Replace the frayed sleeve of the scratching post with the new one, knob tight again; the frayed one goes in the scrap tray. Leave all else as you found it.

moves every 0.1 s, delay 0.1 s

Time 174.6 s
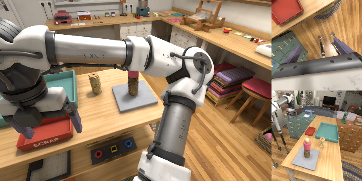C540 R445578300501600500599499512110e528543321

hold
R499501504500503500500
R498504510500507500500
R497506519500513501500
R496508527500519501500
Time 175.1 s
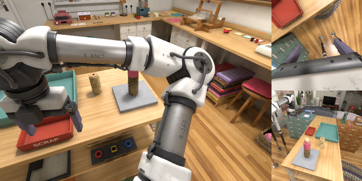C540 R444579303501600500600499505110e529543320

R494510535500526500500
R492511541500532500500
R489510546500538500500e494497501
R486508550500544500500e487501507
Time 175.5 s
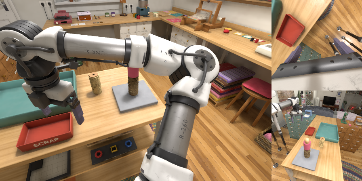C540 R441584322500600500590499456110e529541319

R483505552500549500500e482501509
R483501552501553500500e478502510
R484498550501556500500e477498507
R484496547501557500500e476503509
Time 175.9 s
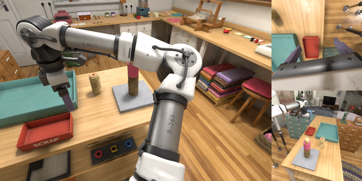C540 R435585342501600500543499410110e522542323

R486494544500558500500e476500507
R489493543500558500500
R492490541501557500500e478492501
R494488540501557500475e478500504
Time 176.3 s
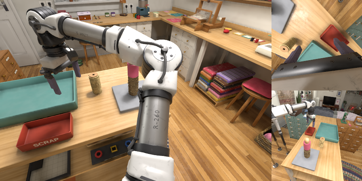C540 R430582363501600499449500414110e509540326

R499488539500557501500e480500503
R504487538500557500500e481495499
R509485536501557500500
R514485534501557500500
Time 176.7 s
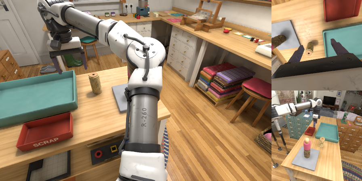C540 R432577378500600499404500473086e502540326

R521485532500557500500
R528486529500556500500
R534486525500556500500
R539487522500557500500
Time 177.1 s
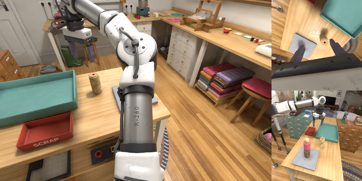C540 R442570391500600500417500555085e498536325

R544489519500557500500
R549491516500556500500
R552492512500553500500
R553493509500549500500
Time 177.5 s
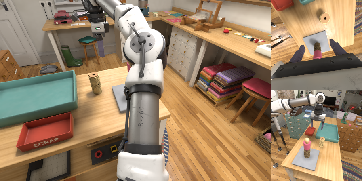C540 R462566399500600500487500599085e503534323

R551495506499543500500
R548498504499537500500
R542499502500531500500
R535500501500525500500
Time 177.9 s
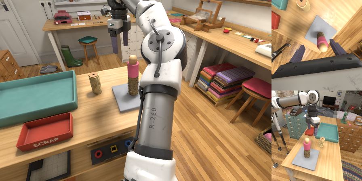C540 R484564401500600500547500588085e512532320

R526501500500519499500
R518502500500513499500
R510502500500507500500
hold
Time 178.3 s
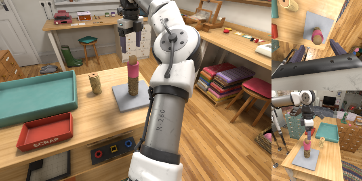C540 R495564400500600500568500573085e519531317

hold
hold
R500500499
R500502499500500500471
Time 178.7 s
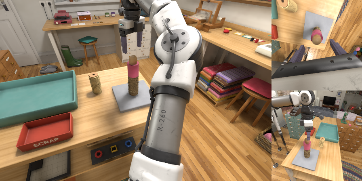C540 R495565400500600500569500572085e520531317

R501510499
R501519498
R502526498e516508500
R501527499e517515502
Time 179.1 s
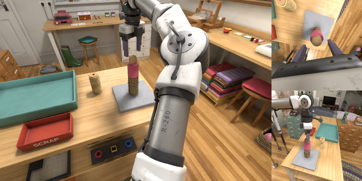C540 R495570399500600500569500572066e522531316

R501524500e514514503
R500518500500500500460
R500509500500500500460
R500503500500500500460
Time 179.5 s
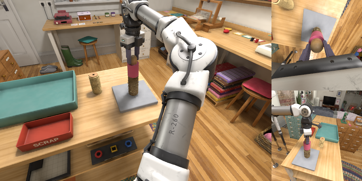C540 R495580399500600500569500572039e528537317

R500502500500500500490
R500502500500495500490
R500502500500474500490
R500502500500453499500
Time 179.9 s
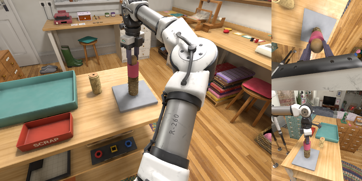C540 R495580399500600501563500578039e528537317

R500502500500444499500
R500502500500442499500
R500502500500441499500
R500502500501441500500
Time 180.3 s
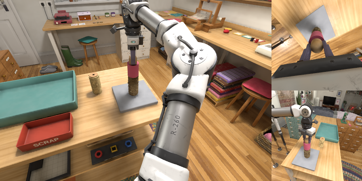C540 R495579399500600500486500599039e529540318

R500502500501442500500
R500502500501442500500
R500502500501442500500
R500502500500442500500
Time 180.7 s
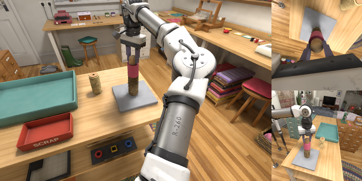C540 R495579399500600500410500544039e530543320

R500502500500442500500
R500502500500442500500
R500502500501441500500
R500502500501441500500
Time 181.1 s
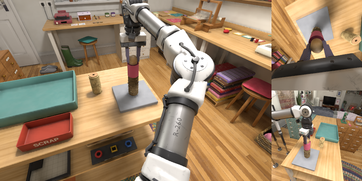C540 R495579399500600500405500470039e530545321

R500502500500442500500
R500502500500442499500
R500502500500442499500
R500502500500442500500
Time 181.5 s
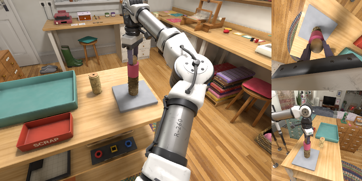C540 R495579399500600500461500408039e531548321

R500502500500441500500
R500502500501441500500
R500502500501442500500
R500502499501442500500
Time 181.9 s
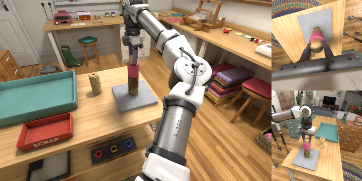C540 R495579399500600500554500416039e531550322

R500502499501442500500
R500502499500442500500
R500502499500441500500
R500502499500447500500
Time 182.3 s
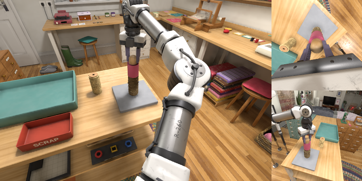C540 R495579399500600500597500476038e531551323

R500503499500468500500
hold
hold
R500500500500500500500
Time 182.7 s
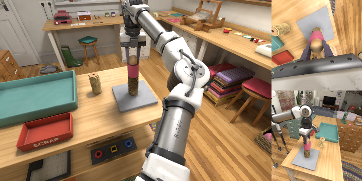C540 R495579400500600500599500515038e531551323

hold
hold
hold
hold
R500500500500500500514
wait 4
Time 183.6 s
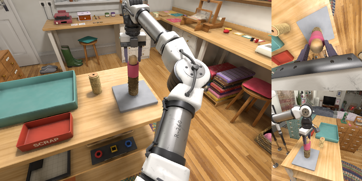C540 R495579400500600500599500515052e531551323

hold
R500501500500511500500
R500502500500534500500
R500502499499552500500
R500501499499558500500
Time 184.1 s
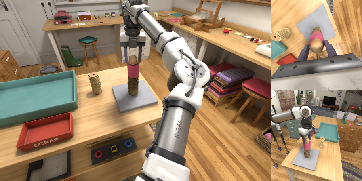C540 R495579400500600500600500492052e531551323

R500500500500559500500
R500500501500560500500
R500500500500560501500
R500500500500560501500
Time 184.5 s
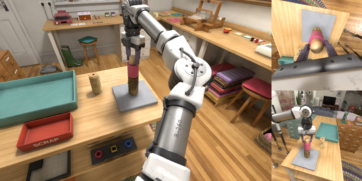C540 R495580399500600500556500417052e531550322

R501500500500560500500
R500499500500559500500
R500500500500559500500
R500500500499560500500
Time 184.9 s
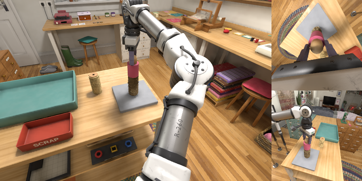C540 R495580399500600500471500404052e531548321

R500500500499560501500
R500500500500560500500
R500500500500559500500
R500500500500559500500
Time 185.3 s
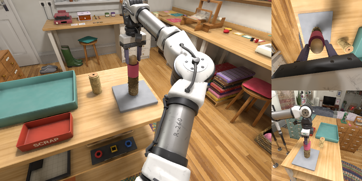C540 R495580399500600500403500474052e531545320

R500500500500560500500
R500499500500560500500
R500499500500559501500
R500500500500559501500
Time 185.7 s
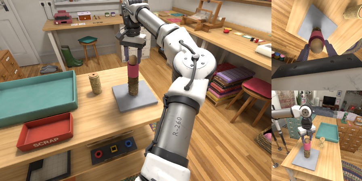C540 R495580399500600500414500550052e530543319

R500500500499560500500
R500500500499560500500
R500500500500548500460
R500500500500525500460
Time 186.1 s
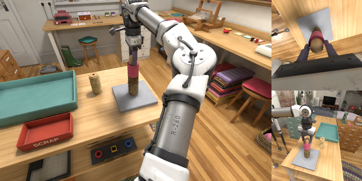C540 R495580399500600500485500599052e529540318

R500500500500507500460
hold
R500500500500500500460
R500500500500500500490
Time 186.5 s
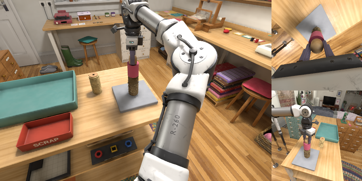C540 R495580399500600500508500600039e529539318

R500500500500488500490
R500500500500465500490
R500500500500447500500
R500500500500441500500
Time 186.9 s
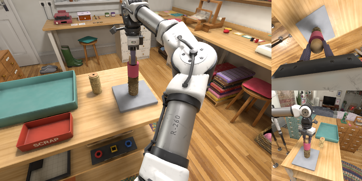C540 R495580399500600500484500599039e529540318

R500500500500441500500
R500500500501441500500
R500500500501440500500
R500500500501440500500
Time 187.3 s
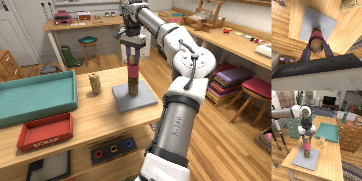C540 R495580399500600500413500550039e530543320

R500500500501440500500
R500500500501440500500
R500500500501440500500
R500500500500441500500
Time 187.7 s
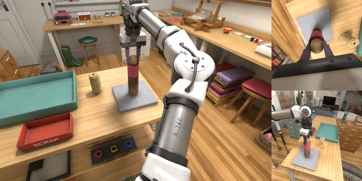C540 R495579399500600500407500463039e531546321

R500500500500441500500
R500500500501440500500
R500500500501440500500
R500500500501440500500
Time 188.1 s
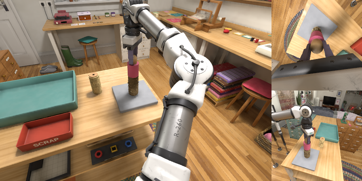C540 R496579399500600500482500402039e531548322

R500500500501440500500
R500500500501440500500
R500500500501440500500
R500500500501441500500
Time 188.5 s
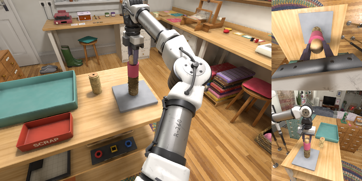C540 R495579399500600499557499418039e530550322

R500500500501451500513
R500500500501472501500
R500500499501489501500
hold
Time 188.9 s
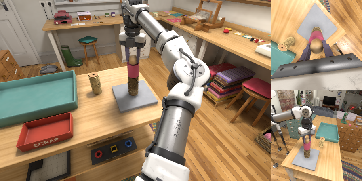C540 R495579399500600500596500474047e531551323

hold
hold
hold
hold
R500500501500525500500
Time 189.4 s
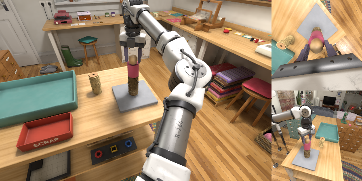C540 R495579399500600500597500475052e531551323

R500500501499550500500
R500500500499559500500
R500500500500559500500
R500500500500559500500
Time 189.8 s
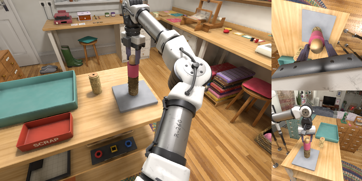C540 R495579399500600500558500418052e531550322

R500500500500560500500
R500500500500560500500
R500500500500560501500
R500500500500560501500
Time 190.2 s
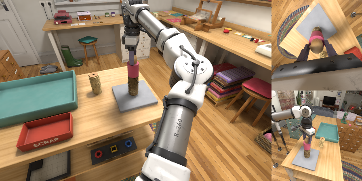C540 R495579399500600500472500404052e531548322

R500500500499559500500
R500500500499559500500
R500500500500560500500
R500500500500560500500
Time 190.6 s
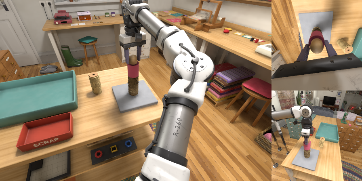C540 R495579399500600500408500462052e530546321

R500499500500559500500
R500499500500559500500
R500500500500560501500
R500500500500560501500
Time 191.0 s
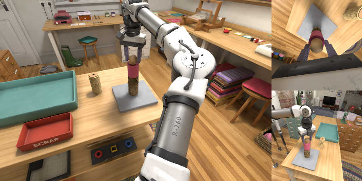C540 R495579399500600500413500549052e530543320

R500500500499559500500
R500500500499559500500
R500500500500560500500
R500499500500560500500
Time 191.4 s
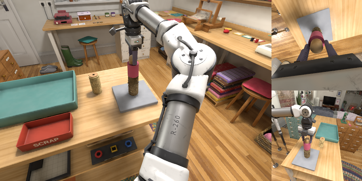C540 R496580399500600500484500599052e529540319

R500500500500555501460
R500500500500535501460
R500500500500513500460
hold
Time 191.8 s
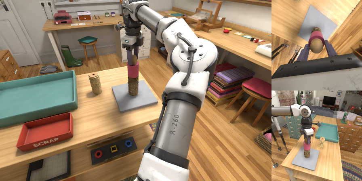C540 R496579399500600500547500588052e529537317

R500500500500499500460
R500500500500499500490
R500500500500496500490
R500500500500475500490
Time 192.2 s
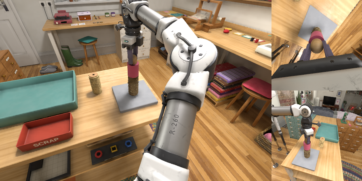C540 R495579399500600500546500589039e528537317

R500500500500453500500
R500500500500443500500
R500500500500440499500
R500500500501440499500
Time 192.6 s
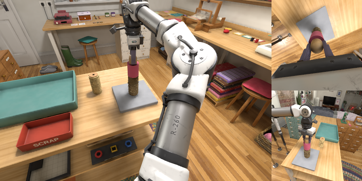C540 R495579399500600500468500595039e529540319

R500500500501440500500
R500500500501440500500
R500500500501441500500
R500500500501441500500
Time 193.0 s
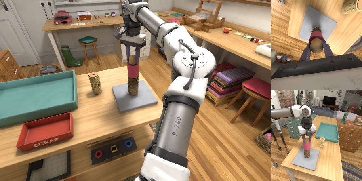C540 R495579399500600500410500544039e530543320

R500500500501440500500
R500501500501440500500
R500501500500440500500
R500501500500440500500
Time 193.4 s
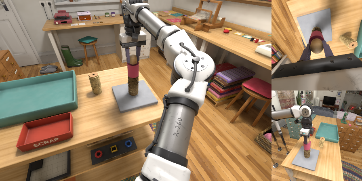C540 R495579399500600500415500447039e530546321

R500501500501440500500
R500501500501441500500
R500501500500441500500
R500501500501440500500
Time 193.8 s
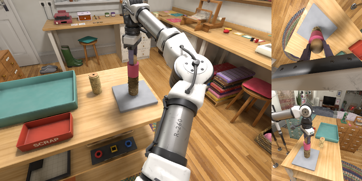C540 R495579399500600500488500401039e531548322

R500501500501440500500
R500501500501440500500
R500501500501440500500
R500501500501440500500
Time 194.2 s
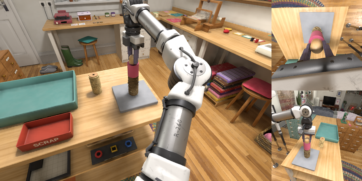C540 R495579399500600500571500429039e530550322

R500501500501444500513
R500501500501463500500
R500501500500484500500
hold
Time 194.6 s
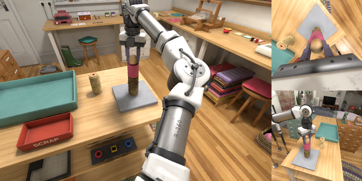C540 R495579399500600500598499478045e530551323

hold
R500500500501500500500
hold
hold
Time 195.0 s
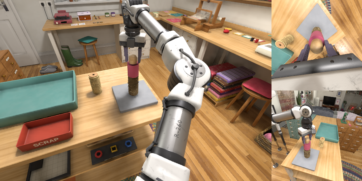C540 R495579399501600500598500479052e531551323

R500500500
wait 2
R500500500500525501500
R500500500499550501500
R500499500499559500500
R500500500500559500500
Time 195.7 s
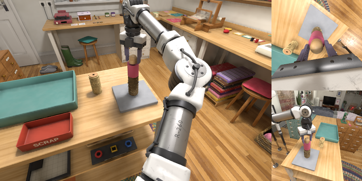C540 R496579399500600500584500445052e531550322

R500500500500559500500
R500500500499560500500
R499499500500560500500
R500500500500559500500
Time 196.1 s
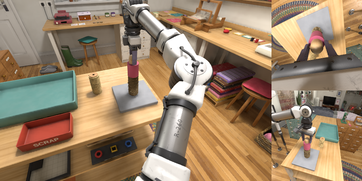C540 R495579399500600500509500400052e531548322

R501500500500559500500
R500500500500560501500
R500500500500560501500
R500500500499560500500
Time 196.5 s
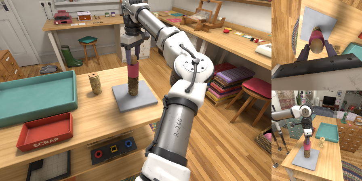C540 R495579399500600500421500439052e531546321

R500500500499560500500
R500500500500559500500
R500499500500559500500
R500499500500560500500
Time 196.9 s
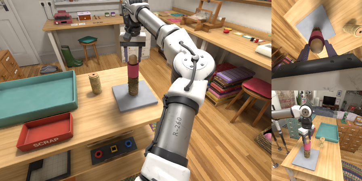C540 R496579399500600500403500524052e530543320

R500500500500560500500
R500500500500559501500e500497499
R500500500500559501500
R500500500499560500500
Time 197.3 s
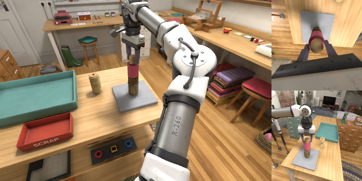C540 R495579399500600500448500586052e530541319

R500500500499560500500
R500500500500555500460
R500500500500534501460
R500499500500513500460
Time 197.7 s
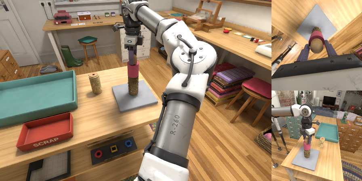C540 R495579399500600500533500595052e529538318

hold
R500500500500500500460
R500500500500499500490
R500500500500495500490
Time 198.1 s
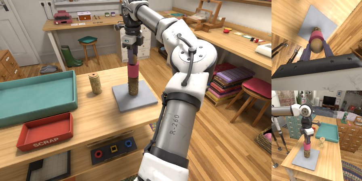C540 R495579399500600500543500590039e529538318

R500500500500475500490
R500500500500453500500
R500500500500443500500
R500501500500441500500
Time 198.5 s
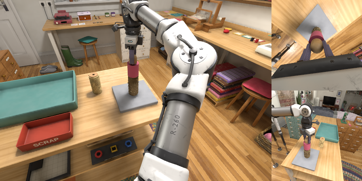C540 R495579399500600500508500600039e529539318

R500501500501440500500
R500501500501440500500
R500501500501440500500
R500501500501440500500
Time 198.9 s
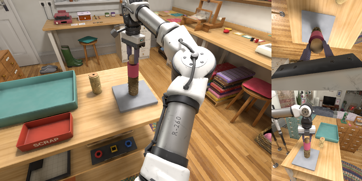C540 R495579399500600500420500560039e530543320

R500501500501440500500
R500501500501440500500
R500501500501441500500
R500501500501441500500
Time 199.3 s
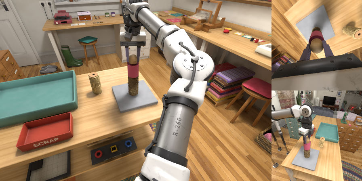C540 R495579399500600500401500485039e530545321

R500501500501440500500
R500501500500440500500
R500501500500440500500
R500501500501440500500
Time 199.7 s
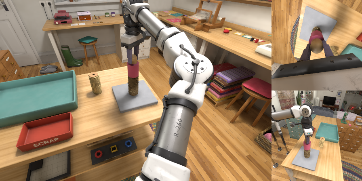C540 R495579399500600500450500414039e530547322

R500501500501440500500
R500501500501440500500
R500501500501441500500
R500501500501441500500
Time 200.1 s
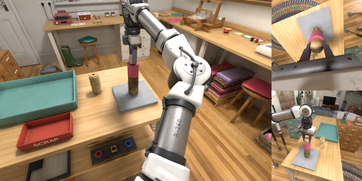C540 R495579399500600499547499412039e530550323

R500501500501440500500
R500501500501444500513
R500501500501463500500
R500501500501484501500
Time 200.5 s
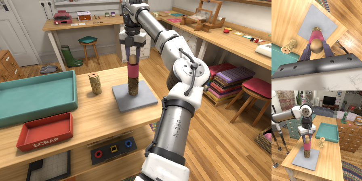C540 R495578399501600500595499468039e530551323

R500501500500495501500
hold
R500500500
hold
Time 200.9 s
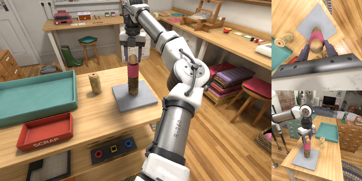C540 R495579399500600500599500483052e530551323

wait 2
R500500500500525500500
R500500500500550500500
R500500500500559500500
R500500500500559500500
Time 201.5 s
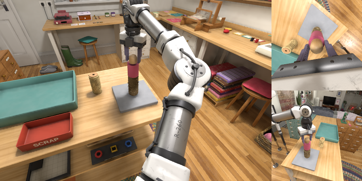C540 R495579399500600500586500449052e531550323

R500500500499559500500
R500500500499560500500
R500500500500560500500
R500500500500560500500
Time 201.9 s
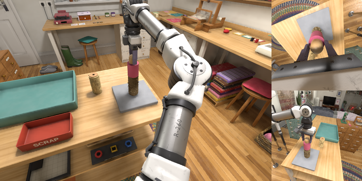C540 R496579399500600500502500400052e531548322

R500500500500560501500
R499500500500559500500
R500499500500559500500
R500499500500560500500
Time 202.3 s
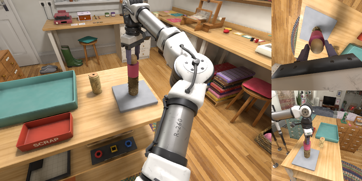C540 R495579399500600500431500428052e530547321

R500500500500560501500
R500500500500559501500
R500500500499559500500
R500500500499560500500
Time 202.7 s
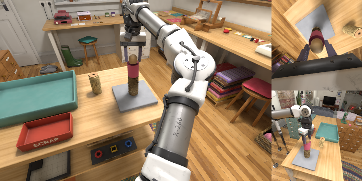C540 R495579399500600500400500509052e531544320

R500500500500560500500
R500500500500560500500
R500499500500559501500
R500500500500559501500
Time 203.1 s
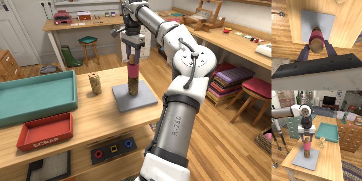C540 R495579399500600500445500584052e530541319

R500500500499560500500
R500500500499556500460
R500500500500535500460
R500500500500512500460
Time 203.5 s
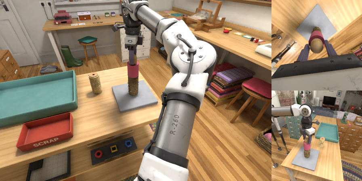C540 R495579399500600500535500594052e529538318

R500500500
hold
hold
hold
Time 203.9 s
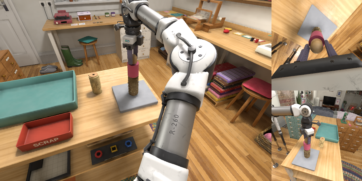C540 R495579399500600500539500592051e528538318

R500500500500500500460
R500500500500500500490
R500500500500500500490
R500500500500496500490
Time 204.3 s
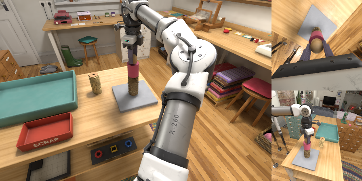C540 R495579399500600500539500592039e528538318

R500500500500475500500
R500500500500453500500
R500500500500443500500
R500500500501441500500
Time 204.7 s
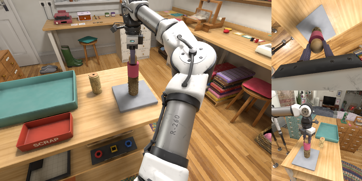C540 R495579399500600500493500600039e529539318

R500500500501440500500
R500500500501440500500
R500500500501440500500
R500500500501440500500
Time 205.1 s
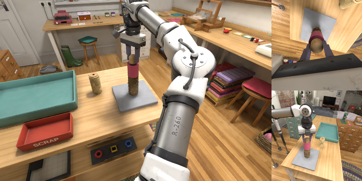C540 R495579399500600500418500557039e530542319

R500500500501440500500
R500499500501441500500
R500499500501441500500
R500499500501440500500
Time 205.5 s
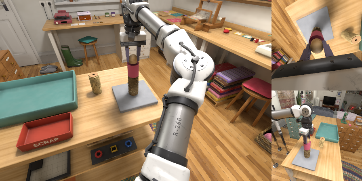C540 R495578399500600500408500460039e530545321

R500499500500440500500
R500499500500440500500
R500499500501440500500
R500499500501440500500
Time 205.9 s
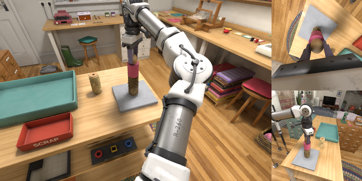C540 R495578399500600500474500403039e530548322

R500499500501441500500
R500499500501441500500
R500499500501440500500
R500499500501440500500
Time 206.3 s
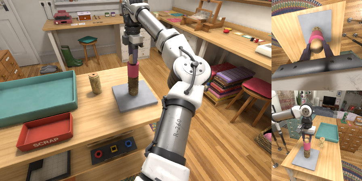C540 R495578399500600499550499413039e530549322

R500499500501440500500
R500499500501440501500
R500498500501440501500
R500497500501445501500
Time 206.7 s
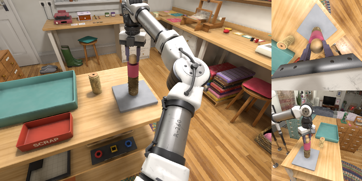C540 R495578399501600500599499485039e530550323

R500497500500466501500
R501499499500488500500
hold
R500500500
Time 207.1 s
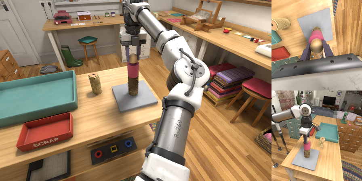C540 R495577399500600500596500527039e530551323

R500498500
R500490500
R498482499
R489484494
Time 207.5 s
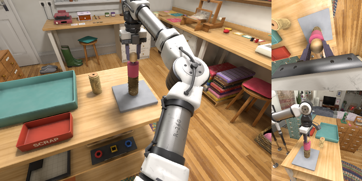C540 R495573399500600500596500527040e529549323

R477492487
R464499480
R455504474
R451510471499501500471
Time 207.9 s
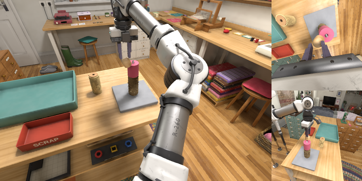C540 R483572393500600501596500527029e528548323

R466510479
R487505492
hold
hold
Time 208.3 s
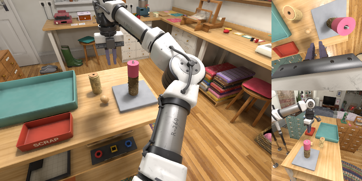C540 R472575386500600500597500526008e527549324

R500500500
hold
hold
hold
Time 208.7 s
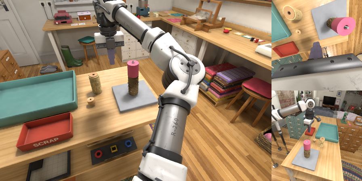C540 R472575386500600500597500526000e527549324

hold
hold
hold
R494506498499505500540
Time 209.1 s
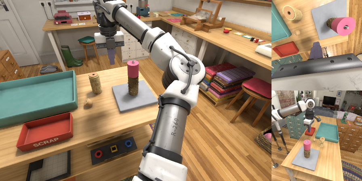C540 R472575386500600500597500526000e527549324

R488512496498510500540
R483518494497515499540e494499502
R479522493495521499540e492496501
R477525493494527500540e490502505
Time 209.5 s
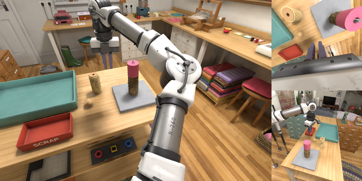C540 R466581384501600496600500508020e525549325

R477527494493531501540e491510507
R478527495492534502540e494513506
R479526496493536503529
R479525497493536504500
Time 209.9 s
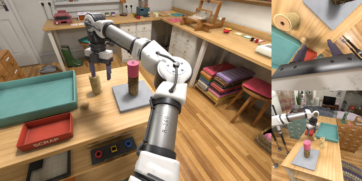C540 R456592382494599487592500461078e522552327

R480526499493535505500
R479528500494534505500
R479530501496532505500
R481529502497528505500
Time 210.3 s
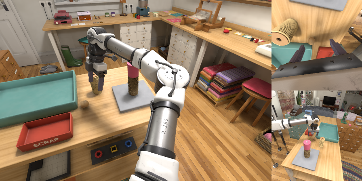C540 R447605382480597485560500420085e522559329

R483526503498522505500
R487521502498516504500
R492516501499511502500
R496508501
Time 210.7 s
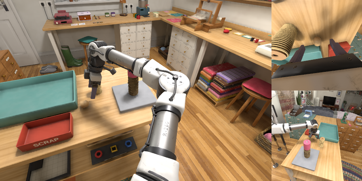C540 R440616383470595490532500405085e525566329

hold
hold
hold
R495505498498500505500
R488511495497500510476
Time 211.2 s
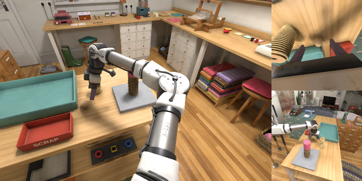C540 R439616383469594490531500405085e525568329

R484517493496500513500
R481521493495500516500
R482525494494500517500
R485526495494500516500
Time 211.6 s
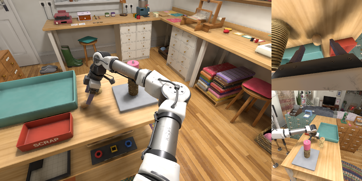C540 R433623380452586485531501405085e528577329

R489523497496500512500
R493518498497500508500
R497510499498500504460
R499504500500501501460
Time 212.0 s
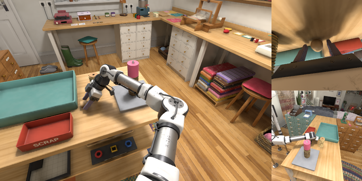C540 R428633379437575479531500405061e529592328

R500500500501500500460
R500500500500500500490
R500500500499500500490
R500499500500500500490
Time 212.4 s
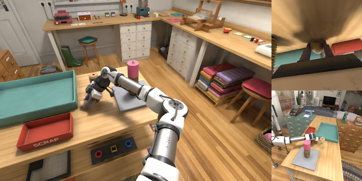C540 R428634379436574480531500405039e529593328

R500492499
R501484499501498498500
R503484498502495495500
R504487496503491491500
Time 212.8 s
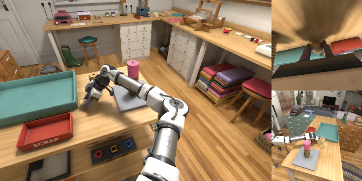C540 R428630378437575479532500405039e529591328

R507489494506487487500
R509488493509484484500
R510488492511482482500
R511490492512481482500
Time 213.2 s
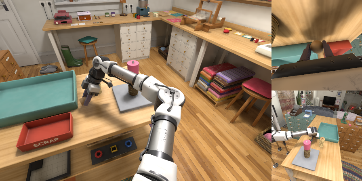C540 R431625376456586476549501413039e524580331

R511492492514480483500
R510494492515480484500
R509496492516480485500
R509497493517481486500
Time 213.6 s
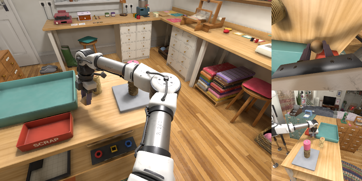C540 R435622373486598487572501431039e519567332

R508498494519481487500
R507500495520480489500
R506502495520480491500
R505504494520481492500
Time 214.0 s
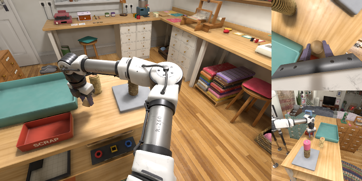C540 R439621370506599514590500456039e519557330

R503505494521481494500
R502507495521481496500e514500495
R501510497521481497500e516511498
R501512498521481498500
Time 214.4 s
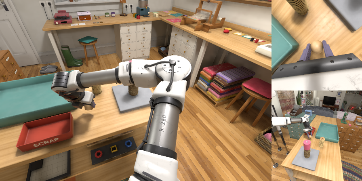C540 R440623367507589546599500484039e523552327

R499512499519483500500
R499511500516487501500
R498510501511490501500
R498507501507493501500
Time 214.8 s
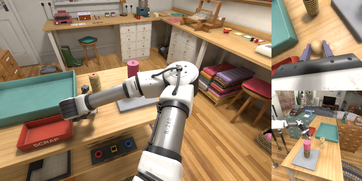C540 R440628367494572569600500509039e528556326

R499503501504497501500
R500501500
hold
hold
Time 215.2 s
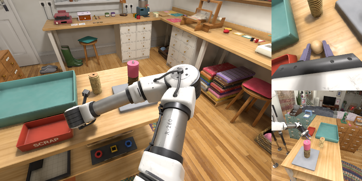C540 R440630367489567573599500515039e530557325

R500503500
R500507500
R500508500
R500506500500500500523
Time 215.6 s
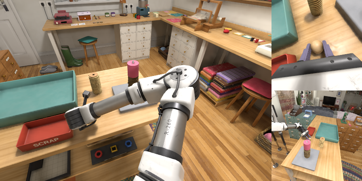C540 R440632367489567573599500515039e529558326

R500504500
hold
hold
hold
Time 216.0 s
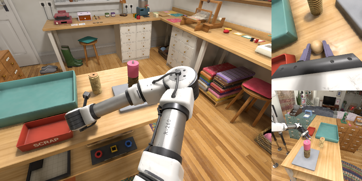C540 R440633367489567573599500515044e529559326

hold
hold
hold
R502491492499500500528
R506481483
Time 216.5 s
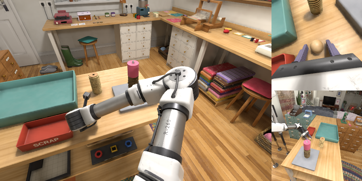C540 R440634367489567573599500515062e529559326

R513467483496501499500e518478485
R520457488492501498500e530485479
R525451498490502498500e535492477
R527450508489502499500e532500479
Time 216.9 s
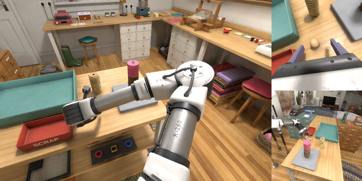C540 R446617360490573567599500514090e541552317

R527450514487502498500e524496482
R527451516485502498500e514490485
R526451518484503498500
R525453519483503498500e498489496
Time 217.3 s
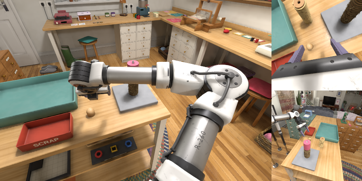C540 R457599365494584554599500511090e547550312

R526455521483503498500e492501507
R528457523483503498500e487500510
R530461526484503498500
R531464529485503499500e480482505
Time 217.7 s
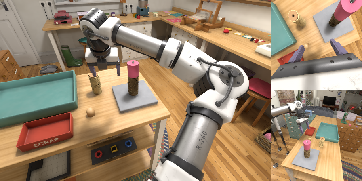C540 R469578374498595531600500507090e544548313

R535473534487503499500e478484507
R538484538488503499500
R537500538490502499500
R534513535492502499500
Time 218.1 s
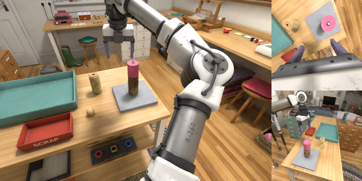C540 R486566390499600507600501503090e532543318

R525519526495502499500
R515519516498501499500
R508513508
R503505503500500499500
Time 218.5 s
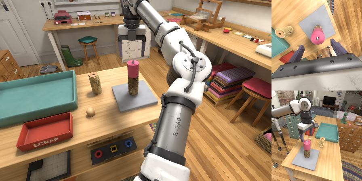C540 R495573399499600500600501501090e529546322

hold
hold
R500510500500501500489
R500520500
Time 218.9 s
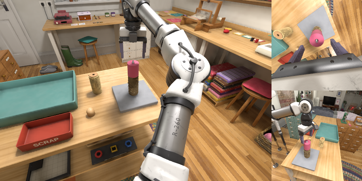C540 R495574399500600500600500502090e529547322

R500527501
R499529501
R499526500
R500520500500500500460
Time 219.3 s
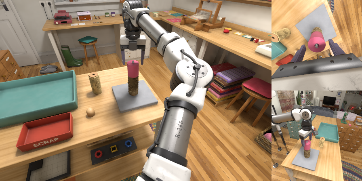C540 R495586399500600500600500501079e534553322

R500511500500500500460
R500504500500500500460
R500501500500500500490
R500499500500500500490
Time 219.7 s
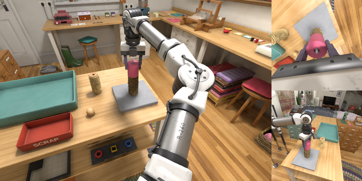C540 R495589399500600500600500501057e534554322

R500488500500500500490
R500473500
R499461500
R500457499
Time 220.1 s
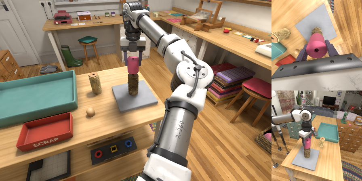C540 R495579399500600500600500501057e531549322

R500458499
R499463498
R492476489
R485490477500499500500
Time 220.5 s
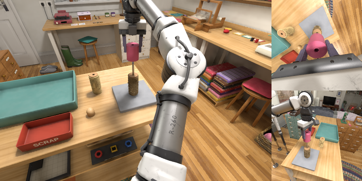C540 R495565398500600500600500500057e525543322

R477501465
R470508455500499500500
R468515451
R468520451499499500500
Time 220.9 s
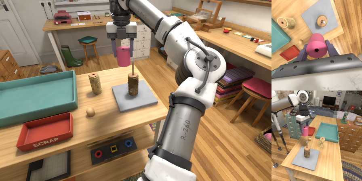C540 R482567380501600501600499502057e536542316

R470528453
R472535457499498501500
R477544464
R483552472499499500500
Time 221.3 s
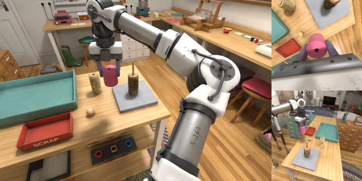C540 R471579363500600501600500504057e541546315

R491558482499499500500
R496560490e511526502
R497559491500499501500e510525501
R496555490
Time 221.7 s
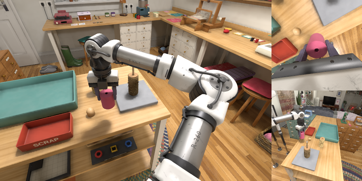C540 R467608355500600500600500506057e546559316

R497543492500499500500
R498529496
R499515499
hold
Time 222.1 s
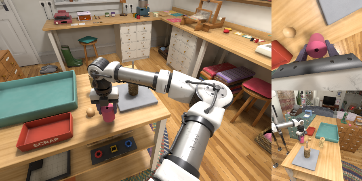C540 R465621353500600500600500507057e547565316

hold
R500499500
R500501500
R500507500
R500514500
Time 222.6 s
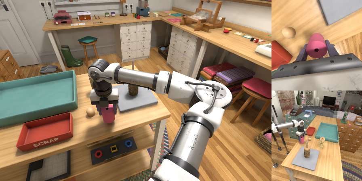C540 R465622353500600500600500507057e547565317

R500514500
R500510500500500500526
R500506500
hold
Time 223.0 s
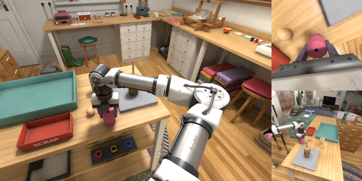C540 R465627353500600500600500507057e547568317

hold
R500500500
hold
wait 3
R500489500501500500517
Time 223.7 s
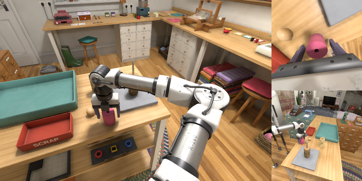C540 R465628353500600500600500507083e548568317

R500477501504500500500
R503464504509500501500
R508456508515500501500
R516454513521500502500
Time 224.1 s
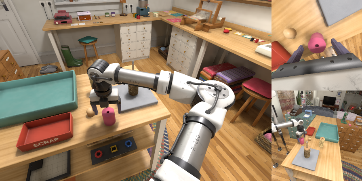C540 R466619354499600507600500507100e549563315

R524458517524500502500
R533467520526500502500
R537476522527499502500
R539484526526499503500e534517460
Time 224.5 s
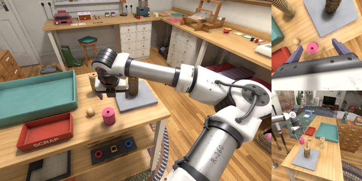C540 R478600362497589546600500507100e564556297

R539490531525500503500e530524463
R534497535521500502500e521527474
R526504536517500501500e513529486
R516507531512500501500e506522495
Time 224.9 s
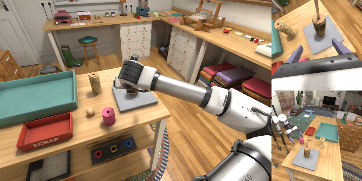C540 R492596373494571571600500508100e572565286

R508508522508500501500e501514500
R502505511504500500500e500509502
R500502503
hold
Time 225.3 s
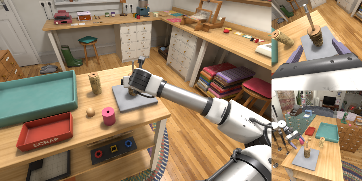C540 R497598383493561579600500508100e574572285

hold
R498505509
R496510518500500500479
R496514523
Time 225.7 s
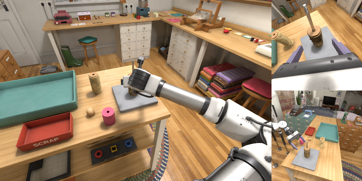C540 R496600386494561579600500508100e573572286

R496515525
R496514526
R497515525
R498513522
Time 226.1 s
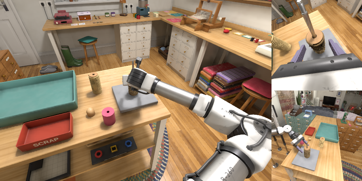C540 R495607398493561579600500508079e568576295

R498510517500500500460
R499505509500500500460
R500502503500500500460
R500500500500500500490
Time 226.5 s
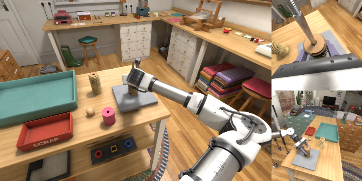C540 R494610403493561579600500508058e566577298

R500498500500500500490
R500487500500500500490
R500472500
R499458500e498481501
R499450500e497475500
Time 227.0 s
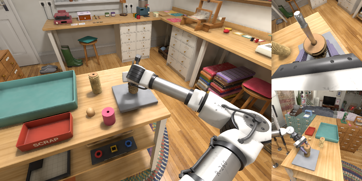C540 R494604403494561579600500508057e566574298

R499447500e496472500
R499446500
R499447500
R499447499
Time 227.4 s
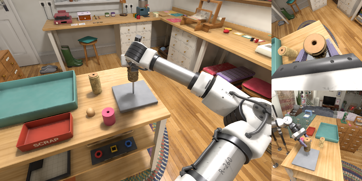C540 R494580403494561579600500508057e563560298

R499447499501500501500
R499449499
R497459498
R493471496500499500500
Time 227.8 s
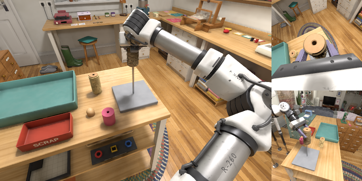C540 R494560403494560579600500508057e561551298

R481485488500497500500
R467496479500494500500e495498504
R455501471500491500500
R448505468500489500500
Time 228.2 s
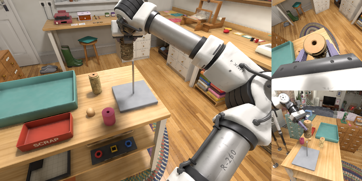C540 R486552398490560579599500513058e558547299

R445507466500487500500
R446510465500486500500
R446512465500484500500
R447514465500482500500
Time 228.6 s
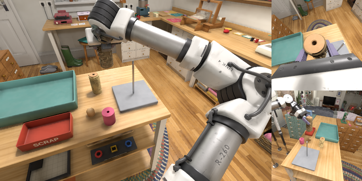C540 R460556382474560575594500534057e553546304

R447517465500481500500e488512518
R448520466500481500500
R450526467500481500500
R453531467500481500500
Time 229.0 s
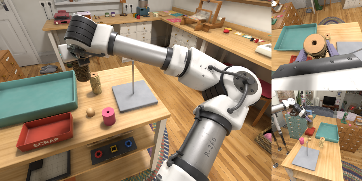C540 R439562369456560567583499556057e549550310

R457536469500482501500
R461541472499483500500
R463544473499485500500
R463543472500486500500e479525519
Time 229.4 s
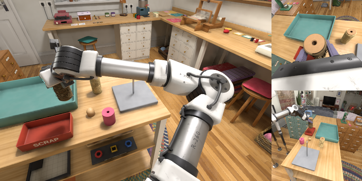C540 R419578356440561552565500576057e543558318

R461538471500488500500
R462532472500490500500
R469523477500493500500
R478514484500495500500
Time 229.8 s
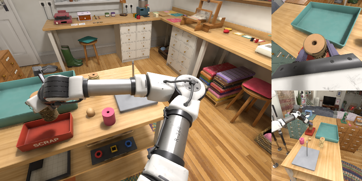C540 R402595344431561540550500587058e532567326

R489506492
hold
R501500500
hold
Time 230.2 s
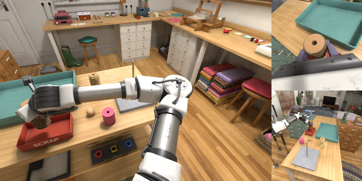C540 R396599339429561537546500589058e527569329

R500502500
R500511500
R500522500
R500529501
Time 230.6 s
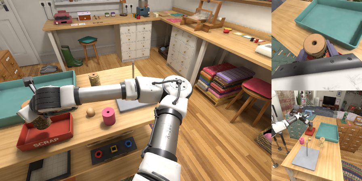C540 R396601339430561537546500589057e527570329

R501530501
R501524500
R500516500500500500526
R500508500
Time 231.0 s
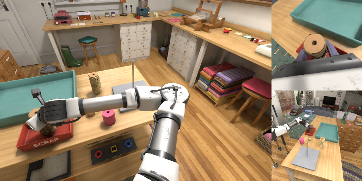C540 R396613340429560537546500589057e527578330

R500503500
hold
hold
hold
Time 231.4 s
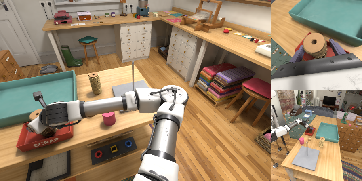C540 R396615340429560537546500589084e527579330

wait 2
R509492496500500500522
R520483492e520490491
R533475491500501500500e532485484
R542471496500503500500e541482477
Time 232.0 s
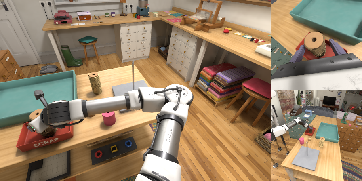C540 R402610337429560537546500589083e535574326

R547472509500507500500e543482472
R548478524500511500500e539488471
R544485538500514500500
R540492548500517500500
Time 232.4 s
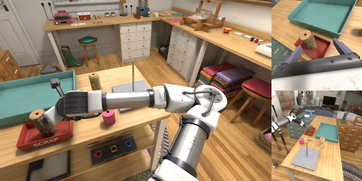C540 R422599343435560546557500582105e552570314

R535498553500520500500
R530501557500521500500
R525505558500520500500
R522507558500519500500
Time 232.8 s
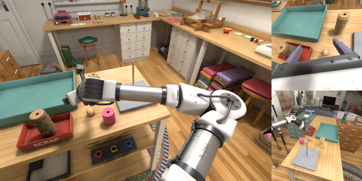C540 R437599366450560562578500562105e554569312

R518509557500516500500
R514510553500513500500e487509512
R509510540500509500500
R504508527500506500500
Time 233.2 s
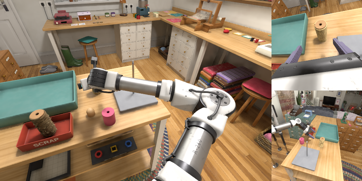C540 R445602388464561571589501545105e550571315

R501504514
hold
hold
hold
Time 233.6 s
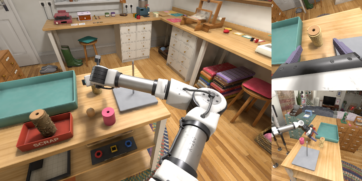C540 R446604395468561573592501540105e547573317

hold
R495506508
R491513516
R489517521
R488519522501500500474
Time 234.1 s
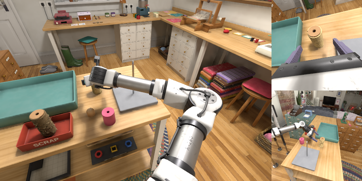C540 R444607398468561573592501540105e545574320

R488519523
R490519523
R491516520
R493513515500500500460
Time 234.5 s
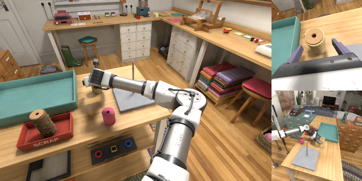C540 R439615408468560573592500540092e538579324

R496508508500500500460
R499502502500500500460
R500501500500500500490
R500498500500500500490
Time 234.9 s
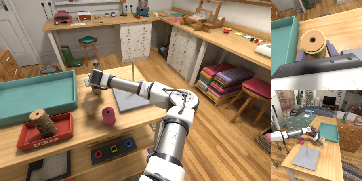C540 R438619413468560573592500540058e535581326

R501488500500500500490
R505473500
R513458498500502500500e508479495
R521449497500504500500e513474491
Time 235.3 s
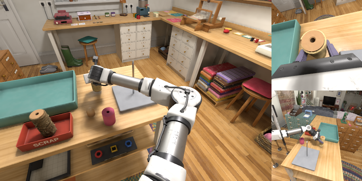C540 R439611413468560573592500540058e535577326

R527445497500506500500e512470490
R530445497500508500500e514469487
R532447496500509500500e511469487
R534448496500510500500e511472486
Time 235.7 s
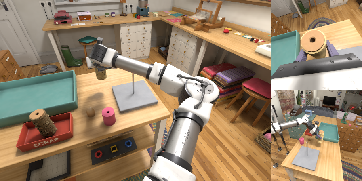C540 R451588411476560576595500530058e541565321

R538450496500510500500
R541452496500510500500
R544456494500509500500
R546461492500508500500
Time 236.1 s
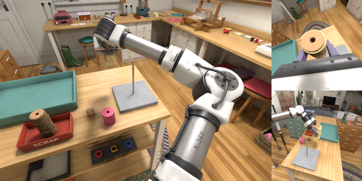C540 R471564408489561579599500514058e548551311

R549471491500506500500
R550481490500503500500
R541492492e523507479
R528500494500501500500
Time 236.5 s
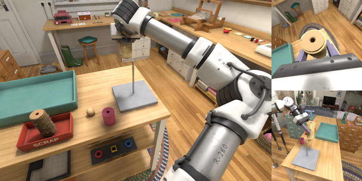C540 R491555404493560579600500509058e558549301

R514502497
hold
R500500499
hold
R500501500
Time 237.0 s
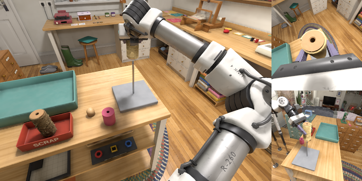C540 R494556403494561579600500508058e560550299

R501507501
R502513501
R501515500
R500514500
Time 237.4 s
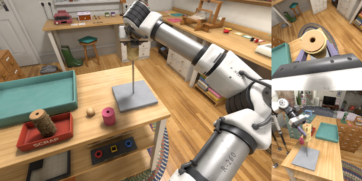C540 R495560403494561579600500508058e561552298

R500516500
R501521500
R501529500
R500537500
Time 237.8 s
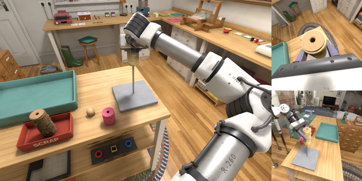C540 R495568403493560579600500508058e563557298

R500541500e506521500
R500542500e505524501
R500542500e504523501
R500541500e504522500
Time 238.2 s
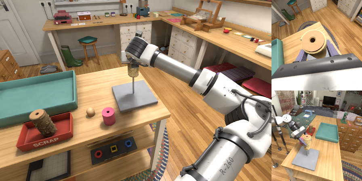C540 R495586403494560579600500508058e565566298

R500541500e503522500
R500541500e502522500
R500539500e502524500
R501535500
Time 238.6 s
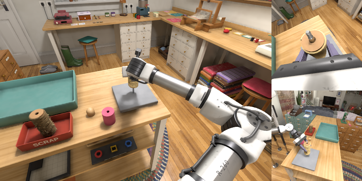C540 R495603403493560579600500508058e566576298

R501526500
R500517500500500500526
R500507500
R500503500
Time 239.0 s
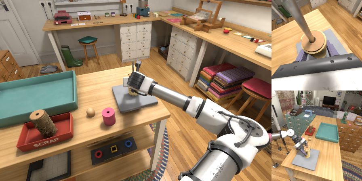C540 R495614403493560580600500508058e567582298

hold
hold
hold
hold
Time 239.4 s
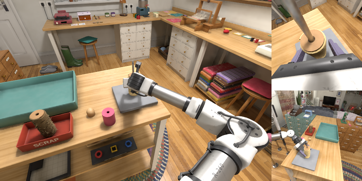C540 R495614403493560580600500508084e567582298

hold
hold
R502494491498500499507
R502487480496500499500
R500479469491500499500
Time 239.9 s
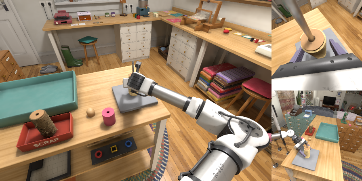C540 R495613400494562578600500508084e568579296

R496476460486500499500
R488476456480499498500
R479478454476499498500e487466510
R471483455473499497500
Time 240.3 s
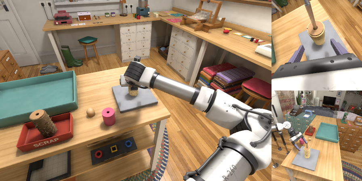C540 R491603383495578562600500508091e566564296

R467490456472499497500
R464499457472499497500
R462508458473499497500
R465519464477499497500
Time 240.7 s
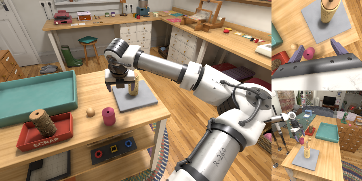C540 R479599366497595531600500509091e558556304

R470526471482499498500
R480525481488500499500
R489520490492500499500
R496511496496500500500
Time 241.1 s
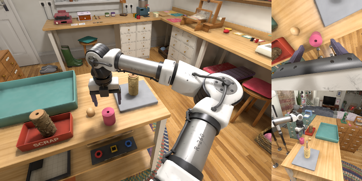C540 R466610354500600502599500510091e547559315

R499504499
hold
hold
R500510501500500500489
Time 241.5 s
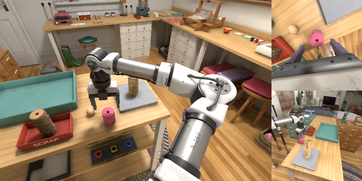C540 R465612353500600500599500510091e547560316

R500520501
R500527501
R500528500
R500525500
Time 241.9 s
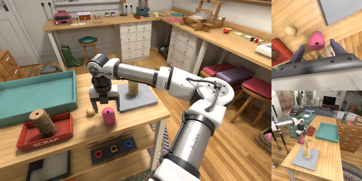C540 R466619353500600500599500510080e547563316

R500520500500500500460
R500512500500500500460
R500503500500500500460
R500500500500500500490
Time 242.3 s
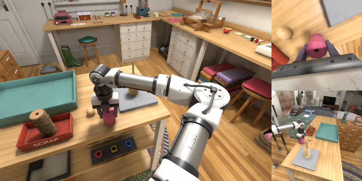C540 R465628353500600500599500510058e547567317

R500498501500500500490
R501487501500500500490
R502473502
R506458506500501500500
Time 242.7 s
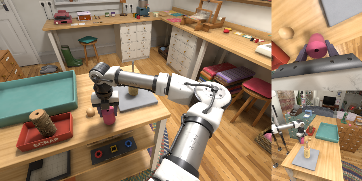C540 R466624353500600500599500510057e547566317

R511449511
R516446517500502500500
R519446522500502500500
R520448526500502500500
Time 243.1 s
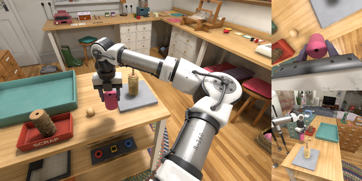C540 R471602359500600500600500508057e547557314

R521450528500502500500
R522452530500503500500
R522454533501503500500
R522458537501502499500
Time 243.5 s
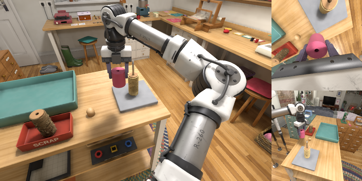C540 R482578374499600500600501504057e543546313

R523462540501502499500
R523471543
R522480545500501500500
R516491538
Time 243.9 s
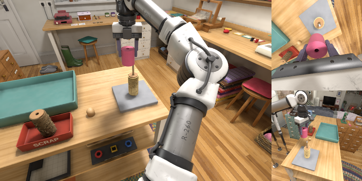C540 R491565390499600500600501502057e534542317

R510500528501501499500
R506502515
hold
hold
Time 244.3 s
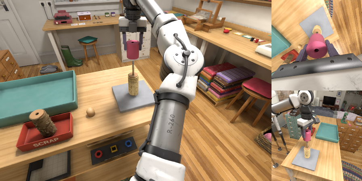C540 R496564399500600500600500501057e523541322

hold
R500509501
R500516501
R500517501
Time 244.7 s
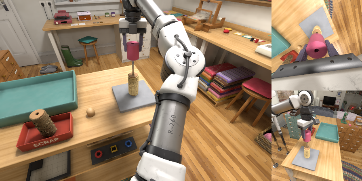C540 R496566399500600500600500501057e524542322

R500516500
R500520500
R500527500
R500534500
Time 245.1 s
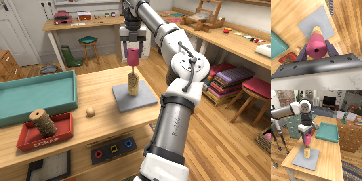C540 R496577400500600500600500501057e530548322

R500537500
R500529500
R500518500500500500526
R500509500
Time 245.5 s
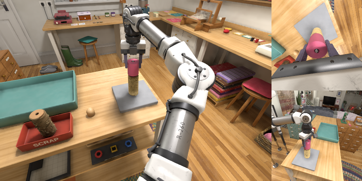C540 R495588399500600500600500501057e534553322

hold
R500501500
hold
hold
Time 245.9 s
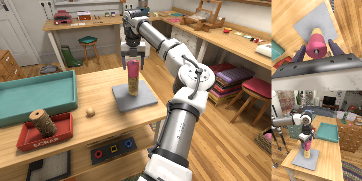C540 R495590399500600500600500501083e535554322

hold
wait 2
R500488500500500500497
R498474499
R492462493
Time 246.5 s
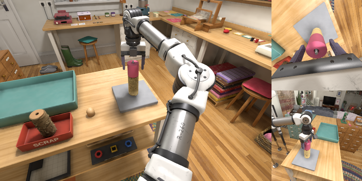C540 R496588399500600500600500501083e534553322

R483458485
R471471476
R460490469
R455509469
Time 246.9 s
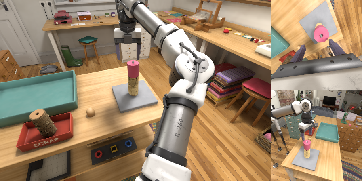C540 R488573394500600500600500501080e530546321

R455522473500499500500
R458533476500498500500
R460539478499497501500
R463542480499497501500
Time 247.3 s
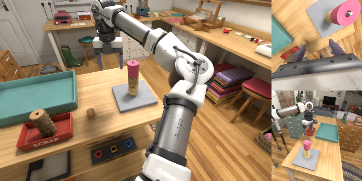C540 R469581382501600501600499502080e530548322

R466544480500497500500
R467545480500497500500e493515508
R468545480500496500500
R470544481
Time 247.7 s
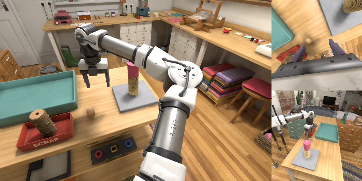C540 R453600373500600500600500507080e528555326

R472541483499498501500
R480532487
R487523491500499500500
R494512496
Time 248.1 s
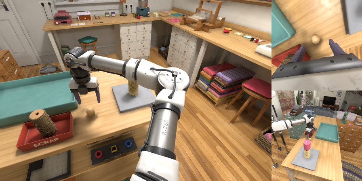C540 R441617366500600500599500511080e523563329

hold
hold
hold
hold
R501509500500500500481
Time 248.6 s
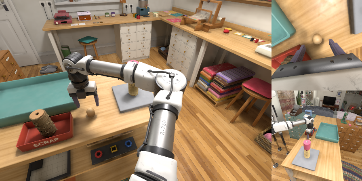C540 R440621365500600500599500511080e522564330

R501519500
R501525500
R500527500
R500524501
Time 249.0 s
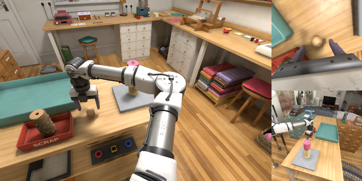C540 R440629365500600500599500511072e523569331

R500519500500500500460
R500510500500500500460
R500503500500500500460
R500500500500500500490
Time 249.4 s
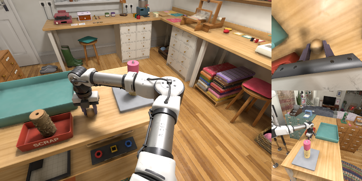C540 R440635365500600500599500511040e523571331

R500498500500500500490
R501488500500500500490
R503476501
R509462505
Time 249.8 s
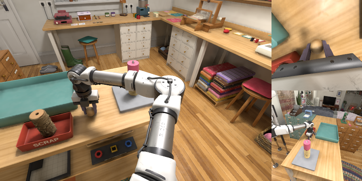C540 R440632365500600500599500511039e523570331

R516453510500499500500
R522450514500498500500
R526451516500497500500
R528453517500497500500
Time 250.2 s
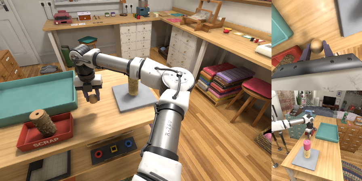C540 R448612370500600500599500513039e526561328

R530454518500497500500
R532456520500497500500
R533458521500497500500
R535460522500497500500
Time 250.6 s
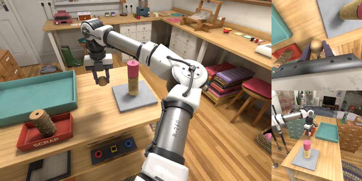C540 R462592378500600500598500518039e530553324

R537462523501497500500
R539466525501497500500
R541471527500498499500
R541480528500498499500
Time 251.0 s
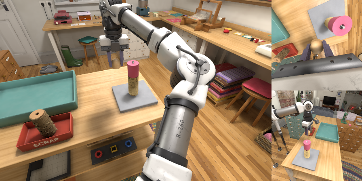C540 R479576388499600500597501522039e531547321

R539490528
R531499523
R521504516500499499500
R511504508
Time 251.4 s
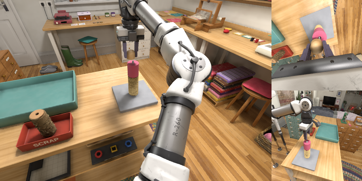C540 R494572398500600500597501524039e529546322

hold
R500500500501500500500
hold
hold
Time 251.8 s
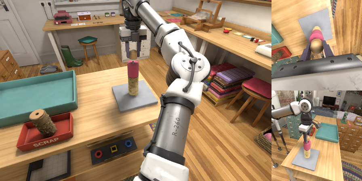C540 R496573399500600500597500525039e528546322

R499506501
R499512501
R500512501
R501509500
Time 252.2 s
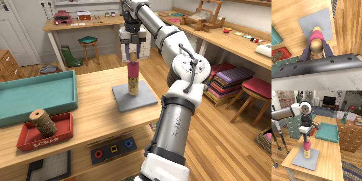C540 R495577400500600500597500525039e530548322

R500508500
R500508500500504500500
R500505500499525500500
R500503500499547500500
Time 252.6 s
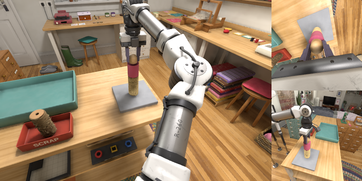C540 R495579400500600501598500518039e531549322

R500503500499558500500
R500503500499560501500
R500503500499560501500
R500503500499560501500
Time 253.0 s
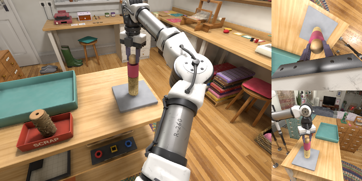C540 R496579400500600500578500438039e531547322

R500503500499560501500
R500503500499560500500
R500503500499560500500
R499503501500560501500
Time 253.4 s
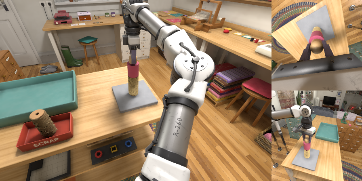C540 R496579400500600500501500400039e530545321

R499503501499560501500
R500503501499560501500
R500503501499560500500
R500502501499560500500
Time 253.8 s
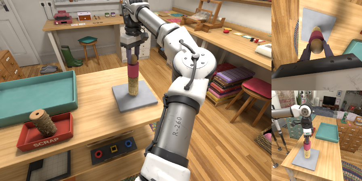C540 R496579399500600500423500437039e530543320

R499502501500560501500
R500502501500560501500
R500502501499560501500
R500502501499561501500e499499500
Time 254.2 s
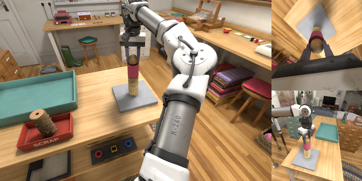C540 R495579399501600500402500521039e529540318

R500502502500561501500
R500502501500560501500e501501500
R500502501500560501500
R500502501500560501500e501499499
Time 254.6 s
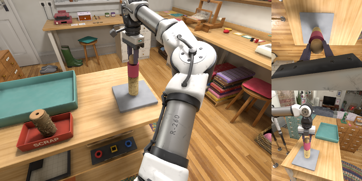C540 R495579399500600500455500589039e529539318

R500502501500560501500e502503501
R500502501500560501500
R501502501500560501500e501499500
R501502501499556501500
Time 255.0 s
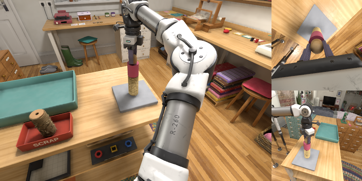C540 R495579400500600500551500586039e529538318

R500502501499536501500
hold
R500502500500503500500
hold
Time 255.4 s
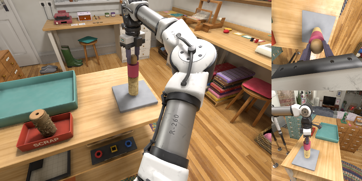C540 R495579400500600500575500566039e528538318

hold
R500500500
hold
hold
hold
R500500500500500500513
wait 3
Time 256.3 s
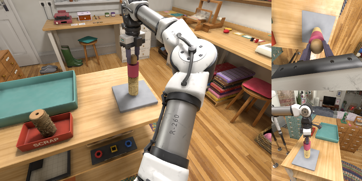C540 R495579399500600500576500565040e529537317

hold
hold
R500500500500498500500
R500500500500479500500
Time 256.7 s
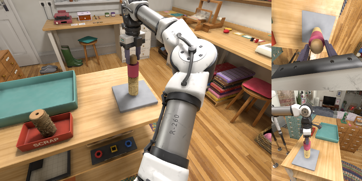C540 R495579399500600500576500565052e529537317

R501500500500456500500
R501500500500444500500
R500500500500441500500
R500501500501440499500
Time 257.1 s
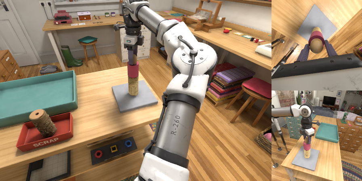C540 R496579399500600500520500598052e529540318

R500500500501440499500
R500500499501441500500
R500501500500441500500
R500500500500440499500
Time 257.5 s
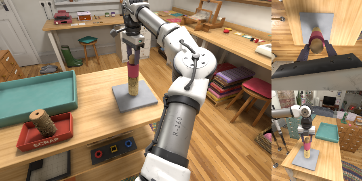C540 R495579399500600500436500577052e530543319

R500500500501440500500
R500500500501441500500
R500500500500441500500
R500500500500440499500
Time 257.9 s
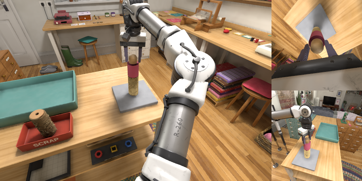C540 R495579399500600500400500498052e531545320

R500501500501440500500
R500500500501440500500
R500500500500441500500
R499500500500441500500
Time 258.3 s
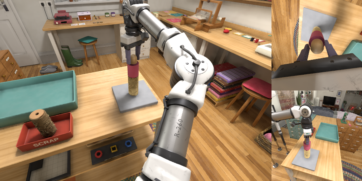C540 R496579399500600500449500414052e531548322

R500501500501440500500
R500500500501440500500
R500500500501440499500
R500500500500441499500
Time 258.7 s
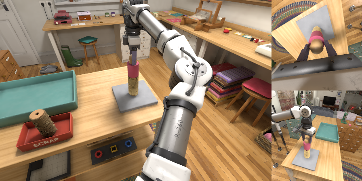C540 R495579399500600500525500403052e531550322

R500500500500442500460
R500500500500460500460
R500501500500484500460
R500500500
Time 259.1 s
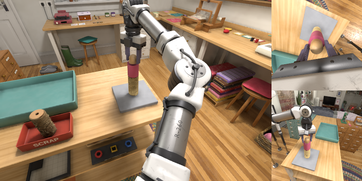C540 R496579399500600500581500441052e531551323

hold
R500500500500500500460
R500500500500502500500
R500500500500521500500
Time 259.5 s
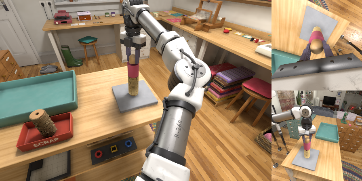C540 R495579399500600500581500441039e531551323

R500500500500544500500
R500500500500556500500
R500500500499559500500
R500500500499560500500
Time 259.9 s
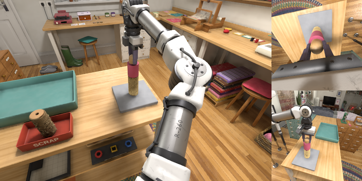C540 R495579399500600500518500402039e531549322

R500500500499560500500
R500500500499560500500
R500500500499560500500
R500500500499560501500
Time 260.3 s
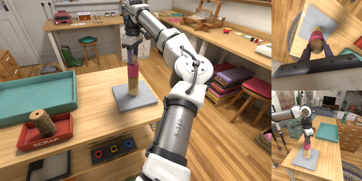C540 R495579399500600500434501425039e531547321

R500499500499559501500
R500499500499559501500
R500499500499560501500
R500499500499560501500
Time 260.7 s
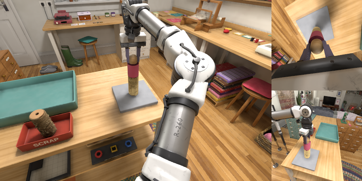C540 R495580399501600500400501494039e531546320

R500499500500560501500
R500499500500560501500
R500499500500560501500
R500499500500560501500
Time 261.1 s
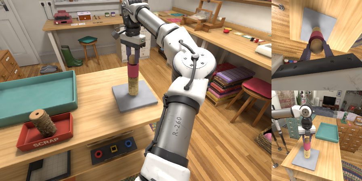C540 R495580399501600500442501581039e530542319

R500499500500559501500
R500499500500559501500e500497498
R500499500500558501514
R500499500500542501500
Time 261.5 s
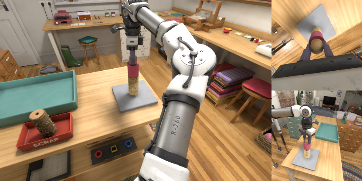C540 R495580399501600500516500599039e529540319

R500499500500520501500
R500499500500506501500
hold
hold
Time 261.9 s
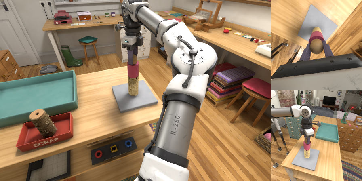C540 R495580399500600500543500590041e529539318

R500500500500500500500
hold
hold
R500500500
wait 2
R500500500500475500500
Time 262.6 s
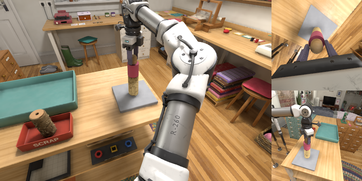C540 R495579399500600500544500590053e529539318

R500500500501450500500
R500500500501441500500
R501500500501441499500
R500500500500441499500
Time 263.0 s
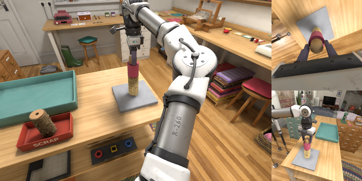C540 R496579399500600500465500594053e530542319

R500500500500440500500
R500500500500440500500
R500501500501440500500
R500501500501440500500
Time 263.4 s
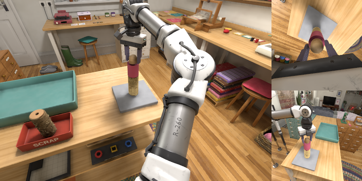C540 R495580399500600500405500530053e531545320

R500500499501441500500
R500500500501441499500
R500500500500440499500
R500500500500440500500
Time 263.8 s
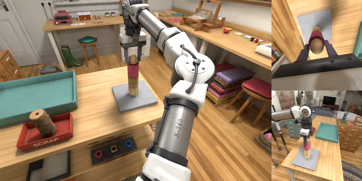C540 R495579399500600500411500454053e531547321

R500500500500441500500
R500500500501441500500
R500500500501440500500
R500500500500440500500
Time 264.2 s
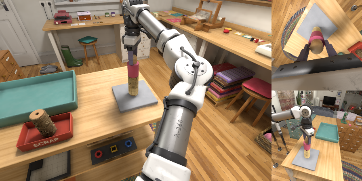C540 R495579399500600500480500402053e531549322

R500500500500441500500
R500500500501441500500
R500500500501440500500
R500500500500440499500
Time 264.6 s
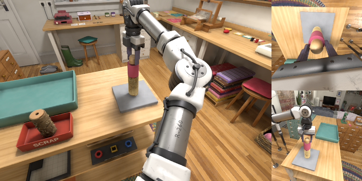C540 R496579399499600500564501424053e531551322

R500501500500444499460
R500500500500465500460
R500500500500488500460
hold
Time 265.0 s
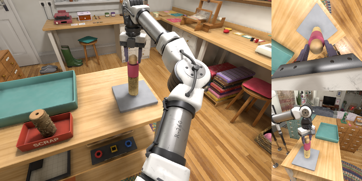C540 R496579399500600500598500478053e531552323

hold
R501500500500500500460
R501500500500504500500
R500500500500525500500
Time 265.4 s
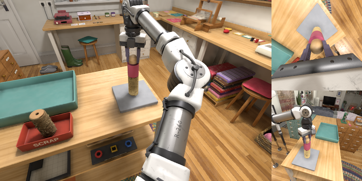C540 R495580399500600500598500478039e531552323

R500500500500548500500
R500500500500558500500
R501500500500559500500
R501500500500559501500
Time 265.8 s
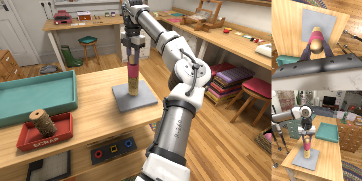C540 R495580399500600500560500420039e531551323

R500500500499560501500
R500500500499560501500
R500500500500560500500
R501499500499560500500
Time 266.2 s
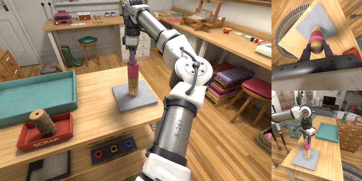C540 R495580399500600500476500403039e531549322

R501499500499560500500
R500499500499560500500
R500499500499559501500
R500499500499559501500
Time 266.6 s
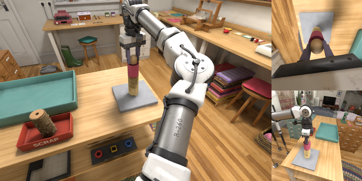C540 R495580399500600500409500459039e531547321

R500499500500560501500
R500499500500560501500
R500499500500560501500e500498499
R500499500500560501500
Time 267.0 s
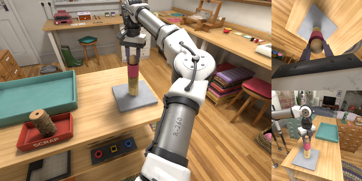C540 R495580399501600500411501546039e531544320

R500499500500560501500
R500499500500559501500
R500499500500559501500
R500499500500560501500
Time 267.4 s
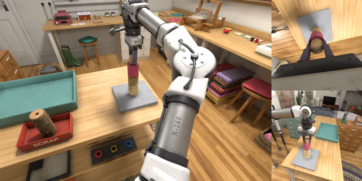C540 R495580399501600500480500598039e530542319

R500499500500556501513
R500499500500537501500
R500499500500516500500
R500499500500505500500
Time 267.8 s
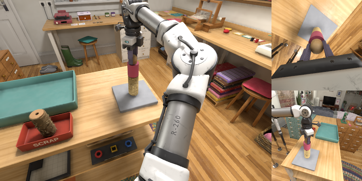C540 R495580399500600500545500589039e529540318

hold
hold
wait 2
R500500500500475500500
R500500500500450500500
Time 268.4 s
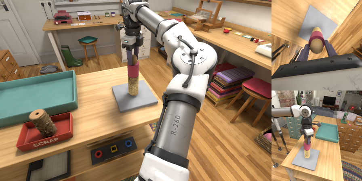C540 R495580399500600500547500588052e529539318

R500500500500441500500
R500500500501441500500
R500500500501440500500
R501500500500440499500
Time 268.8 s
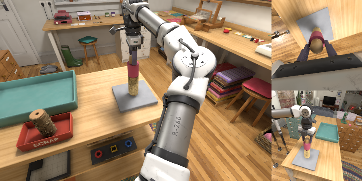C540 R495580399500600500468500595052e530542319

R500500500500441499500
R499501500501441500500
R500501500501440500500
R501500500500440500500
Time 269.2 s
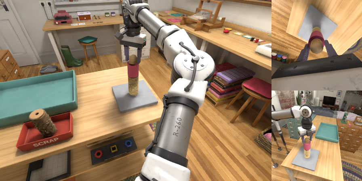C540 R495580399500600500406500534052e531545320

R500500500500441500500
R500500500501441500500
R500500500501440500500
R500500500500440500500
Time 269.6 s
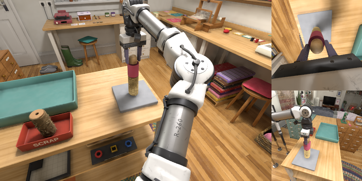C540 R496580399500600500415500448052e531547321

R500500500500440499500
R500500500501440500500
R499500500501440500500
R500500500501441500500
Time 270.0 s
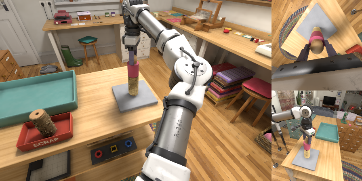C540 R495579399500600500488500401052e531549322

R500500500500441500500
R500500500500441500500
R500501500501440499500
R500501500501444499460
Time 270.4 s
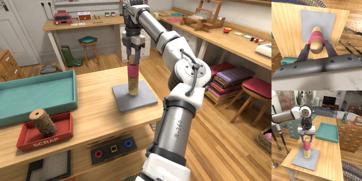C540 R495579399499600500570500428052e531551323

R500500500500465500460
R500499500500488500460
hold
R500500500500500500500
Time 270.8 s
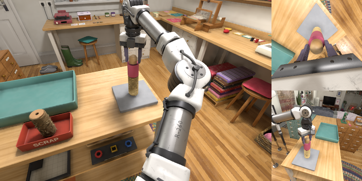C540 R496580399500600500597500474052e531552323

R500500500500500500460
R500500500500504500500
R500500500499525500500
R501500500499548500500
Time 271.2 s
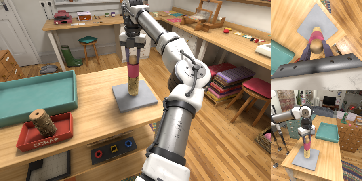C540 R495579399500600500596500472039e531552323

R501500500500558500500
R501500500500559500500
R500500500500559500500
R500500500499560501500
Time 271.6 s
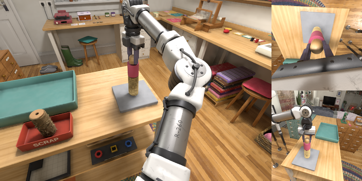C540 R495580399500600500538500407038e531550322

R500500500499560501500
R501500500499560500500
R501500500499560500500
R501500500499560500500
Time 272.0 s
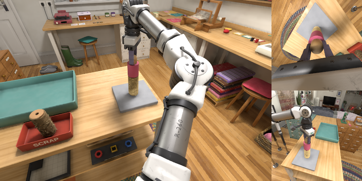C540 R495580399500600501451500413038e531548321

R500500500499560500500
R500500500499560501500
R500500500499559501500
R500500500499559501500
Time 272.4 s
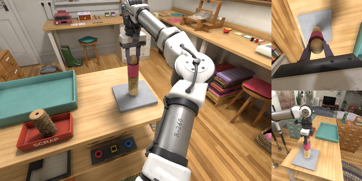C540 R495580399500600501404501473038e531546321

R500500500499560501500e499498500
R500500500499560501500
R500500500500560501500
R500500500500560501500
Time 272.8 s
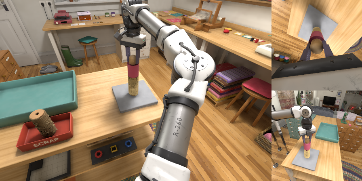C540 R495580399501600500419501558038e530545320

R500500500500560501500
R500500500500559501500
R500500500500559501500
R500500500500556501514
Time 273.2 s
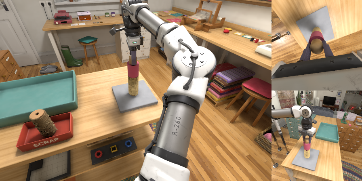C540 R495580399500600500495500600038e530542319

R500500500500537501500
R500500500500516500500
R500499500500505500500
hold
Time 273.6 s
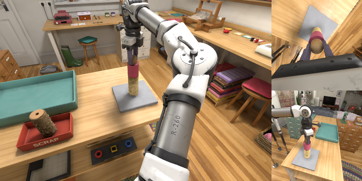C540 R495580399500600500550500587045e529540318

R500500500
hold
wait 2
R500500500500475500500
R500500500501450500500
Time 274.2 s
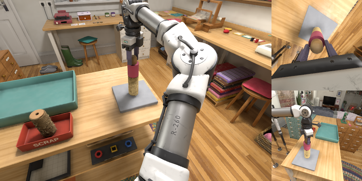C540 R495580399500600500546500589052e530540318

R500500500501441500500
R501500500500441499500
R500501500500441499500
R500501500501440500500
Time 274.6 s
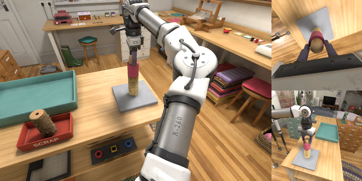C540 R496580399500600500472500596052e530542319

R500500500501440500500
R500500500500441500500
R500500500500441499500
R500500500501440500500
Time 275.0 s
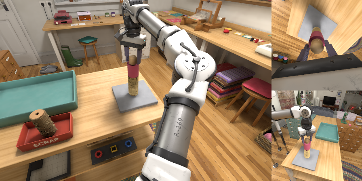C540 R496580399500600500404500528052e531546321

R500500500501440500500
R500500500500441500500
R500500500500441499500
R500500500501440500500
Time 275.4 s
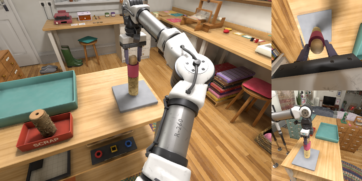C540 R495580399500600500413500451052e531548321

R500500500501440500500
R500501500500440500500
R499500500500440500500
R500500500501441500500
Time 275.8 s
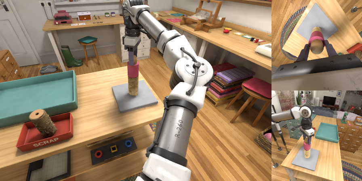C540 R495580399500600500484500401052e531550322

R500500500501441500500
R500500500500440499500
R500500500500440499500
R500500500501445500460
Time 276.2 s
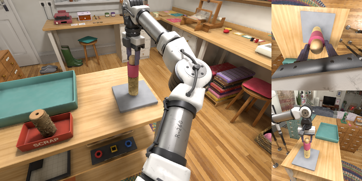C540 R495580399500600500567500426052e531551323

R500500500500465500460
R500500500500487500460
R500500500500498500460
R501500500500501500490
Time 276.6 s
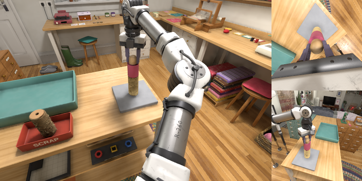C540 R495580399500600500596500471040e531552323

R500500500500501500490
R500500500500504500490
R500500500500524500500
R501500500500545500500
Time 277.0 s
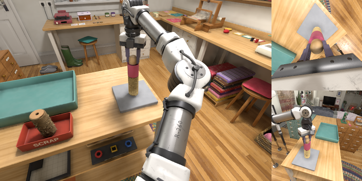C540 R495580399500600500595500469039e531552323

R501500500499554500500
R500500500499556500500
R500500500500556500500
R500501500500556500500
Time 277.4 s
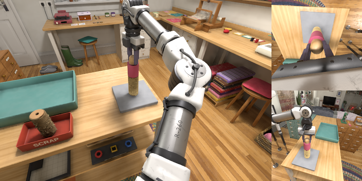C540 R495580399500600500548500412039e531551322

R500501500499556500500
R500501500499556501500
R500501500499557501500
R500501500499557500500
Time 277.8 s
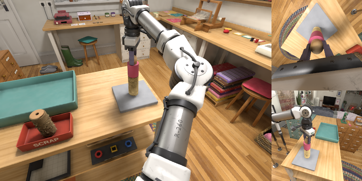C540 R495580399500600500457500410039e531548322

R500501500499556500500e499499500
R500501500499556501500
R500501500499556501500
R500501500499556501500
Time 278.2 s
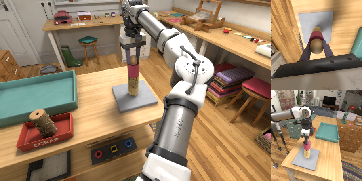C540 R495580399500600500404500473039e531547321

R500501500499556501500
R500501500499557501500
R500501500500557501500
R500500500500556501500
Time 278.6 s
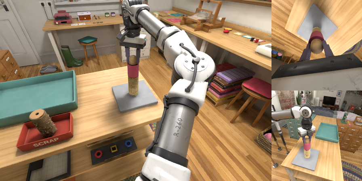C540 R495580399501600500411500545039e531545320

R500500500500556501500
R500500500500556501500
R500500500500556501500
R500500500500556501500
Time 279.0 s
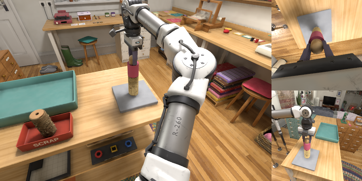C540 R495580399501600500474500597039e530543319

R500500500500557501500
R500500500500553501500
R500500500500533501500
hold
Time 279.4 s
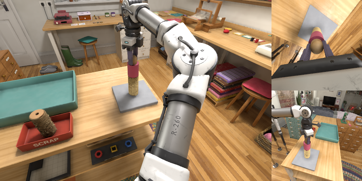C540 R495580399500600500554500584039e530540318

hold
hold
R500500500500506500500
R500500500500509500500
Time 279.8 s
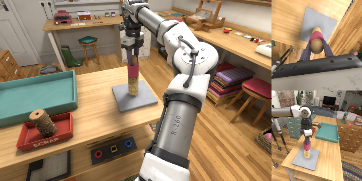C540 R495580399500600500562500578039e530539318

R500500500500507500500
hold
hold
R500500500500507500500
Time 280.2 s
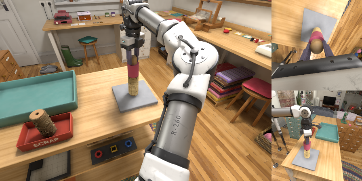C540 R495581399500600500568500574039e530539318

R500500500500511500500
R500500500500508500500
hold
hold
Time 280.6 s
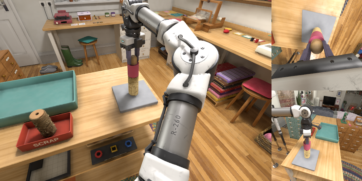C540 R495581399500600501575500567038e530538317

R500500500500501500514
hold
hold
hold
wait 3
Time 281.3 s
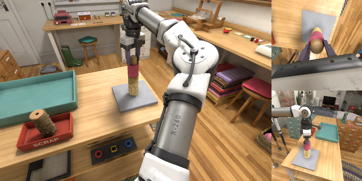C540 R495581399500600500575500566053e530538318

hold
R500500500500498500500
R500500500500488500500
R500500500500477500500
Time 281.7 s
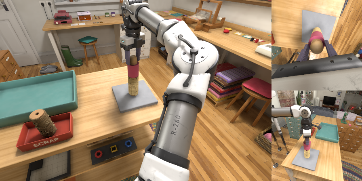C540 R495581399500600500573500569053e530538318

R500500500500471500500
R500500500500472499460
R501501500500483499460
R500500500500494500460
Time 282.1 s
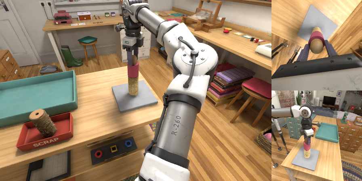C540 R495580399500600500541500591053e530540318

hold
hold
R500500500500501500461
hold
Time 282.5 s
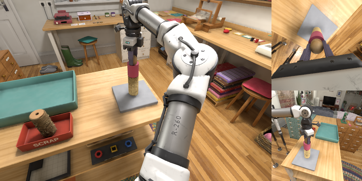C540 R496581399500600500539500592039e530540318

R500500500500505500500
R500500500500510500500
R500500500500512500500
R500500500500512500500
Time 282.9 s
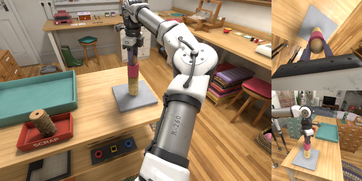C540 R495581399500600500547500588039e530540318

R500500500500509500500
hold
hold
R500500500500502500521
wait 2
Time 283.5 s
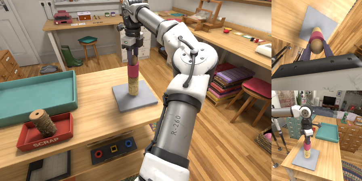C540 R495581399500600500553500585039e530539318

hold
hold
R500500500500500500500
R500498500500500500540
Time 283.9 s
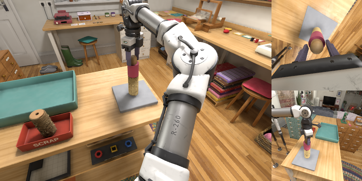C540 R495581399500600500554500584060e530539318

R500488500500500500540
R500476499500500500536
R500464494
R500458486500499500500
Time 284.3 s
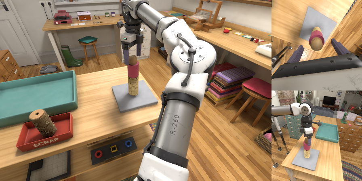C540 R496575399500600500554500584103e528538318

R500464473500498500500
R500476464500498500500
R500488466500498500500e524491480
R500495474e520498486
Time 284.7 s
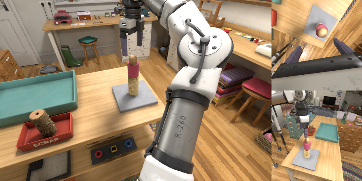C540 R495560387500600501552499585110e533529309

R500500487
R500501496
hold
hold
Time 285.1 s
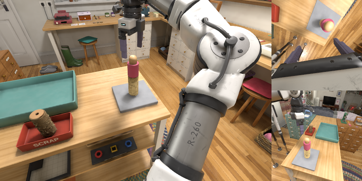C540 R495559382500600501552499586110e536529307

R500500500
hold
hold
hold
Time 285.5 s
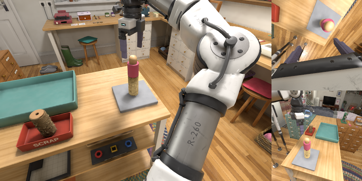C540 R495559382500600500552500586110e536529307

hold
hold
hold
hold
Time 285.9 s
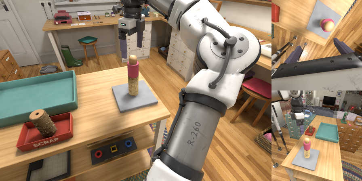C540 R495559382500600500552500586110e536529307

done
